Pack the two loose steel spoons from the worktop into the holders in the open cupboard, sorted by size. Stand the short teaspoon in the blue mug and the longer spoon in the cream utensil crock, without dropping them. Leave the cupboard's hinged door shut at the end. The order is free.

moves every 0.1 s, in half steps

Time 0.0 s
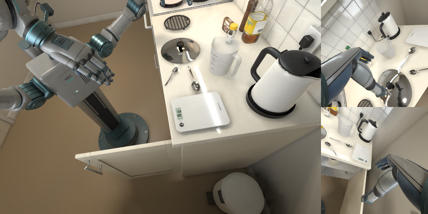C558 R441577332501600500597499476093t515490622i521603619m504605623r487605619l472601598e344566305 L508579426499600500403499524093t515510622i521397619m504395623r487394619l472398598e456598477

hold
Lm500501500
Li498500500m500515501r500508502l500502501
Li496500500m500539494r500536501l501519507
Li495500500m501558477r501558485l504543503
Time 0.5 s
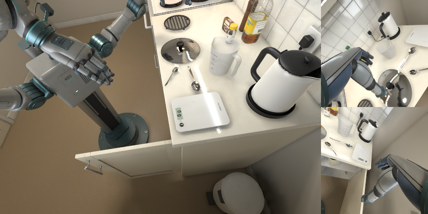C558 R441577332501600500597500476093t515490622i521603619m504605623r487605619l472601598e344566305 L508579426499600500403499524086t515510622i518397619m504422622r487417622l472409603e456598477

Lm502551466r503561464l508560482
Lm502530470r504539462l509548468
Li499500500r503516472l506525473
Lr501504488
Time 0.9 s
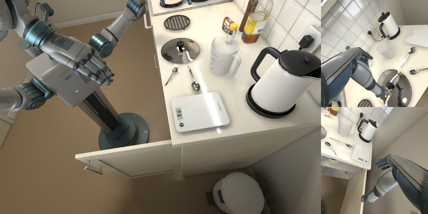C558 R441577332501600500597500476093t515490622i521603619m504605623r487605619l472601598e344566305 L508579426499600500403499524065t515510622i516397619m506463588r491468582l480466576e456598477

Rt500501500i500499500m500499500r500499500l500499500 Lt500499500i500501500m500501498r500501495l502502493
R501500494503504498500t500512500i500489503m500488500r500488500l500492504 L497508502501506502500t500488500i499511503r500500497
R502500484509508496500 L493520504503516501500t500488500r500500498
R503500472517514494500t500511500i500492502m500489500r500490499 L488534508504524502500t500489500e506540510
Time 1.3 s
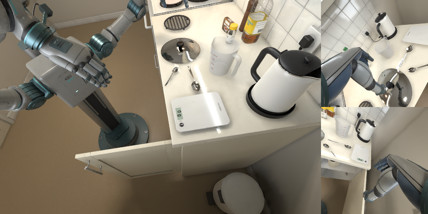C558 R441577330503600505596499472079t515501622i521594622m504595623r488594620l472595602e344567304 L507582426499600501405499532050t515499622i515406621m506464587r491468579l481467571e456601477

R503500460523518492500t500511500i500491502m500489500r500490499l501495502 L485542510506530501500t500488500i500510502e504550514
R503500453526520493500t500511500i500481501m500488500r500488500l501494502 L483546511507536500500t500489500i500511502e497550518
R501500450527520494500t500509500i500483501m500488500r500487500 L482544509506538501500t500491500i500512501e495546518
R500498445529518493500t500507500i500490500m500488500r500487500l500495502 L484542508506536501500t500494500i500513501
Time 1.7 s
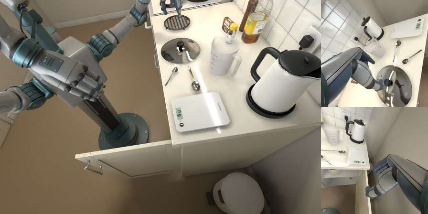C558 R442577320510596524591501458052t515512622i521576623m504581623r488581619l472588604e341571298 L503591429499600506417496556032t515488622i515419623m506464587r491468578l481467571e456611481

R500500441529518493500t500505500i500492500m500488500r500488500l500496502 L484538505507536500500t500495500i500511500
R500500438529518493500t500505500i500485499m500487500r500488500l500495502 L487534501506536498500t500495500i500509500
R499498436529516493500t500506500i500485499m500487500r500488500l500491502 L487532499506536498500t500494500i500510500
R498498437529516493500t500508500i500493500m500487500r500488500l500489502 L491528497506536498500t500493500
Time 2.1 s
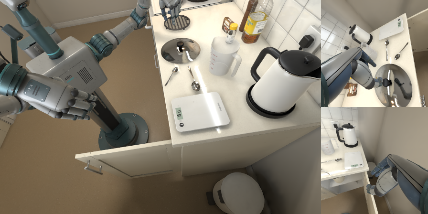C558 R442576308519588544585508448030t515519622i521562623m504565623r488565619l472580607e338578293 L500599429503599510435494576019t515481622i515432623m506464587r491468578l481467571e454618484

R495500434529516493500t500508500i500497500m500494500r500495500l500489502 L492526495505536497500t500493500
R494502432529516493500t500511500i500497500m500496500r500495500l500489501 L493522493504536495500t500491500
R494502432529516493500t500512499l500486500 L495520489506536494500t500495499i501506499m500500499r500500499l501500499
R494500432531516492500t500505500i500499500m500498500 L497516488506536494500t501482494i503520495m500501497r500501496l501501497
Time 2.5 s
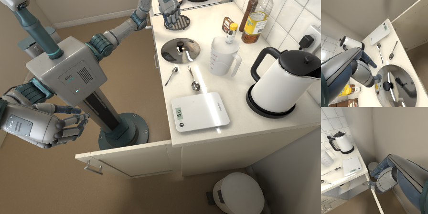C558 R442576293529575559579516440013t515531622i521559622m504559623r488559619l472565608e336584289 L499603427511599512458493591007t515472622i516438622m506464587r491468578l482467570e453621485

R493502431531516492500t501512496i499493498m500495498 L500514488506536494500t500494498i500505499m500500499r500500499l501500500
R493502441526516493500t500505500i500499500m500499500 L500514486504536495500t502483495i502512497m500501497r500501497l501501498
R494502454520512494500t500505498i500498499m500499499 L500512486504534495500t499506503i498487503m500499502r500500501l500500502
R495502470512508497500t501514495i500493498m500497499 L500512486503536493500t499507503r500500501
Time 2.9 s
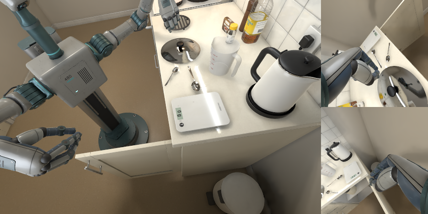C558 R441576282539562569573524437003t515538620i521556621m504557622r488558619l472561608e334589286 L500606424519598512484491598000t516463620i516442621m506464585r492469577l481468569e454621484

Rt500500501i500502500m500501500 L502512484502536492500
Rm500502501 L502512484502536492500
R501500502500500500500 L504512483502536492500i500499500
L504512483502534492500
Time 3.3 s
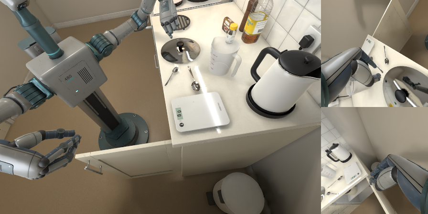C558 R440576281540561569573525436004t515538622i521557622m504557623r488558619l472561608e333589286 L500608421526596507508490599006t515470622i515435623m506463587r491469578l481468571e454621484

L503512482502534492500
Rt500499500 L503514482501536490500
L504514483499536491500
L504516483499536491500
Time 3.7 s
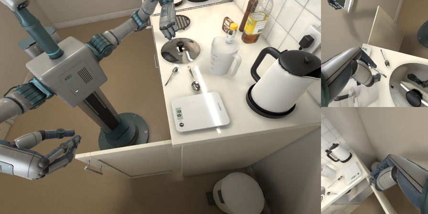C558 R440576281540561569573525436006t515537622i521558622m504558623r488558619l472561608e334589286 L502612416535594498536488592006t515470622i515435622m506463587r491469578l481468571e455620484

L504516483499536491500
L503516482502536492500
L504514481502534492500
L504514481502534492500
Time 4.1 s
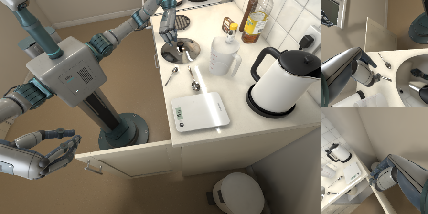C558 R441576281540561569573525436006t515537622i521558622m504558623r488558619l472561608e334589286 L503615412539591488559485579006t515470622i515435622m506463587r491469578l481468571e456619483

L504516481505536492500
L504514481506536494500
L503514479506536494500
L503514479506536494500
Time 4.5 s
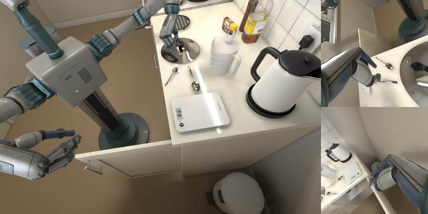C558 R441576281540561569573525436006t515537622i521558622m504558623r488558619l472561608e334589286 L503618408540590482575479562006t515470622i515435622m506463587r491469578l481468571e458615480

L503514479508534495500
L503514479511534495500
L503514479512534497500
L502514477513534499500
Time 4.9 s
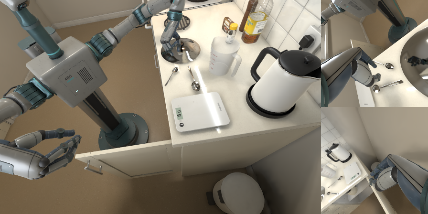C558 R441576281540561569573525436006t515537622i521558622m504558623r488558619l472561608e334589286 L504621402537590478589472535006t515470622i515435622m506463587r491469578l481468571e461609475

L502512477514534500500
L501514480514534500500
L501514480517532501500
L501514480518530503500
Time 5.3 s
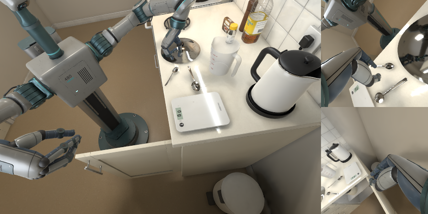C558 R441576281540561569573525436006t515537622i521558622m504558623r488558619l472561608e334589286 L504624398531593480595470508006t515470622i516435622m506463587r491469578l481468571e464602468

L500516478519530504500
L499518479520530506500
L497518481520530506500
L497518481520530506500e502456448
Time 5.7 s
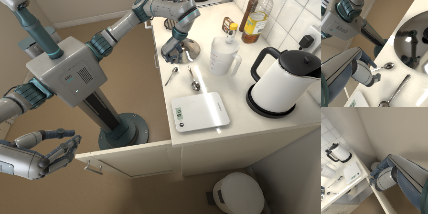C558 R441576281540561569573525436006t515537622i521558622m504558623r488558619l472561608e334589286 L503628394523597488595476482006t515470622i516435622m506463587r491469578l481468571e467595458

L495518482523528506500e496446443
L495518482524526508500e495448437
L494522483524526511500e493452431
L495522484521524510500e490460433
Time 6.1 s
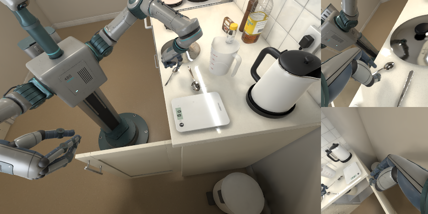C558 R440576281540561569573525436006t515537622i521558622m504558623r488558619l472561608e333589286 L502633390514599502590488459006t515470622i516435622m506463587r491469578l481468571e466584444

L496516486517518508500e489470443
L497508492512512504500e492482462
L498504497
hold
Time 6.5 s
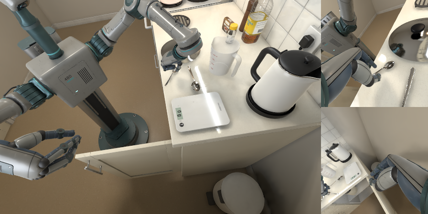C558 R440576281540561569573525436006t515537622i521558622m504558623r488558619l472561608e334589286 L501635389512599508587494452006t515470622i516435622m506463587r491469578l481468571e465580435

hold
L499502503
L497512509502500503500e499498503
L494524516505500504500e497496502
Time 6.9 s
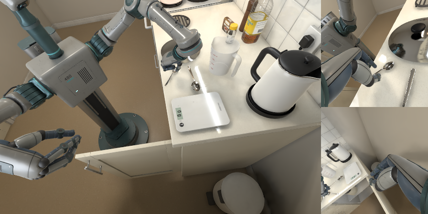C558 R440576281540561569573525436006t515537622i521558622m504558623r488558619l472561608e333589286 L501636390511599508587495452006t515470622i516435622m506463587r491469578l481468571e465580436

L494530520505500504500e498498504
L494528520505500504500e498498504
L496528512502500503500
L499526503
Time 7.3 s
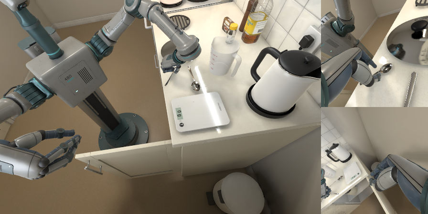C558 R440575281540561569573525436006t515537622i521558622m504558623r488558619l472561608e334589286 L500643394508599511588499452006t515470622i515435622m506463587r491469578l481468571e465580437

L500526500
L500522500
L500512500
hold
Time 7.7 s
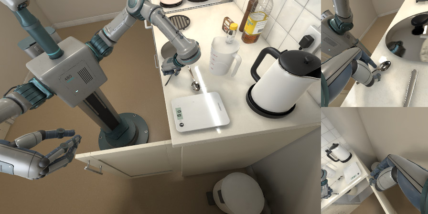C558 R441576281540561569573525436006t515537622i521558622m504558623r488558619l472561608e334589286 L500647394508599511588499452006t515470622i515435622m506463587r491469578l481468571e466583438

hold
L500504500
L500508500
L500508500
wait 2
Li504504500
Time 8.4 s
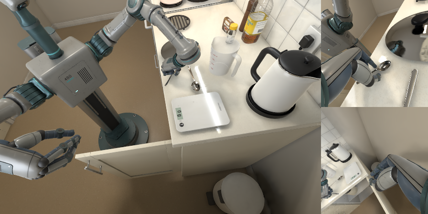C558 R440576281540561569573525436006t515537622i521558622m504558623r488558619l472561608e333589286 L500647394508599511587498452006t515470622i516435622m506463587r491469578l481468571e466583438

Lt500493500i504514497
Lt502482498i504514497
Li502510497
Lt502485497
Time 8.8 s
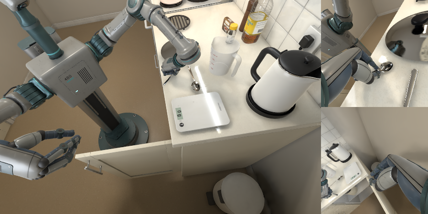C558 R440576281540561569573525436006t515537622i521558622m504558623r488558619l472561608e333589286 L500647394509599511587498452000t516461622i520447620m506463587r491469578l481468571e466583438

Li501506498
Li500508497
Li499510496
Li499510496
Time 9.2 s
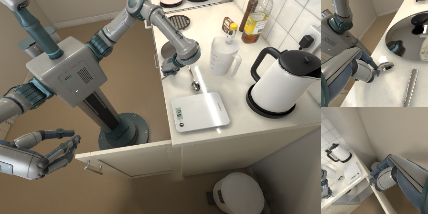C558 R440576281540561569573525436006t515537622i521558622m504558623r488558619l472561608e333589286 L500647394508599511587498452000t517458621i521452618m506463587r491469578l481468571e466583438

Li499505498
Li499499500
Li499498501
Li500498500
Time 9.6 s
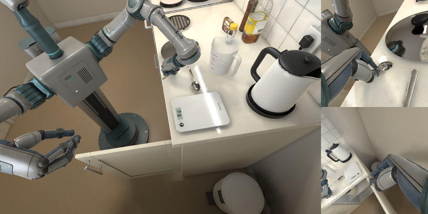C558 R440575281540561569573525436006t515537622i521558622m504558623r488558619l472561608e334589286 L500647394508599511587498452000t516459622i520450619m506463587r491469578l481468571e466583438

hold
L500502500
L500494500i500501500
L497480499
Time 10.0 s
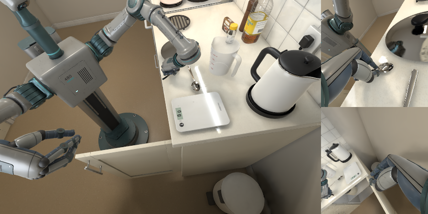C558 R441576281540561569573525436006t515537622i521558622m504558623r488558619l472561608e334589286 L500647394508599511588499452000t516459622i521449620m506463587r491469578l481468571e466583438

L490464499499498498500
L486458500497498495500
L487456501497498495500
L488458500498500497500
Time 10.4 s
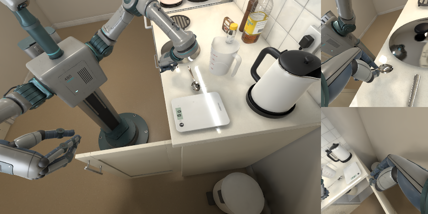C558 R440575281540561569573525436006t515537622i521558622m504558623r488558619l472561608e334589286 L497638394510599509588495453000t516459622i521448620m506463587r491469578l481468571e462578439

L490460499498500497500
L492470498498498497500
hold
L500498500
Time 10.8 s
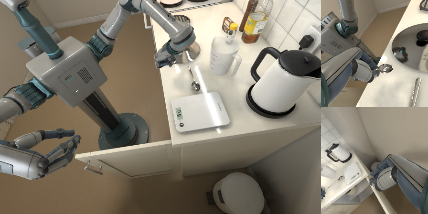C558 R440575281540561569573525436006t515537622i521558622m504558623r488558619l472561608e334589286 L496632393513599508588492453000t516459622i521448620m506463587r491469578l481468571e459574440

hold
hold
L498500501
L493502504
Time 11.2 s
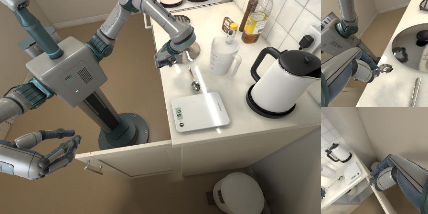C558 R441576281540561569573525436006t515537622i521558622m504558623r488558619l472561608e334589286 L496632393512599508588493453000t516459622i521448620m506463587r491469578l481468571e459574440

L485506507499496498500
L470512512498490497500
L453518516498484497500
L440518515498476497500
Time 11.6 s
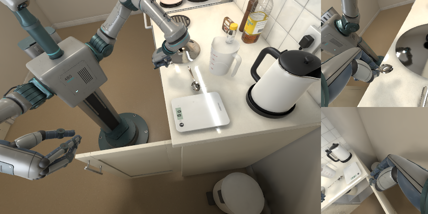C558 R441576281540561569573525436006t515537622i521558622m504558623r488558619l472561608e334589286 L489634396514599508591490459000t516459622i521448620m506463587r491469578l481468571e458575448

L434518509499468498500
L440520503497462499500e494518547
L450520496498462501500e499520539
L461520492499462503500e504522528
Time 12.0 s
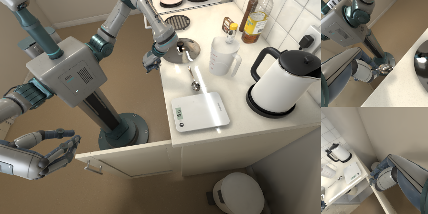C558 R440575281540561569573525436006t515537622i521558622m504558623r488558619l472561608e334589286 L476638396513599511598489485000t516459622i521448620m506463587r491469578l481468571e457578458

L470520486499462503500e510532527
L475520480498462501500e516542525
L481516479500462500500e520546523
L487512475500464500500e518544517
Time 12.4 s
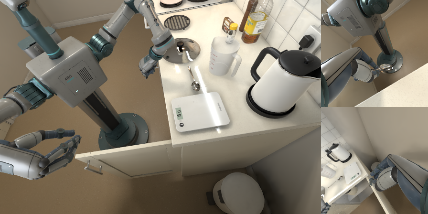C558 R441575281540561569573525436006t515537622i521558622m504558623r488558619l472561608e333589286 L471642393509599515599489513000t516459622i521448620m506463587r491469578l481468571e460586463

R500500500 L489508472498464501500e516540511
L492504469498464501500e509524506
L496502467498462501500
L496498464497462499500
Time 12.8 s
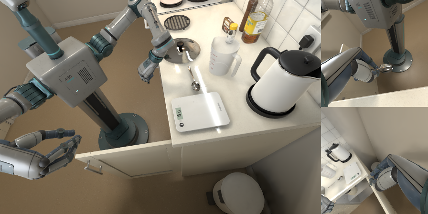C558 R441576281540561569573525436006t515537622i521558622m504558623r488558619l472561608e334589286 L469644386504599516591490540000t516459622i521448620m506463587r491469578l481468571e462591464

L497494462499464498500
L498492461500464500500
L501490457498462501500
L501486454497462499500
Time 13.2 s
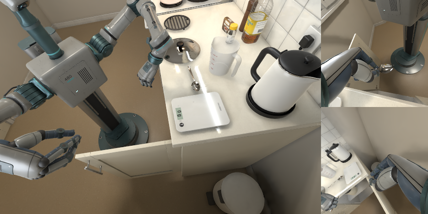C558 R441575281540561569573525436006t515537622i521558622m504558623r488558619l472561608e334589286 L468642377499599517576490564000t516459622i521448620m506463587r491469578l481468571e462589462

L501482454499464498500
L501478450499464498500
L501476447497462499500
L500474445498462501500
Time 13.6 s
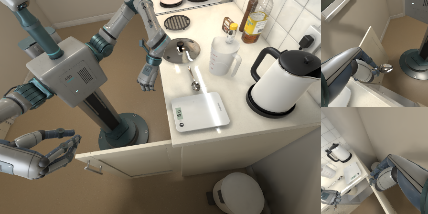C558 R441575281540561569573525436006t515537622i521558622m504558623r488558619l472561608e334589286 L469638366495599516555490583000t516458622i521448620m506463587r491469578l481468571e460583457

L499470443498464501500
L499466439499464498500
L497464436499462498500
L494460432497462499500
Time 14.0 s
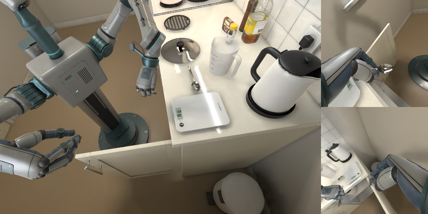C558 R441575281540561569573525436006t515537622i521558622m504558623r488558619l472561608e334589286 L468630352490598514529489595000t516458622i521448620m506463587r491469578l481468571e457574449

L494458428497464499500
L492454424500462500500
L490454426500462500500e469462444
L489456431497468499500
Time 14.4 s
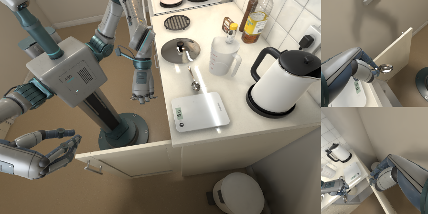C558 R441575281540561569573525436006t515537622i521558622m504558623r488558619l472561608e334589286 L467621336486598511501489599000t516458622i521448620m506463587r491469578l481468571e451565437

L490462440497472499500
L490470454497478499500
L490476466497484499500
L495486482
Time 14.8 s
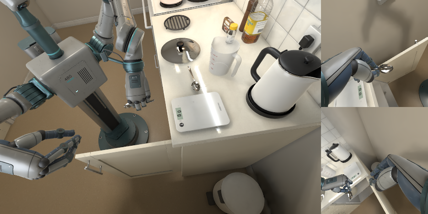C558 R441576281540561569573525436006t515537622i521558622m504558623r488558619l472561608e334589286 L465614326485599507485490598000t516458622i521448620m506463587r491469578l481468571e445561428

L498496494500496500500
hold
hold
hold
hold
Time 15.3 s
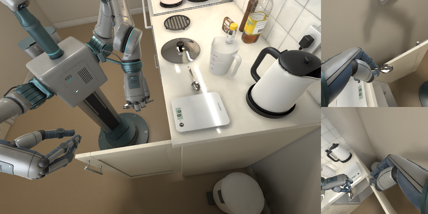C558 R441575281540561569573525436006t515537622i521558622m504558623r488558619l472561608e334589286 L464613324485599507482490598000t516458622i521448620m506463587r491469578l481468571e444560428

R500504500 L500504500
R500508500e500508500 L500510500e501510502
R500516500e501516502 L500516500e501518502
R500522500e501524502 L500522500e501524502
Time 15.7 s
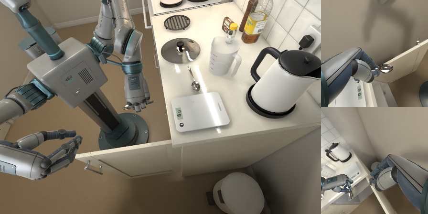C558 R440578281540561569573525436006t515537622i521558622m504558623r488558619l472561608e333591286 L464615324485599507482490598000t516458622i521448620m506463587r491469578l481468571e444562428

R500528500e502528499 L500528500e501528502
R500534500e500534500 L500534500e500534500
R500540500e500540500 L500540500e500538500
R500544500e499542498 L500544500e500540500
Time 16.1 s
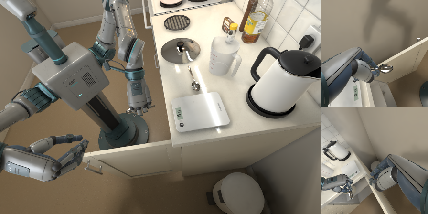C558 R440585281540561569573525436006t515537622i521558622m504558623r488558619l472561608e333599286 L464623324485599507482490598000t516458622i521448620m506463587r491469578l481468571e444570428

R500550500e496544498 L500550500e501542502
R500548500e497544499 L500548500e501542502
R500544500e500544500 L500544500e500542500
R500540500e500540500 L500540500e500542500
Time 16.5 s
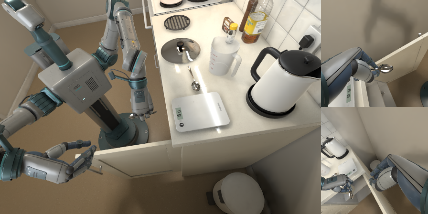C558 R441596281540561569573525436006t515537622i521558622m504558623r488558619l472561608e333609285 L464633324485599507482491598000t516458622i521448620m506463587r491469578l481468571e445579428

R500538500e501540502 L500538500e500540500
R500540500e500540500 L500540500e500540500
R500542500e500540500 L500540500e500540500
R499538498e500540500 L500538500e498540501
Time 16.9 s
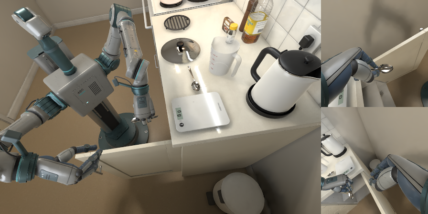C558 R441605281540561569573525436006t515537622i521558622m504558623r488558619l472561608e333617285 L464642324485599507482491598000t516458622i521448620m506463587r491469578l481468571e445588428

R499540498e500540500 L500540500e498540501
R500538500e500540500 L500540500e500540500
R500542500e500542500 L500542500e501540502
R500542500e500540500 L500542500e501540502
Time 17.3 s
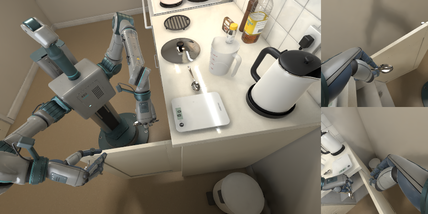C558 R441613281540561569573525436006t515537622i521558622m504558623r488558619l472561608e333626285 L464651324485599507482491598000t516458622i521448620m506463587r491469578l481468571e445597428

R500538500e500538500 L500538500e500538500
R500536500e500538500 L500538500e498538501
R500538500e500540500 L500538500e498540501
R500540500e500540500 L500538500e500542500
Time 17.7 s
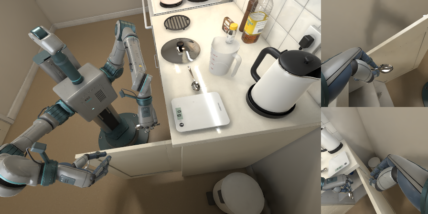C558 R441622281540561569573525436006t515537622i521558622m504558623r488558619l472561608e333635285 L464660324485599507482491598000t516458622i521448620m506463587r491469578l481468571e445605428

R500540500e500540500 L500538500e500540500
R500538500e500540500 L500540500e500540500
R500538500e500540500 L500540500e500540500
R500538500e500538500 L500538500e498540501
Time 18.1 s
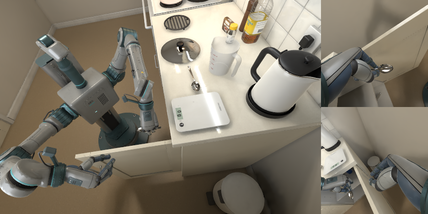C558 R441631281540561569573525436006t515537622i521558622m504558623r488558619l472561608e333644285 L464669324485599507482490598000t516458622i521448620m506463587r491469578l481468571e445614428

R500542500e500540500 L500540500e500540500
R500542500e500542500 L500540500e500540500
R500538500e500540500 L500538500e500540500
R500540500e500540500 L500540500e501540502
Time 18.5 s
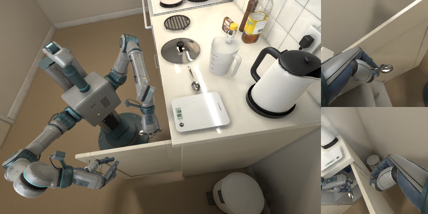C558 R441640281540561569573525436006t515537622i521558622m504558623r488558619l472561608e333653285 L464677324485599507482490598000t516458622i521448620m506463587r491469578l481468571e445623428

R500540500e500540500 L500540500e501540502
R500542500e500540500 L500542500e500540500
R500538500e501540502 L500538500e498540501
R500540500e500540500 L500540500e498540501
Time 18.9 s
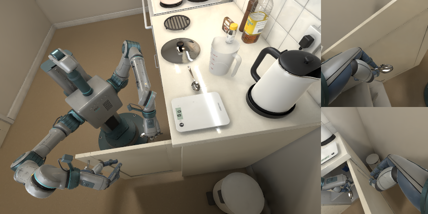C558 R441648281540561569573525436006t515537622i521558622m504558623r488558619l472561608e333661285 L464686324485599507482490598000t516458622i521448620m506463587r491469578l481468571e445632428

R500542500e500540500 L500542500e500540500
R500542500e500540500 L500542500e500540500
R500540500e500540500 L500540500e500540500
R498540501e500540500 L500540500e500540500
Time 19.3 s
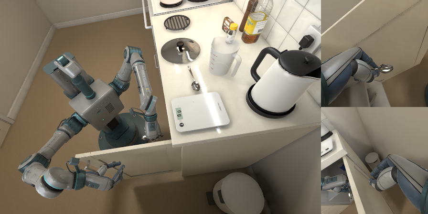C558 R441657281540561569573525436006t515537622i521558622m504558623r488558619l472561608e333670285 L464695324485599507482490598000t516458622i521448620m506463587r491469578l481468571e445641428

R500538500e500540500 L500538500e500540500
R500538500e500540500 L500538500e500540500
R500540500e500540500 L500540500e501540502
R500540500e500540500 L500540500e500540500
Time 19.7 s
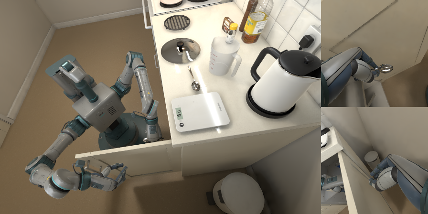C558 R440666281540561569573525436006t515537622i521558622m504558623r488558619l472561608e333679285 L464704324485599507482491598000t516458622i521448620m506463587r491469578l481468571e445650428

R500536500e503538501 L500536500e498538501
R500532500e504536502 L500532500e498540501
R500526500e505530504 L500524500e498536501
R500520500e504522502 L500518500e498526501
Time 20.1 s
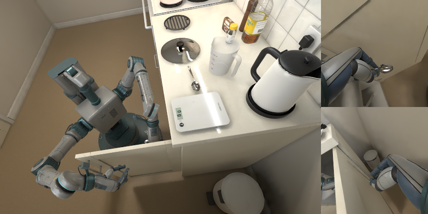C558 R440673281540561569573525436006t515537622i521558622m504558623r488558619l472561608e333687286 L464711324485599507482490598000t516458622i521448620m506463587r491469578l481468571e444658428

R501512502e502514499 L500512500e498514501
R501506502
R500504500 L500504500
hold
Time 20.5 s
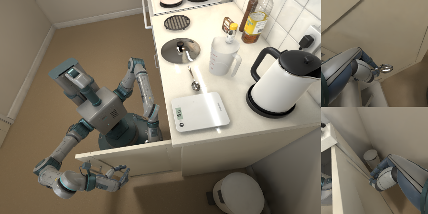C558 R441675281540561569573525436006t515537622i521558622m504558623r488558619l472561608e334689286 L464712324485599507482491598000t516458622i521448620m506463587r491469578l481468571e444660428

R500502500
hold
hold
L503500501500496500500
L509500499500490500500
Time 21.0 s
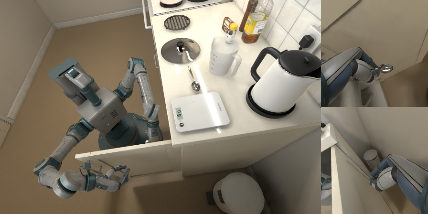C558 R441675281540561569573525436006t515537622i521558622m504558623r488558619l472561608e334689286 L465713324484599507480490598000t516458622i521448620m506463587r491469578l481468571e444660428

L516500499500482500500
L522500500500476500500
L526500500500470500500
L531500499499466498500
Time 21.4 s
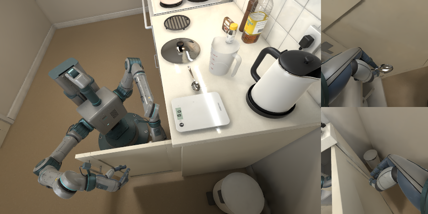C558 R441675281540561569573525436006t515537622i521558622m504558623r488558619l472561608e334689286 L470713324483599503461490592000t516458622i521448620m506463587r491469578l481468571e440657427

L533504500499462498500
L533506500500462500500
L533508500500464500500
L534510502501462497500
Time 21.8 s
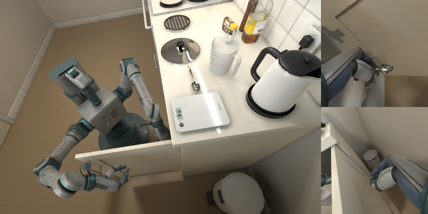C558 R441675281540561569573525436006t515537622i521558622m504558623r488558619l472561608e334689286 L477714324483599499437490577000t516458622i521448620m506463587r491469578l481468571e434655423

L534514502501462497500
L534516502500462500500
L538518504500462500500
L538520507499464498500
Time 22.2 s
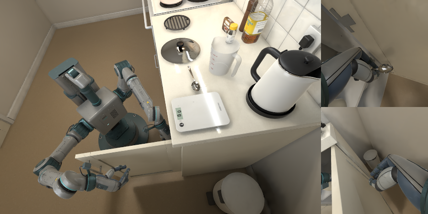C558 R441675281540561569573525436006t515537622i521558622m504558623r488558619l472561608e334689286 L484717325484599495420490559000t516458622i521448620m506463587r491469578l481468571e428653416

L540522510499464498500
L543520511499462498500
L546520513498462497500
L549518514497464495500
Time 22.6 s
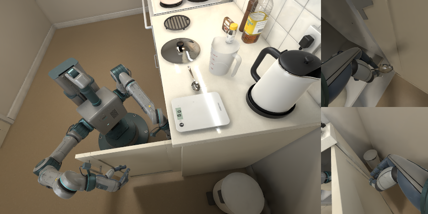C558 R441675281540561569573525436006t515537622i521558622m504558623r488558619l472561608e334689286 L494722327487599489406491534000t516458622i521448620m506463587r491469578l481468571e423654408

L554516517497464495500
L558516520497462495500
L562512522496464493500
L566508524495464489500
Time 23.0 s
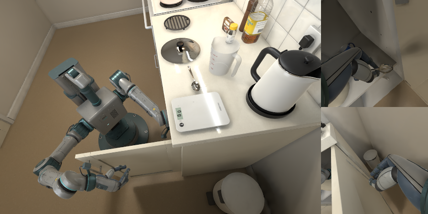C558 R441675281540561569573525436006t515537622i521558622m504558623r488558619l472561608e334689286 L509725332496599483400496503000t516458622i521448620m506463587r491469578l481468571e422657400

L569506529495464489500
L572504530496466486500
L576500537496466483500e518522476
L578496540497468481500e524520482
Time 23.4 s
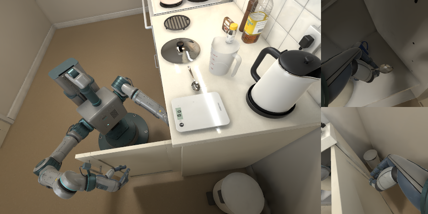C558 R441675281540561569573525436006t515537622i521558622m504558623r488558619l472561608e334689286 L526726339511598481403506477000t516458622i521448620m506463587r491469578l481468571e425662393

L581490545499468479500e527520483
L582484550500470478500e527522483
L581478555502474477500e523524480
L578474559503476475500e519526478
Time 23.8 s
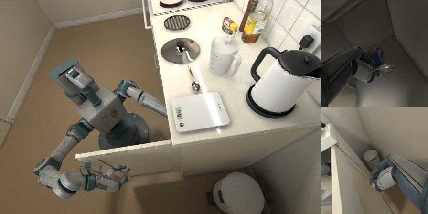C558 R441675281540561569573525436006t515537622i521558622m504558623r488558619l472561608e334689286 L544722351530594486412521457000t516458622i521448620m506463587r491469578l481468571e431667389

L575470561504478473500
L573468562505480475500
L567470559505484478500
L557472556504486481500
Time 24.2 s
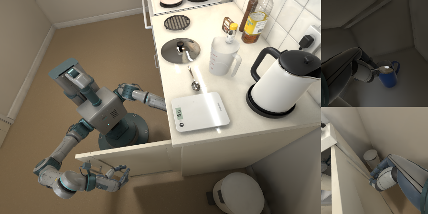C558 R441675281540561569573525436006t515537622i521558622m504558623r488558619l472561608e334689286 L559716364545589494423536447000t516458622i521448620m506463587r491469578l481468571e436672386

L544478546502490484500
L532482534502492489500
L519490521503496493500
L507496507502498496500
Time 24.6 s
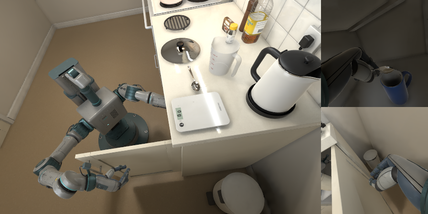C558 R441675281540561569573525436006t515537622i521558622m504558623r488558619l472561608e334689286 L566712372553585499429543444000t516458622i521448620m506463587r491469578l481468571e440675386

hold
hold
hold
L503506498504504502500
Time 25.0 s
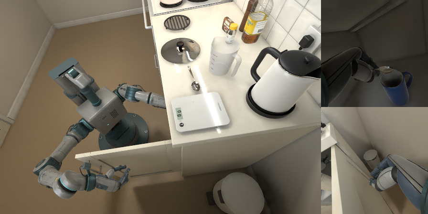C558 R441675281540561569573525436006t515537622i521558622m504558623r488558619l472561608e334689286 L566711372553585499430544444000t516458622i521448620m506463587r491469578l481468571e440675386

L507512496508508505500
L508518495513512506500
L510520494518516510500
L512520492522520512500
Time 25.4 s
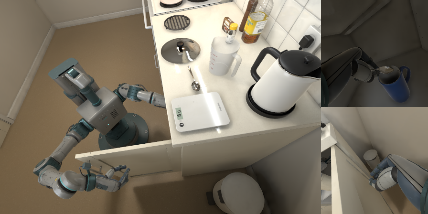C558 R441675281540561569573525436006t515537622i521558622m504558623r488558619l472561608e334689286 L568716371548588504422544457000t516458622i521448620m506463587r491469578l481468571e443676387

L513520491523522514500i500501500
L512516490525522513500
L511514491526524512500
L510512489527522509500
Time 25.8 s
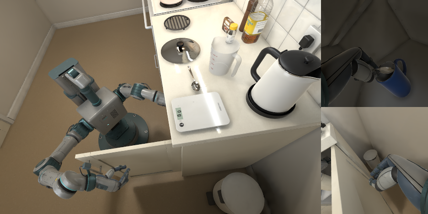C558 R441675281540561569573525436006t515537622i521558622m504558623r488558619l472561608e334689286 L571719369541590514412543480000t516458622i521448620m506463587r491469578l481468571e448677391

L510512486527522509500
L510512486527522509500
L511512488529522508500
L511514488529520505500
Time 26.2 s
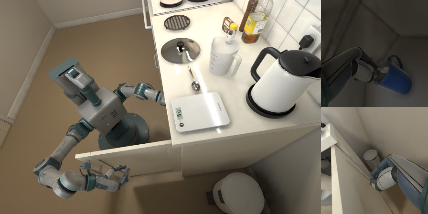C558 R441675281540561569573525436006t515537622i521558622m504558623r488558619l472561608e334689286 L573722367538588527408539504000t516458622i521447620m506463587r491469578l481468571e452680393

L509518487529520505500
L506516487530518502500
L503514486531516499500
L500512488530514495500
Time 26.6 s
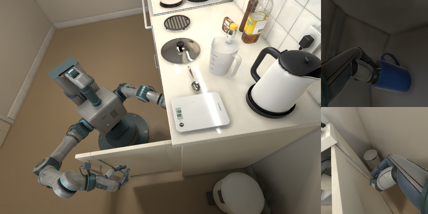C558 R441675281540561569573525436006t515537622i521558622m504558623r488558619l472561608e334689286 L574725364542581542409534525000t516458622i521447620m506463587r491469578l481468571e455685391

L500510493527510494500
L500506496520506494500
L499506498514504496500
hold
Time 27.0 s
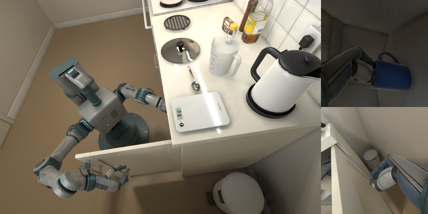C558 R441675281540561569573525436006t515537622i521558622m504558623r488558619l472561608e334689286 L574726364547573550412533534000t516458622i521447620m506463587r491469578l481468571e453686388

Lt502491497
Lt502489497
Lt502488496
Lt502488496
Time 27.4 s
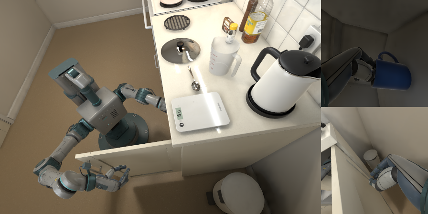C558 R441675281540561569573525436006t515537622i521558622m504558623r488558619l472561608e334689286 L574726364546573550412533533000t517456622i521446621m506462588r491469578l481468571e453686388

hold
hold
Lt498511500i495493501
Lt498516500i494487502
Lt498516500
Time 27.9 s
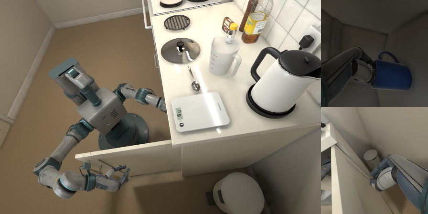C558 R441675281540561569573525436006t515537622i521558622m504558623r488558619l472561608e334689286 L574726364546573550412533533000t516462622i518440622m506463587r491469578l481468571e453686388

Lt499513500
Lt500510500i498493501
Lt501510500i498491501
Li498489501
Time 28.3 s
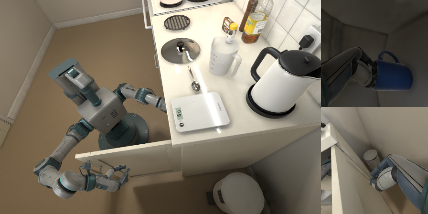C558 R440675281540561569573525436006t515537622i521558622m504558623r488558619l472561608e334689286 L574726364546573550412533533004t513470621i516440622m506463587r491469578l481468571e453686388

Lt502509501i498487501
Li498485501
Lt503508502i497484501
Li497482501
Lt504508502i497481501
Lt504508502i497480501
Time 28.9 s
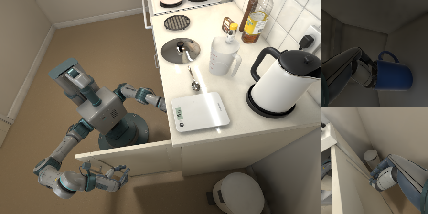C558 R440675281540561569573525436006t515537622i521558622m504558623r488558619l472561608e334689286 L574725364546573550412532534005t513472621i516440622m506463587r491469578l481468571e453686388

L504504500501500497500t505509502i497478501
Li497477501
L506502498501502494500i497477500
L507502496i496476500
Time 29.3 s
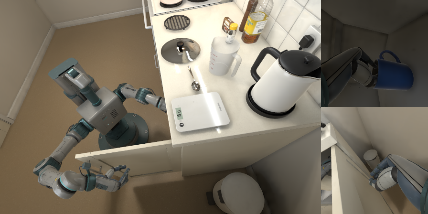C558 R440675281540561569573525436006t515537622i521558622m504558623r488558619l472561608e334689286 L574725364547573550412533534007t514471622i516437622m506463587r491469578l481468571e453686388

L507502496500502496500t504510501i496476500
L504498495498502494500
L501488494500502493500t505510501i497476499
L496478493500502493500i497477499
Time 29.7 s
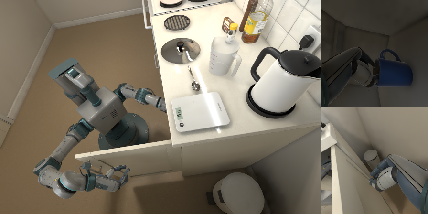C558 R441675281540561569573525436006t515537622i521558622m504558623r488558619l472561608e334689286 L575723363550572549414535536010t516472622i515430623m506463587r491469578l481468571e453686388

L488472496498500494500t502507501i498483500
L479468497t499488497i502515500m500501498r500500498l501500499e479474501
L472462494500498496500t500469490i506540495m500502496r500501496l502500497e475468502
L468460495t503459480i509552485m500502496r500501496l502501496e468470499
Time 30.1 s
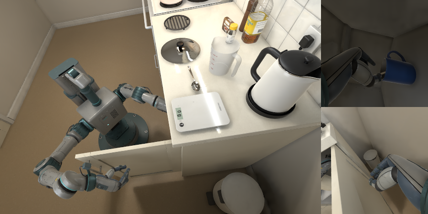C558 R441675281540561569573525436006t515537622i521558622m504558623r488558619l472561608e334689286 L572717362552571549415538535012t517471621i514425623m506464586r492469577l482468570e448681388

L470464493499500498500t503470483i506537484m500502496r500501496l502501496
L473472496t498518506i498487503m500499503r500499503l500499502
L480480499t497519507m500499503r500499503
L486488500
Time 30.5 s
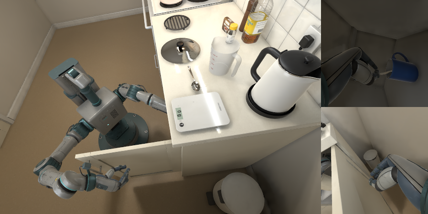C558 R441675281540561569573525436006t515537622i521558622m504558623r488558619l472561608e334689286 L565710360553570548415540535000t516464620i516439622m506464585r492469577l482468568e442676387

L493496500498498501500t499508502i499494501l500499502
hold
L500500500
hold
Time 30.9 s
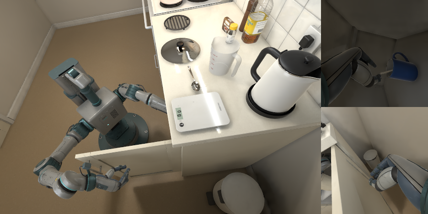C558 R441675281540561569573525436006t515537622i521558622m504558623r488558619l472561608e334689286 L564709360552571548415540534009t515472622i515433623m506464586r492469578l482467570e441675387

L496502498501500502500t500496500i500503500
L487506491499502503500t501491498i501508499m500500499r500501498l501501499
L476510485497504507500t500497499i500503499m500500501r499500500l500500501
L459514474497506509500t500501500i500499500
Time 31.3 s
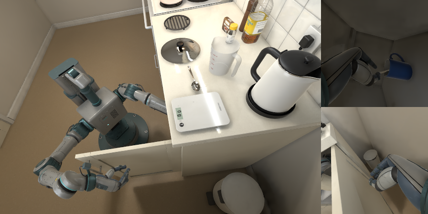C558 R441675281540561569573525436006t515537622i521558622m504558623r488558619l472561608e334689286 L561711359551572547414538535000t516466621i516438622m506464586r492469577l482468569e440674387

L445520466494508513500r500500501
L431524459495510518500
L420524454494512520500
L413522454492514522500
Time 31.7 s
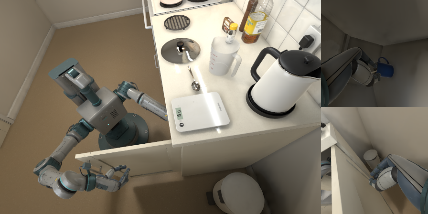C558 R441675281540561569573525436006t515537622i521558622m504558623r488558619l472561608e334689286 L544716348544581539413528541005t515469622i516435623m506464587r492469579l482468571e432668388

L410518453492516522500
L410512456492516522500e473468532
L407506455491514523500e479468537
L406496458494514523500
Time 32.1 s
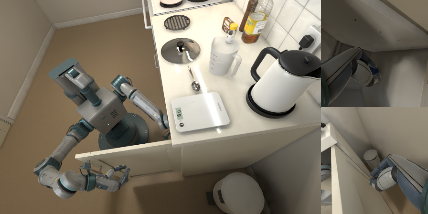C558 R441675281539561569573525436006t515537622i521558622m504558623r488558619l472561608e334689286 L523719337535589529415518550005t515470622i516435623m506464587r492469579l482468571e424661394

L406488461494516523500
L408476464494518523500
L410464468495518525500
L414452470495518525500
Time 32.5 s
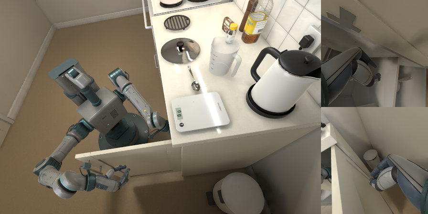C558 R441675281540561569573525436006t515537622i521558622m504558623r488558619l472561608e334689286 L502713329523595521421506561005t515470622i516435623m506464587r492469579l482468571e421656402

L419442474495516525500
L423432476496516524500
L430424481497516521500
L438418485495516518500
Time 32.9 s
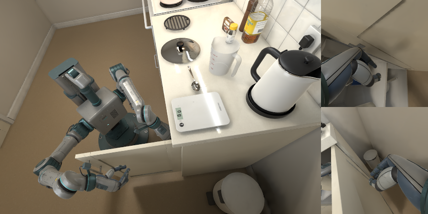C558 R441675281540561569573525436006t515537622i521558622m504558623r488558619l472561608e334689286 L486698324511598515429497570005t515470622i516435623m506464587r492469579l482468571e421653410

L445412488494514516500
L450404489493512512500
L458402494493510507500
L464400499492506505500
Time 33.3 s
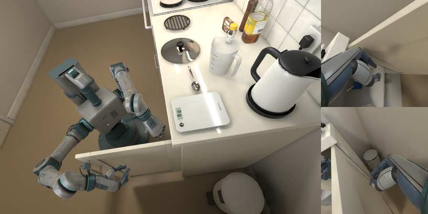C558 R441675281540561569573525436006t515537622i521558622m504558623r488558619l472561608e334689286 L475677322505599509435496576005t515470622i516435623m506464587r492469579l482468571e422653412

L475398506489502502500
L489398516487498501500
L507400529486494500500
L525404539483488499500
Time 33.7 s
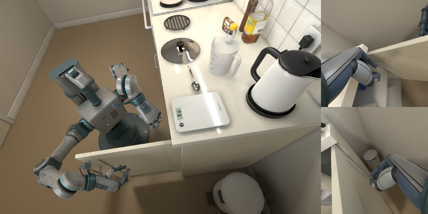C558 R441675281540561569573525436006t515537622i521558622m504558623r488558619l472561608e334689286 L474655326505600499433504574005t515470622i516435623m506464587r492469579l482468571e422653411

L536414548484482501500
L547426558482478502500
L554438565483474504500
L559450574484472505500
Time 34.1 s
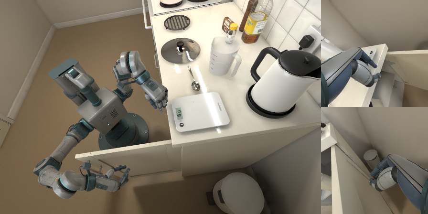C558 R441675281540561569573525436006t515537622i521558622m504558623r488558619l472561608e334689286 L484639339504599486421511560005t515470622i516435623m506464587r492469579l482468571e426654411

L563462576484468505500
L561470577485466507500
L560478578485466507500
L560488575488466508500
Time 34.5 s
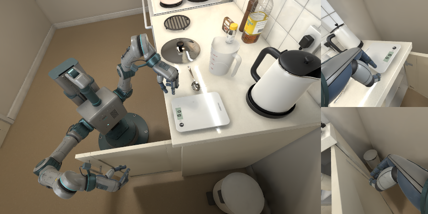C558 R441675281540561569573525436006t515537622i521558622m504558623r488558619l472561608e334689286 L498633356503597476408512537005t515470622i516435623m506464587r492469579l482468571e431655415

L556494576488466508500
L555498574488466510500
L550500575488466510500
L554506572489466509500
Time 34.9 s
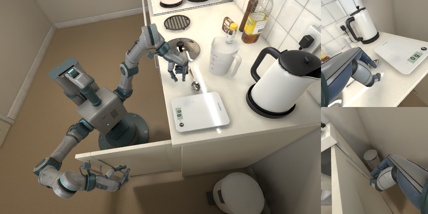C558 R441675281540561569573525436006t515537622i521558622m504558623r488558619l472561608e334689286 L510633372503595468401507510005t515470622i516435623m506464587r492469579l482468571e435656419

L548508571488468508500
L545510566490470506500
L537508557492472505500
L527506538493480504500
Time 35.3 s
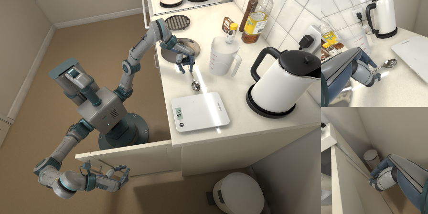C558 R441675281540561569573525436006t515537622i521558622m504558623r488558619l472561608e334689286 L518635384506592462400502491005t515470622i516435623m506464587r492469579l482468571e438656425

L515502524497488502500
L508502512
hold
L500500500500500500500
hold
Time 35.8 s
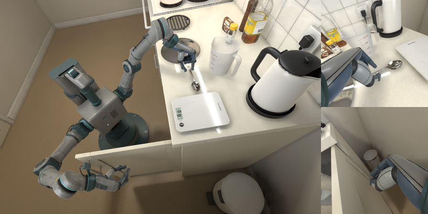C558 R441675281540561569573525436006t515537622i521558622m504558623r488558619l472561608e334689286 L520635387507592461401501485005t515470622i516435623m506464587r492469579l482468571e439657425

L503504498501500502500
L513516494
L521528491502502503500
L522530493502502503500
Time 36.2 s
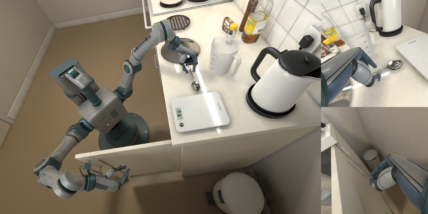C558 R441675281540561569573525436006t515537622i521558622m504558623r488558619l472561608e334689286 L523639387505592462401499486005t515470622i516435623m506464587r492469579l482468571e440657425

L519530493502502503500
L509528496501500502500e493494526
L503524501
L498522501
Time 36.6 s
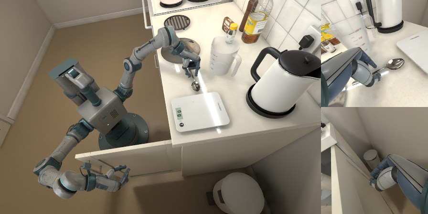C558 R441675281540561569573525436006t515537622i521558622m504558623r488558619l472561608e334689286 L525645386503593463401498486005t515470622i516435623m506464587r492469579l482468571e438657430

L500518500
L500510500
hold
hold
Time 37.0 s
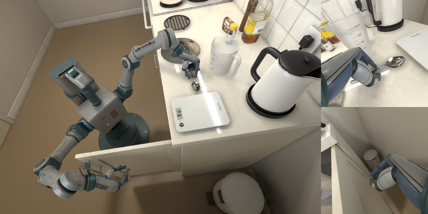C558 R440675281540561569573525436006t515537622i521558622m504558623r488558619l472561608e334689286 L525647386504593462401498486004t516469621i516435623m506464587r492469579l482468571e436656433

L502506499t499501501
L502510499
L502512499t498502501
Lt497503501
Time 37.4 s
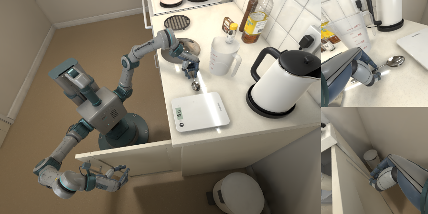C558 R440675281540561569573525436006t515537622i521558622m504558623r488558619l472561608e334689286 L524647386504592462401498486003t517467621i516435623m506464587r492469579l482468571e436655433

hold
Lt496505502
Lt497503501i504503500
Lt497498501i504514497
Lt500482497i504513497
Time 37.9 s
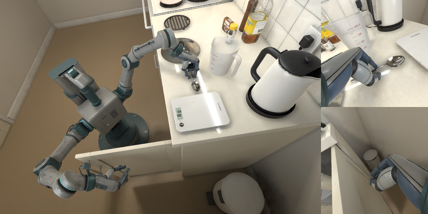C558 R440675281540561569573525436006t515537622i521558622m504558623r488558619l472561608e334689286 L524647386504592462401498486002t517467621i518437623m506464587r492469579l482468571e436655433

Lt500478496i502510497
L508512497i501505498
Li500510496
Li500509497
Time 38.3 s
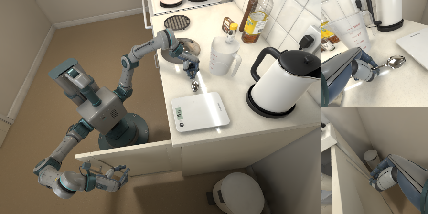C558 R440675281540561569573525436006t515537622i521558622m504558623r488558619l472561608e334689286 L524647386504592462401498486000t519455621i521445621m506463588r492469579l482468571e436655433

Li500506498m500500499
hold
Li499505498
hold
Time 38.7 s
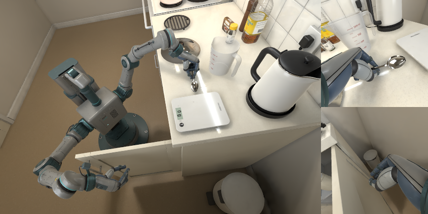C558 R440675281540561569573525436006t515537622i521558622m504558623r488558619l472561608e334689286 L524647386504592462401498486000t519455621i522445621m506463587r492469579l482468571e436655433

hold
L503502501
L500492500
L494476499498500497500t499490496
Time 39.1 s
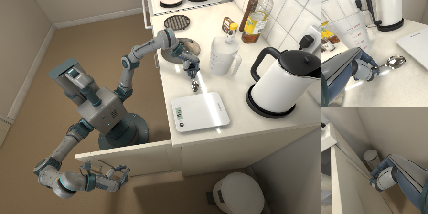C558 R441675281540561569573525436006t515537622i521558622m504558623r488558619l472561608e334689286 L524647386503593463401498486000t518455621i521444621m506463587r492469579l482468571e436656432

L490460499496500493500
L488456500495498492500
L489458498496498493500
L487458499496500493500
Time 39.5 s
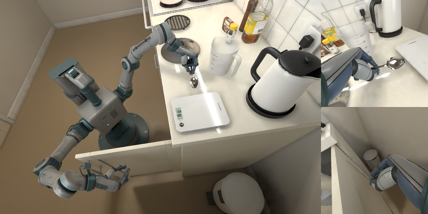C558 R441675281540561569573525436006t515537622i521558622m504558623r488558619l472561608e334689286 L522638386509591460401503485000t518454621i521444621m506463587r492469579l482468571e436656429

L489462498496500493500
L496476500497500495500
hold
L500500500
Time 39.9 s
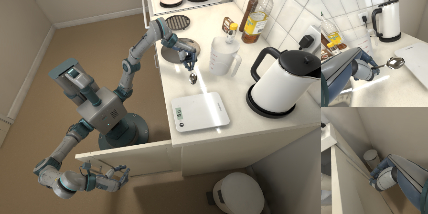C558 R441675281540561569573525436006t515537622i521558622m504558623r488558619l472561608e334689286 L521633385512590458401506485000t518454621i521444621m506463587r492469579l482468571e438656426

hold
hold
L499500498
L496498493498498501500
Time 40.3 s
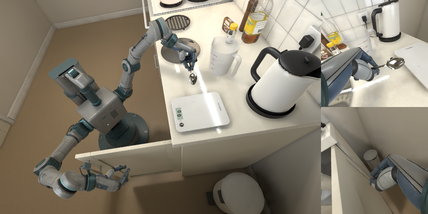C558 R441675281540561569573525436006t515537622i521558622m504558623r488558619l472561608e334689286 L521633385512590458401506485000t518454621i521444621m506463587r492469579l482468571e437656427

L491496487496496500500
L484494472494494502500
L473490458495490503500
L459490436492486505500
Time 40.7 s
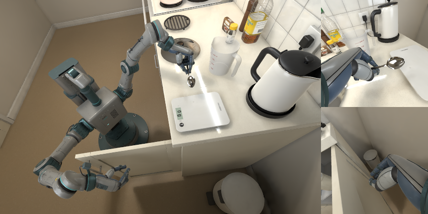C558 R441675281540561569573525436006t515537622i521558622m504558623r488558619l472561608e334689286 L516631377513588455402503478000t518454621i521444621m506463587r492469579l482468571e436656423

L446488423487484506500
L435492418488480508500
L431500416491478508500
L430508417491478508500
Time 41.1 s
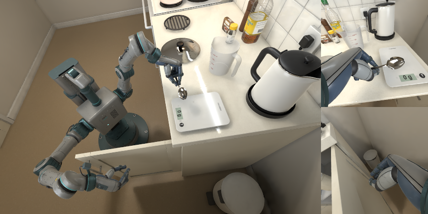C558 R441675281540561569573525436006t515537622i521558622m504558623r488558619l472561608e334689286 L503630359516585450407496464000t518454621i521444621m506463587r492469579l482468571e429655413

L429512422493478507500
L425520427497476507500
L423532428500474507500
L423542433503472508500
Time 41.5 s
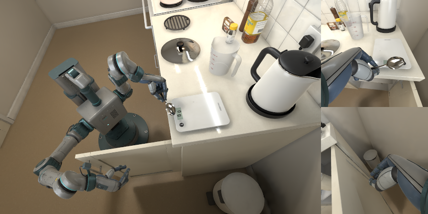C558 R441675281540561569573525436006t515537622i521558622m504558623r488558619l472561608e334689286 L486635342521585451416490446000t518454621i521444621m506463587r492469579l482468571e421656403

L430554443508472509500
L442570454515472512500
L458580468518474517500
L481586489522480524500
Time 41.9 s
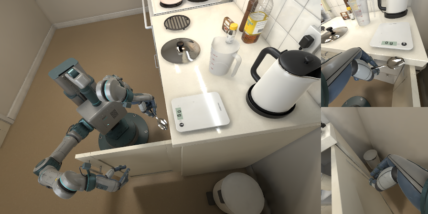C558 R440675281540561569573525436006t515537622i521558622m504558623r488558619l472561608e334689286 L474651334521592466430490429000t518454621i521444621m506463587r492469579l482468571e416660393

L500588507525484527500
L513590520526488526500e512498507
L518594529526490526500
L522600531520492523500
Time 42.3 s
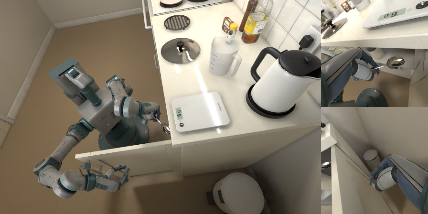C558 R441675281540561569573525436006t515537622i521558622m504558623r488558619l472561608e334689286 L477671339505599485439491422000t518454621i521444621m506463587r492469579l482468571e417660393

L523602525511494517500
L524600523
L527600520503498498500e498484534
L533594522507496488500e501490521
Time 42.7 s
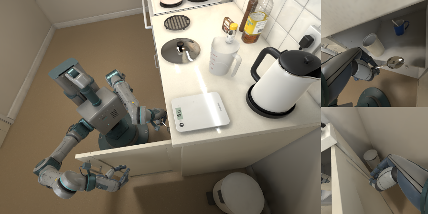C558 R441675281540561569573525436006t515537622i521558622m504558623r488558619l472561608e334689286 L482694344502599489441492420000t518454621i521444621m506463587r492469579l482468571e417656400

L542586521511494481500e498498501
L550560525515490476500e496506483
L556530531518486472500e497514473
L554508536522482471500e498516471
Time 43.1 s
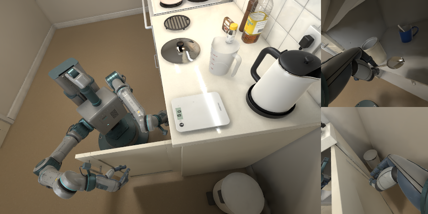C558 R441675281540561569573525436006t515537622i521558622m504558623r488558619l472561608e334689286 L494705351520598503449513415000t518454621i521444621m506463587r492469579l482468571e417657398

L546494542523482473500e498516471
L539486546524482475500e496514476
L535482554525480477500e505510485
L531478559525480479500e510504494
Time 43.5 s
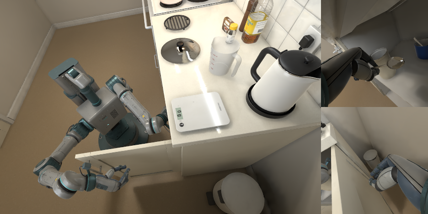C558 R441675281540561569573525436006t515537622i521558622m504558623r488558619l472561608e334689286 L503702363535590525465537414000t518454621i521444621m506463587r492469579l482468571e417660393

L527474564525480479500e506504494
L520472568525480479500e500504496
L515474571525478479500e501502497
L511474572521478481500e499500498
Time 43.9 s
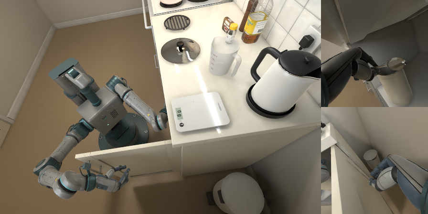C558 R441675281540561569573525436006t515537622i521558622m504558623r488558619l472561608e334689286 L507696377541580544483554418000t518454621i521444621m506463587r492469579l482468571e418661392

L506476565519480485500e501498502
L502480551514484489500e500498504
L501486535509490492500
L500492519507494496500
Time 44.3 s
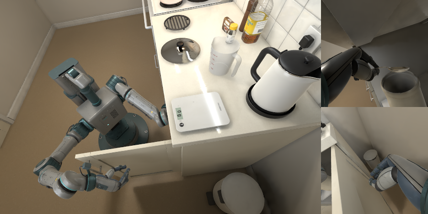C558 R441675281540561569573525436006t515537622i521558622m504558623r488558619l472561608e334689286 L508691389542570558498564423000t518454621i521445621m506463587r492469579l482468571e418660393

hold
hold
hold
L502506506499504506500
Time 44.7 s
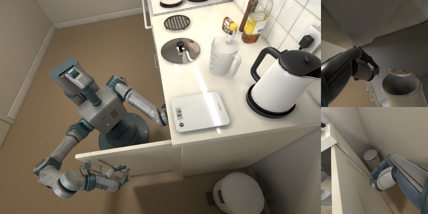C558 R441675281540561569573525436006t515537622i521558622m504558623r488558619l472561608e334689286 L508691390542570558498565424000t518454621i521445621m506463587r492469579l482468571e417660393

L504512514498508511500
L507516522496510517500
L510520522497516521500
L515524524499520524500
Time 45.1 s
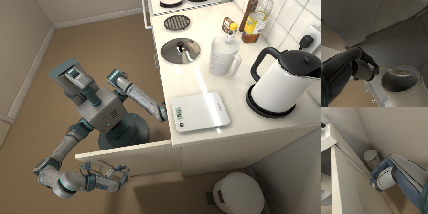C558 R441675281540561569573525436006t515537622i521558622m504558623r488558619l472561608e334689286 L509696394537576553482562424000t518454621i521445621m506463587r492469579l482468571e419656400

L521526522501524528500e516484547
L530524514506526527500
L534520504511526524500
L533522500512526523500
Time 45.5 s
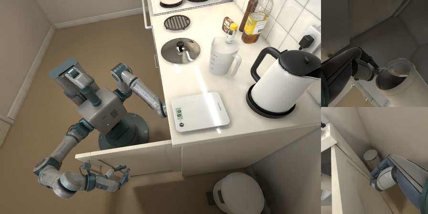C558 R441675281540561569573525436006t515537622i521558622m504558623r488558619l472561608e334689286 L515700397532580551459560431000t518454621i521444621m506463587r492469579l482468571e424654410

L529520498514526522500
L523518495517524522500
L517518494517524522500e533504533
L513516491515526524500e538506544
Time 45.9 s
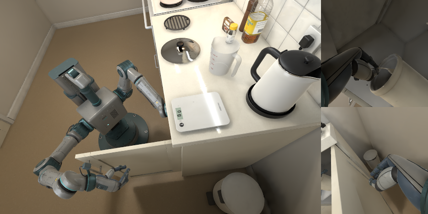C558 R441675281540561569573525436006t515537622i521558622m504558623r488558619l472561608e334689286 L520705396527579555434557450000t517454621i521444621m506463587r492469579l482468571e432655416

L512514490515526524500e534508542
L511512488514526522500
L511512491514526522500
L508508495512528523500
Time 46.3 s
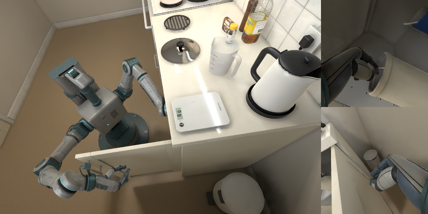C558 R441675281540561569573525436006t515537622i521558622m504558623r488558619l472561608e334689286 L523708393524577559417548472000t518454621i521444621m506463587r492469579l482468571e438657424

L508508497511528521500
L511516502511526521500e528514546
L515526509510526520500e531518549
L515530516508520516500e526518545
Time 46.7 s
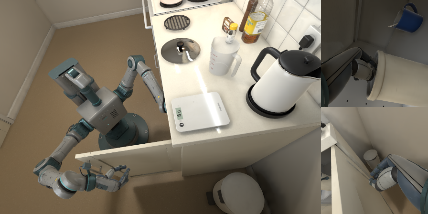C558 R441675281540561569573525436006t515537622i521558622m504558623r488558619l472561608e334689286 L525711394524576560407536491000t517454621i521444621m506463587r492469579l482468571e444659434

L513526520506514510500
L509520518504510507500
L507514515503506505500
L503506508
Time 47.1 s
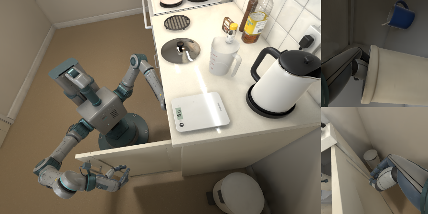C558 R441675281540561569573525436006t515537622i521558622m504558623r488558619l472561608e334689286 L527716398524575561405530500000t517454621i521444621m506463587r492469579l482468571e446662440

L501502502
hold
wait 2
L500500500t497518501i494489502
hold
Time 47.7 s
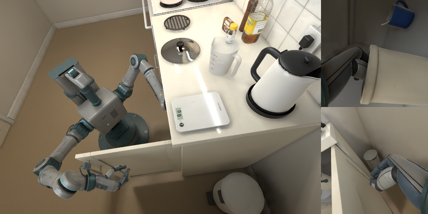C558 R441675281540561569573525436006t515537622i521558622m504558623r488558619l472561608e334689286 L527716398524575561405530500000t517456621i521443621m506463587r492469579l482468571e447662440

Lt498516501
hold
Li498496501
hold
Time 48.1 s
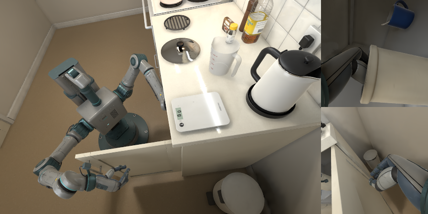C558 R441675281540561569573525436006t515537622i521558622m504558623r488558619l472561608e334689286 L527716398524575561405530500007t515471622i516436623m506463587r492469579l482468571e447662440

Li498495501
hold
Li499494501
hold
Li498493501
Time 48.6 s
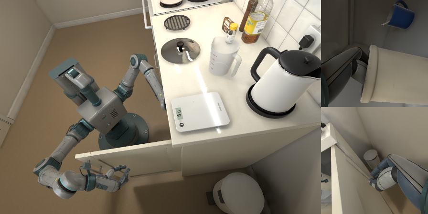C558 R441675281540561569573525436006t515537622i521558622m504558623r488558619l472561608e334689286 L527716398524575561405530500008t515472622i515435623m506463587r492469579l482468571e447662440

L503500501500502500500
L502494499
L498486494502502496500
L496478486506502494500
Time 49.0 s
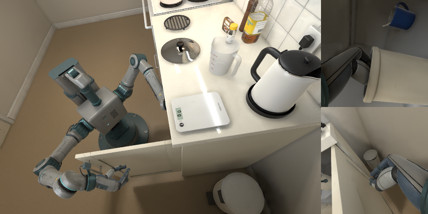C558 R441675281540561569573525436006t515537622i521558622m504558623r488558619l472561608e334689286 L527714397526574562405532501011t515472622i515430623m506463587r492469579l482468571e446662440

L494470480506502494500
L487466475506502494500i500503500e489492483
L477464472508502495500
L473466470508502497500i501504500
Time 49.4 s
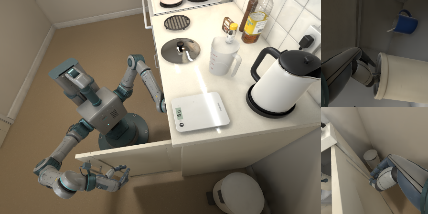C558 R441675281540561569573525436006t515537622i521558622m504558623r488558619l472561608e334689286 L524706392530570565407536505010t515472622i515431623m506463587r492469579l482468571e443660436

L472466471508500497500i500502500
L472468471508500497500
L469468470506500498500e482490476
L471470473504498500500
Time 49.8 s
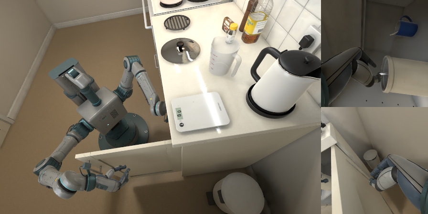C558 R441675281540561569573525436006t515537622i521558622m504558623r488558619l472561608e334689286 L517699385531566568407537507009t515472622i515433623m506463587r492469579l482468571e438657430

L476472477504498500500
L481478481506500501500
L484484486
L490490492503498501500
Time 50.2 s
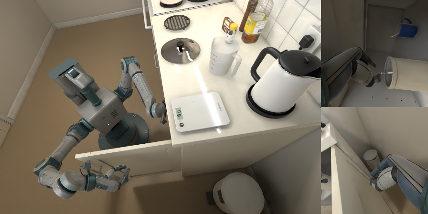C558 R441675281540561569573525436006t515537622i521558622m504558623r488558619l472561608e334689286 L514695382531564570407536507009t515472622i515433623m506463587r492469579l482468571e435655426

hold
L500500500500500500500
hold
hold
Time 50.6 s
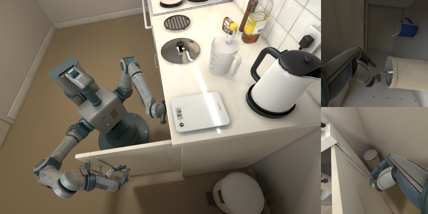C558 R441675281540561569573525436006t515537622i521558622m504558623r488558619l472561608e334689286 L513694382530564571407536507009t515472622i515433623m506463587r492469579l482468571e435655426

L489504486503504501500
L476508470505510504500e497500492
L455508445508518509500e495498489
L437510429510526512500e489496483
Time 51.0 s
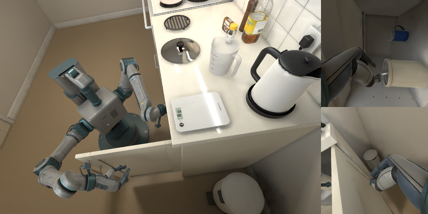C558 R441675281540561569573525436006t515537622i521558622m504558623r488558619l472561608e334689286 L506695373535562570407531518009t515472622i515433623m506463587r492469579l482468571e434655424

L426502422511530514500e486496485
L425492424510532515500e492498491
L428480430505534516500e516506502
L433470436503534515500e536514508
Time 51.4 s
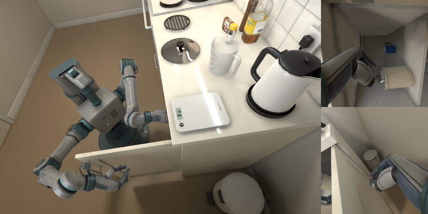C558 R441675281540561569573525436006t515537622i521558622m504558623r488558619l472561608e334689286 L492693358544561565411521540009t515472622i515433623m506463587r492469579l482468571e433655422

L439462446501532516500e530512509
L444456453500534514500e517508508
L449446461497534514500e524512511
L456440472495534515500e529514515
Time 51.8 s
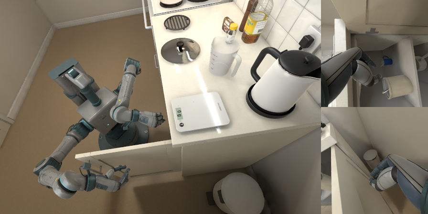C558 R441675281540561569573525436006t515537622i521558622m504558623r488558619l472561608e334689286 L479682345553568551424511564009t515472622i515433623m506463587r492469579l482468571e439657424

L468434483493532514500e523510521
L475426495490532514500e519508526
L484422505489532512500e521510532
L493422514486532511500e521512536
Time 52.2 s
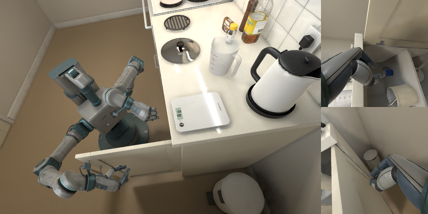C558 R441675281540561569573525436006t515537622i521558622m504558623r488558619l472561608e334689286 L474668344556575534439510579009t515472622i515433623m506463587r492469579l482468571e443659429

L497420525483532511500e522514541
L500422533482530509500e519516540
L501432535484524508500e516514535
L500448529486518504500e512510526
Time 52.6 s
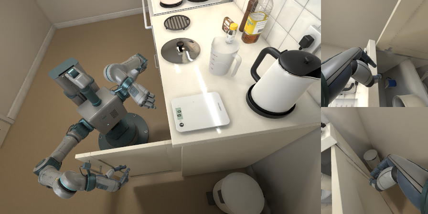C558 R441675281540561569573525436006t515537622i521558622m504558623r488558619l472561608e334689286 L474650350556583509458518589009t515472622i515433623m506463587r492469579l482468571e447662437

L501472516
L502490506498504501500
hold
hold
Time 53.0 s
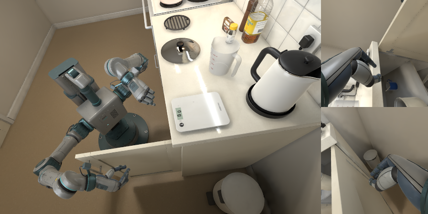C558 R441675281540561569573525436006t515537622i521558622m504558623r488558619l472561608e334689286 L474648351555583506461520590009t515472622i515433623m506463587r492469579l482468571e448663439

R497514518508496502500
R497528540517492504500
R494532561521490503500
R492528579523490502500
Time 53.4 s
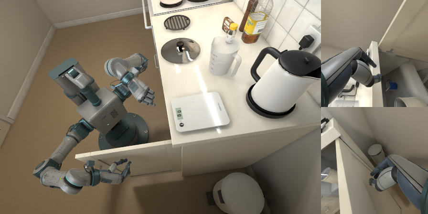C558 R439680292534552578576534444006t515537622i521558622m504558623r488558619l472561608e331692284 L474648351555583506461520590009t515472622i515433623m506463587r492469579l482468571e448663439

R489518590518492498500
R492508595511496495500
R500504600507498493500t499492503
R505504597503500491500
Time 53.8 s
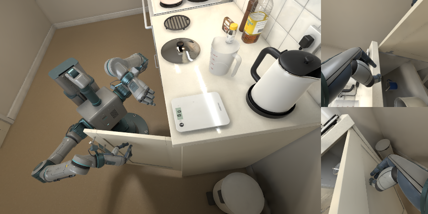C558 R439682312534545583579535449006t515537622i521558622m504558623r488558619l472561608e326696284 L474648351555583506461520590009t515472622i515433623m506463587r492469579l482468571e448663439

R512508592502502489500t500499501
R518506591500504486500
R527506590499504484500t500501500
R533506588498502482500
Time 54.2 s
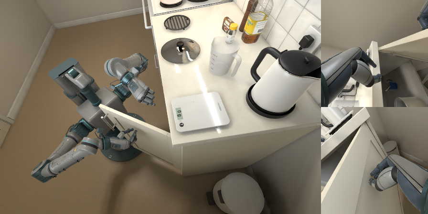C558 R443683332541541581581526447006t515537622i521558622m504558623r488558619l472561608e326695284 L474648351555583506461520590009t515472622i515433623m506463587r492469579l482468571e448663439

R540508584498500482500
R548508581497498481500
R554508577496498479500
R559508574496496479500
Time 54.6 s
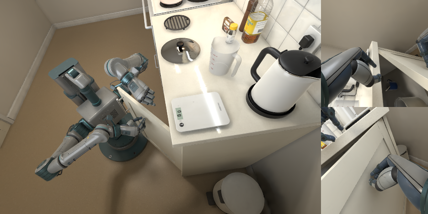C558 R455685350546537581584512447006t515537622i521558622m504558623r488558619l472561608e335689285 L474648351555583506461520590009t515472622i515433623m506463587r492469579l482468571e448663439

R566508565494496480500
R571508559493496481500
R577506553492496484500
R581506548489498486500
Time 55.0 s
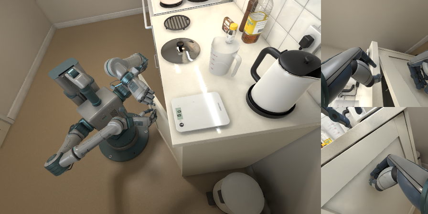C558 R470686363547536581587498451006t515537622i521558622m504558623r488558619l472561608e351683290 L474648351556583506461520590009t515472622i515433623m506463587r492469579l482468571e448663439

R585506540486502485500
R584502534486506485500
R569502522488508489500
R551500512492508491500
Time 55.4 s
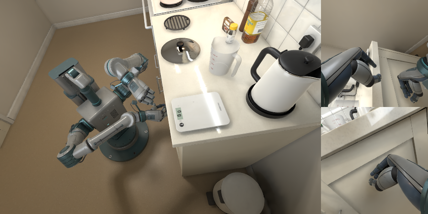C558 R486687370552539576585485449006t515537622i521558622m504558623r488558619l472561608e367679299 L474648351555583506461520590009t515472622i515433623m506463587r492469579l482468571e448663439

R537500505496506493500
R528498503498502497500
R522498500
R519500500
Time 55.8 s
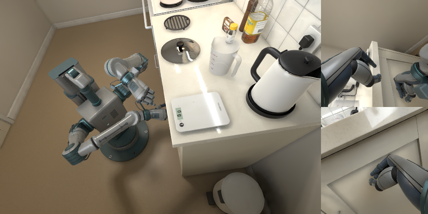C558 R492687371554539575584482448005t515537622i521556621m504558623r488558619l472561608e372680302 L474648351556583506461520590009t515472622i515433623m506463587r492469579l482468571e448663439

R516500499
R514502503i500504501
R514502503m500504501
Ri501507502m500506502 L503502501
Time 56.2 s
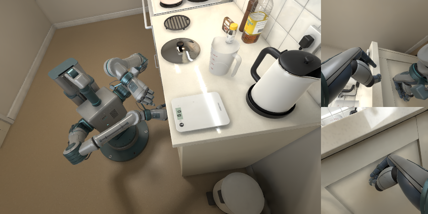C558 R493687371555538574583482447000t515537622i520552620m504552621r488558619l472561608e374680302 L473648351556583506461520590009t515472622i515433623m506463587r492469579l482468571e448663439

Ri501509502m500508502
Ri501511502m500509502
R507502503t500496500i501516503m500514502r500504500l500503500
R487502499t500490500i501524504m500523502r500509500l500509500
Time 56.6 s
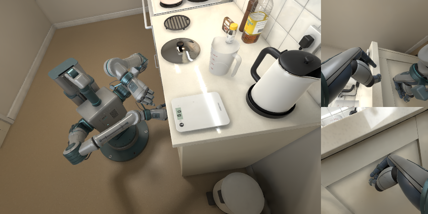C558 R492687371555538574583482447006t515535622i521555621m504557622r487560619l472563608e374680302 L473648351556583506461520590009t515472622i515433623m506463587r492469579l482468571e448663439

R465500494i501527503m501524502r500509500
R449500490i501524501m501519500
R437498491i500515499m500503500r500503500 L500500500
R435498492i499495500m499494500
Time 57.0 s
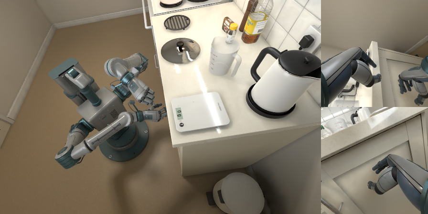C558 R481686369555538574583482448037t515527622i522582624m505577623r487568619l472570608e365679297 L474648351555583506461520590009t515472622i515433623m506463587r492469579l482468571e448663439

R438500492i499488499m499491500
R451502494i500488499
R465500497i500493499m500497500
R480500499
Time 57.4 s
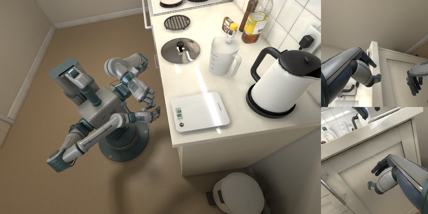C558 R471686368555538574583482448027t515527622i521568623m504569623r487569620l472570608e356679294 L474648351555583506461520590009t515472622i515433623m506463587r492469579l482468571e448663439

Ri500499500
hold
hold
hold
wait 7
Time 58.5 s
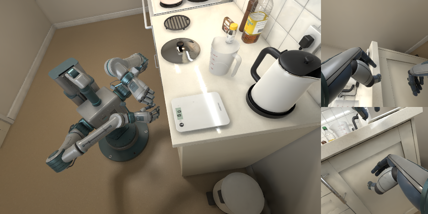C558 R471687368554539575584482448027t515527622i521568623m504569623r487569620l472570608e355679293 L474648351555583506461520590009t515472622i515433623m506463587r492469579l482468571e448663439

hold
hold
hold
hold
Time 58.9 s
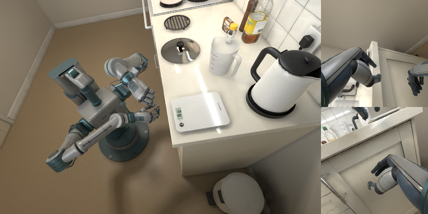C558 R471687368554539575584482448027t515527622i521568623m504568623r487569620l472570608e355679293 L474648351555583506461520590009t515472622i515433623m506463587r492469579l482468571e448663439

done
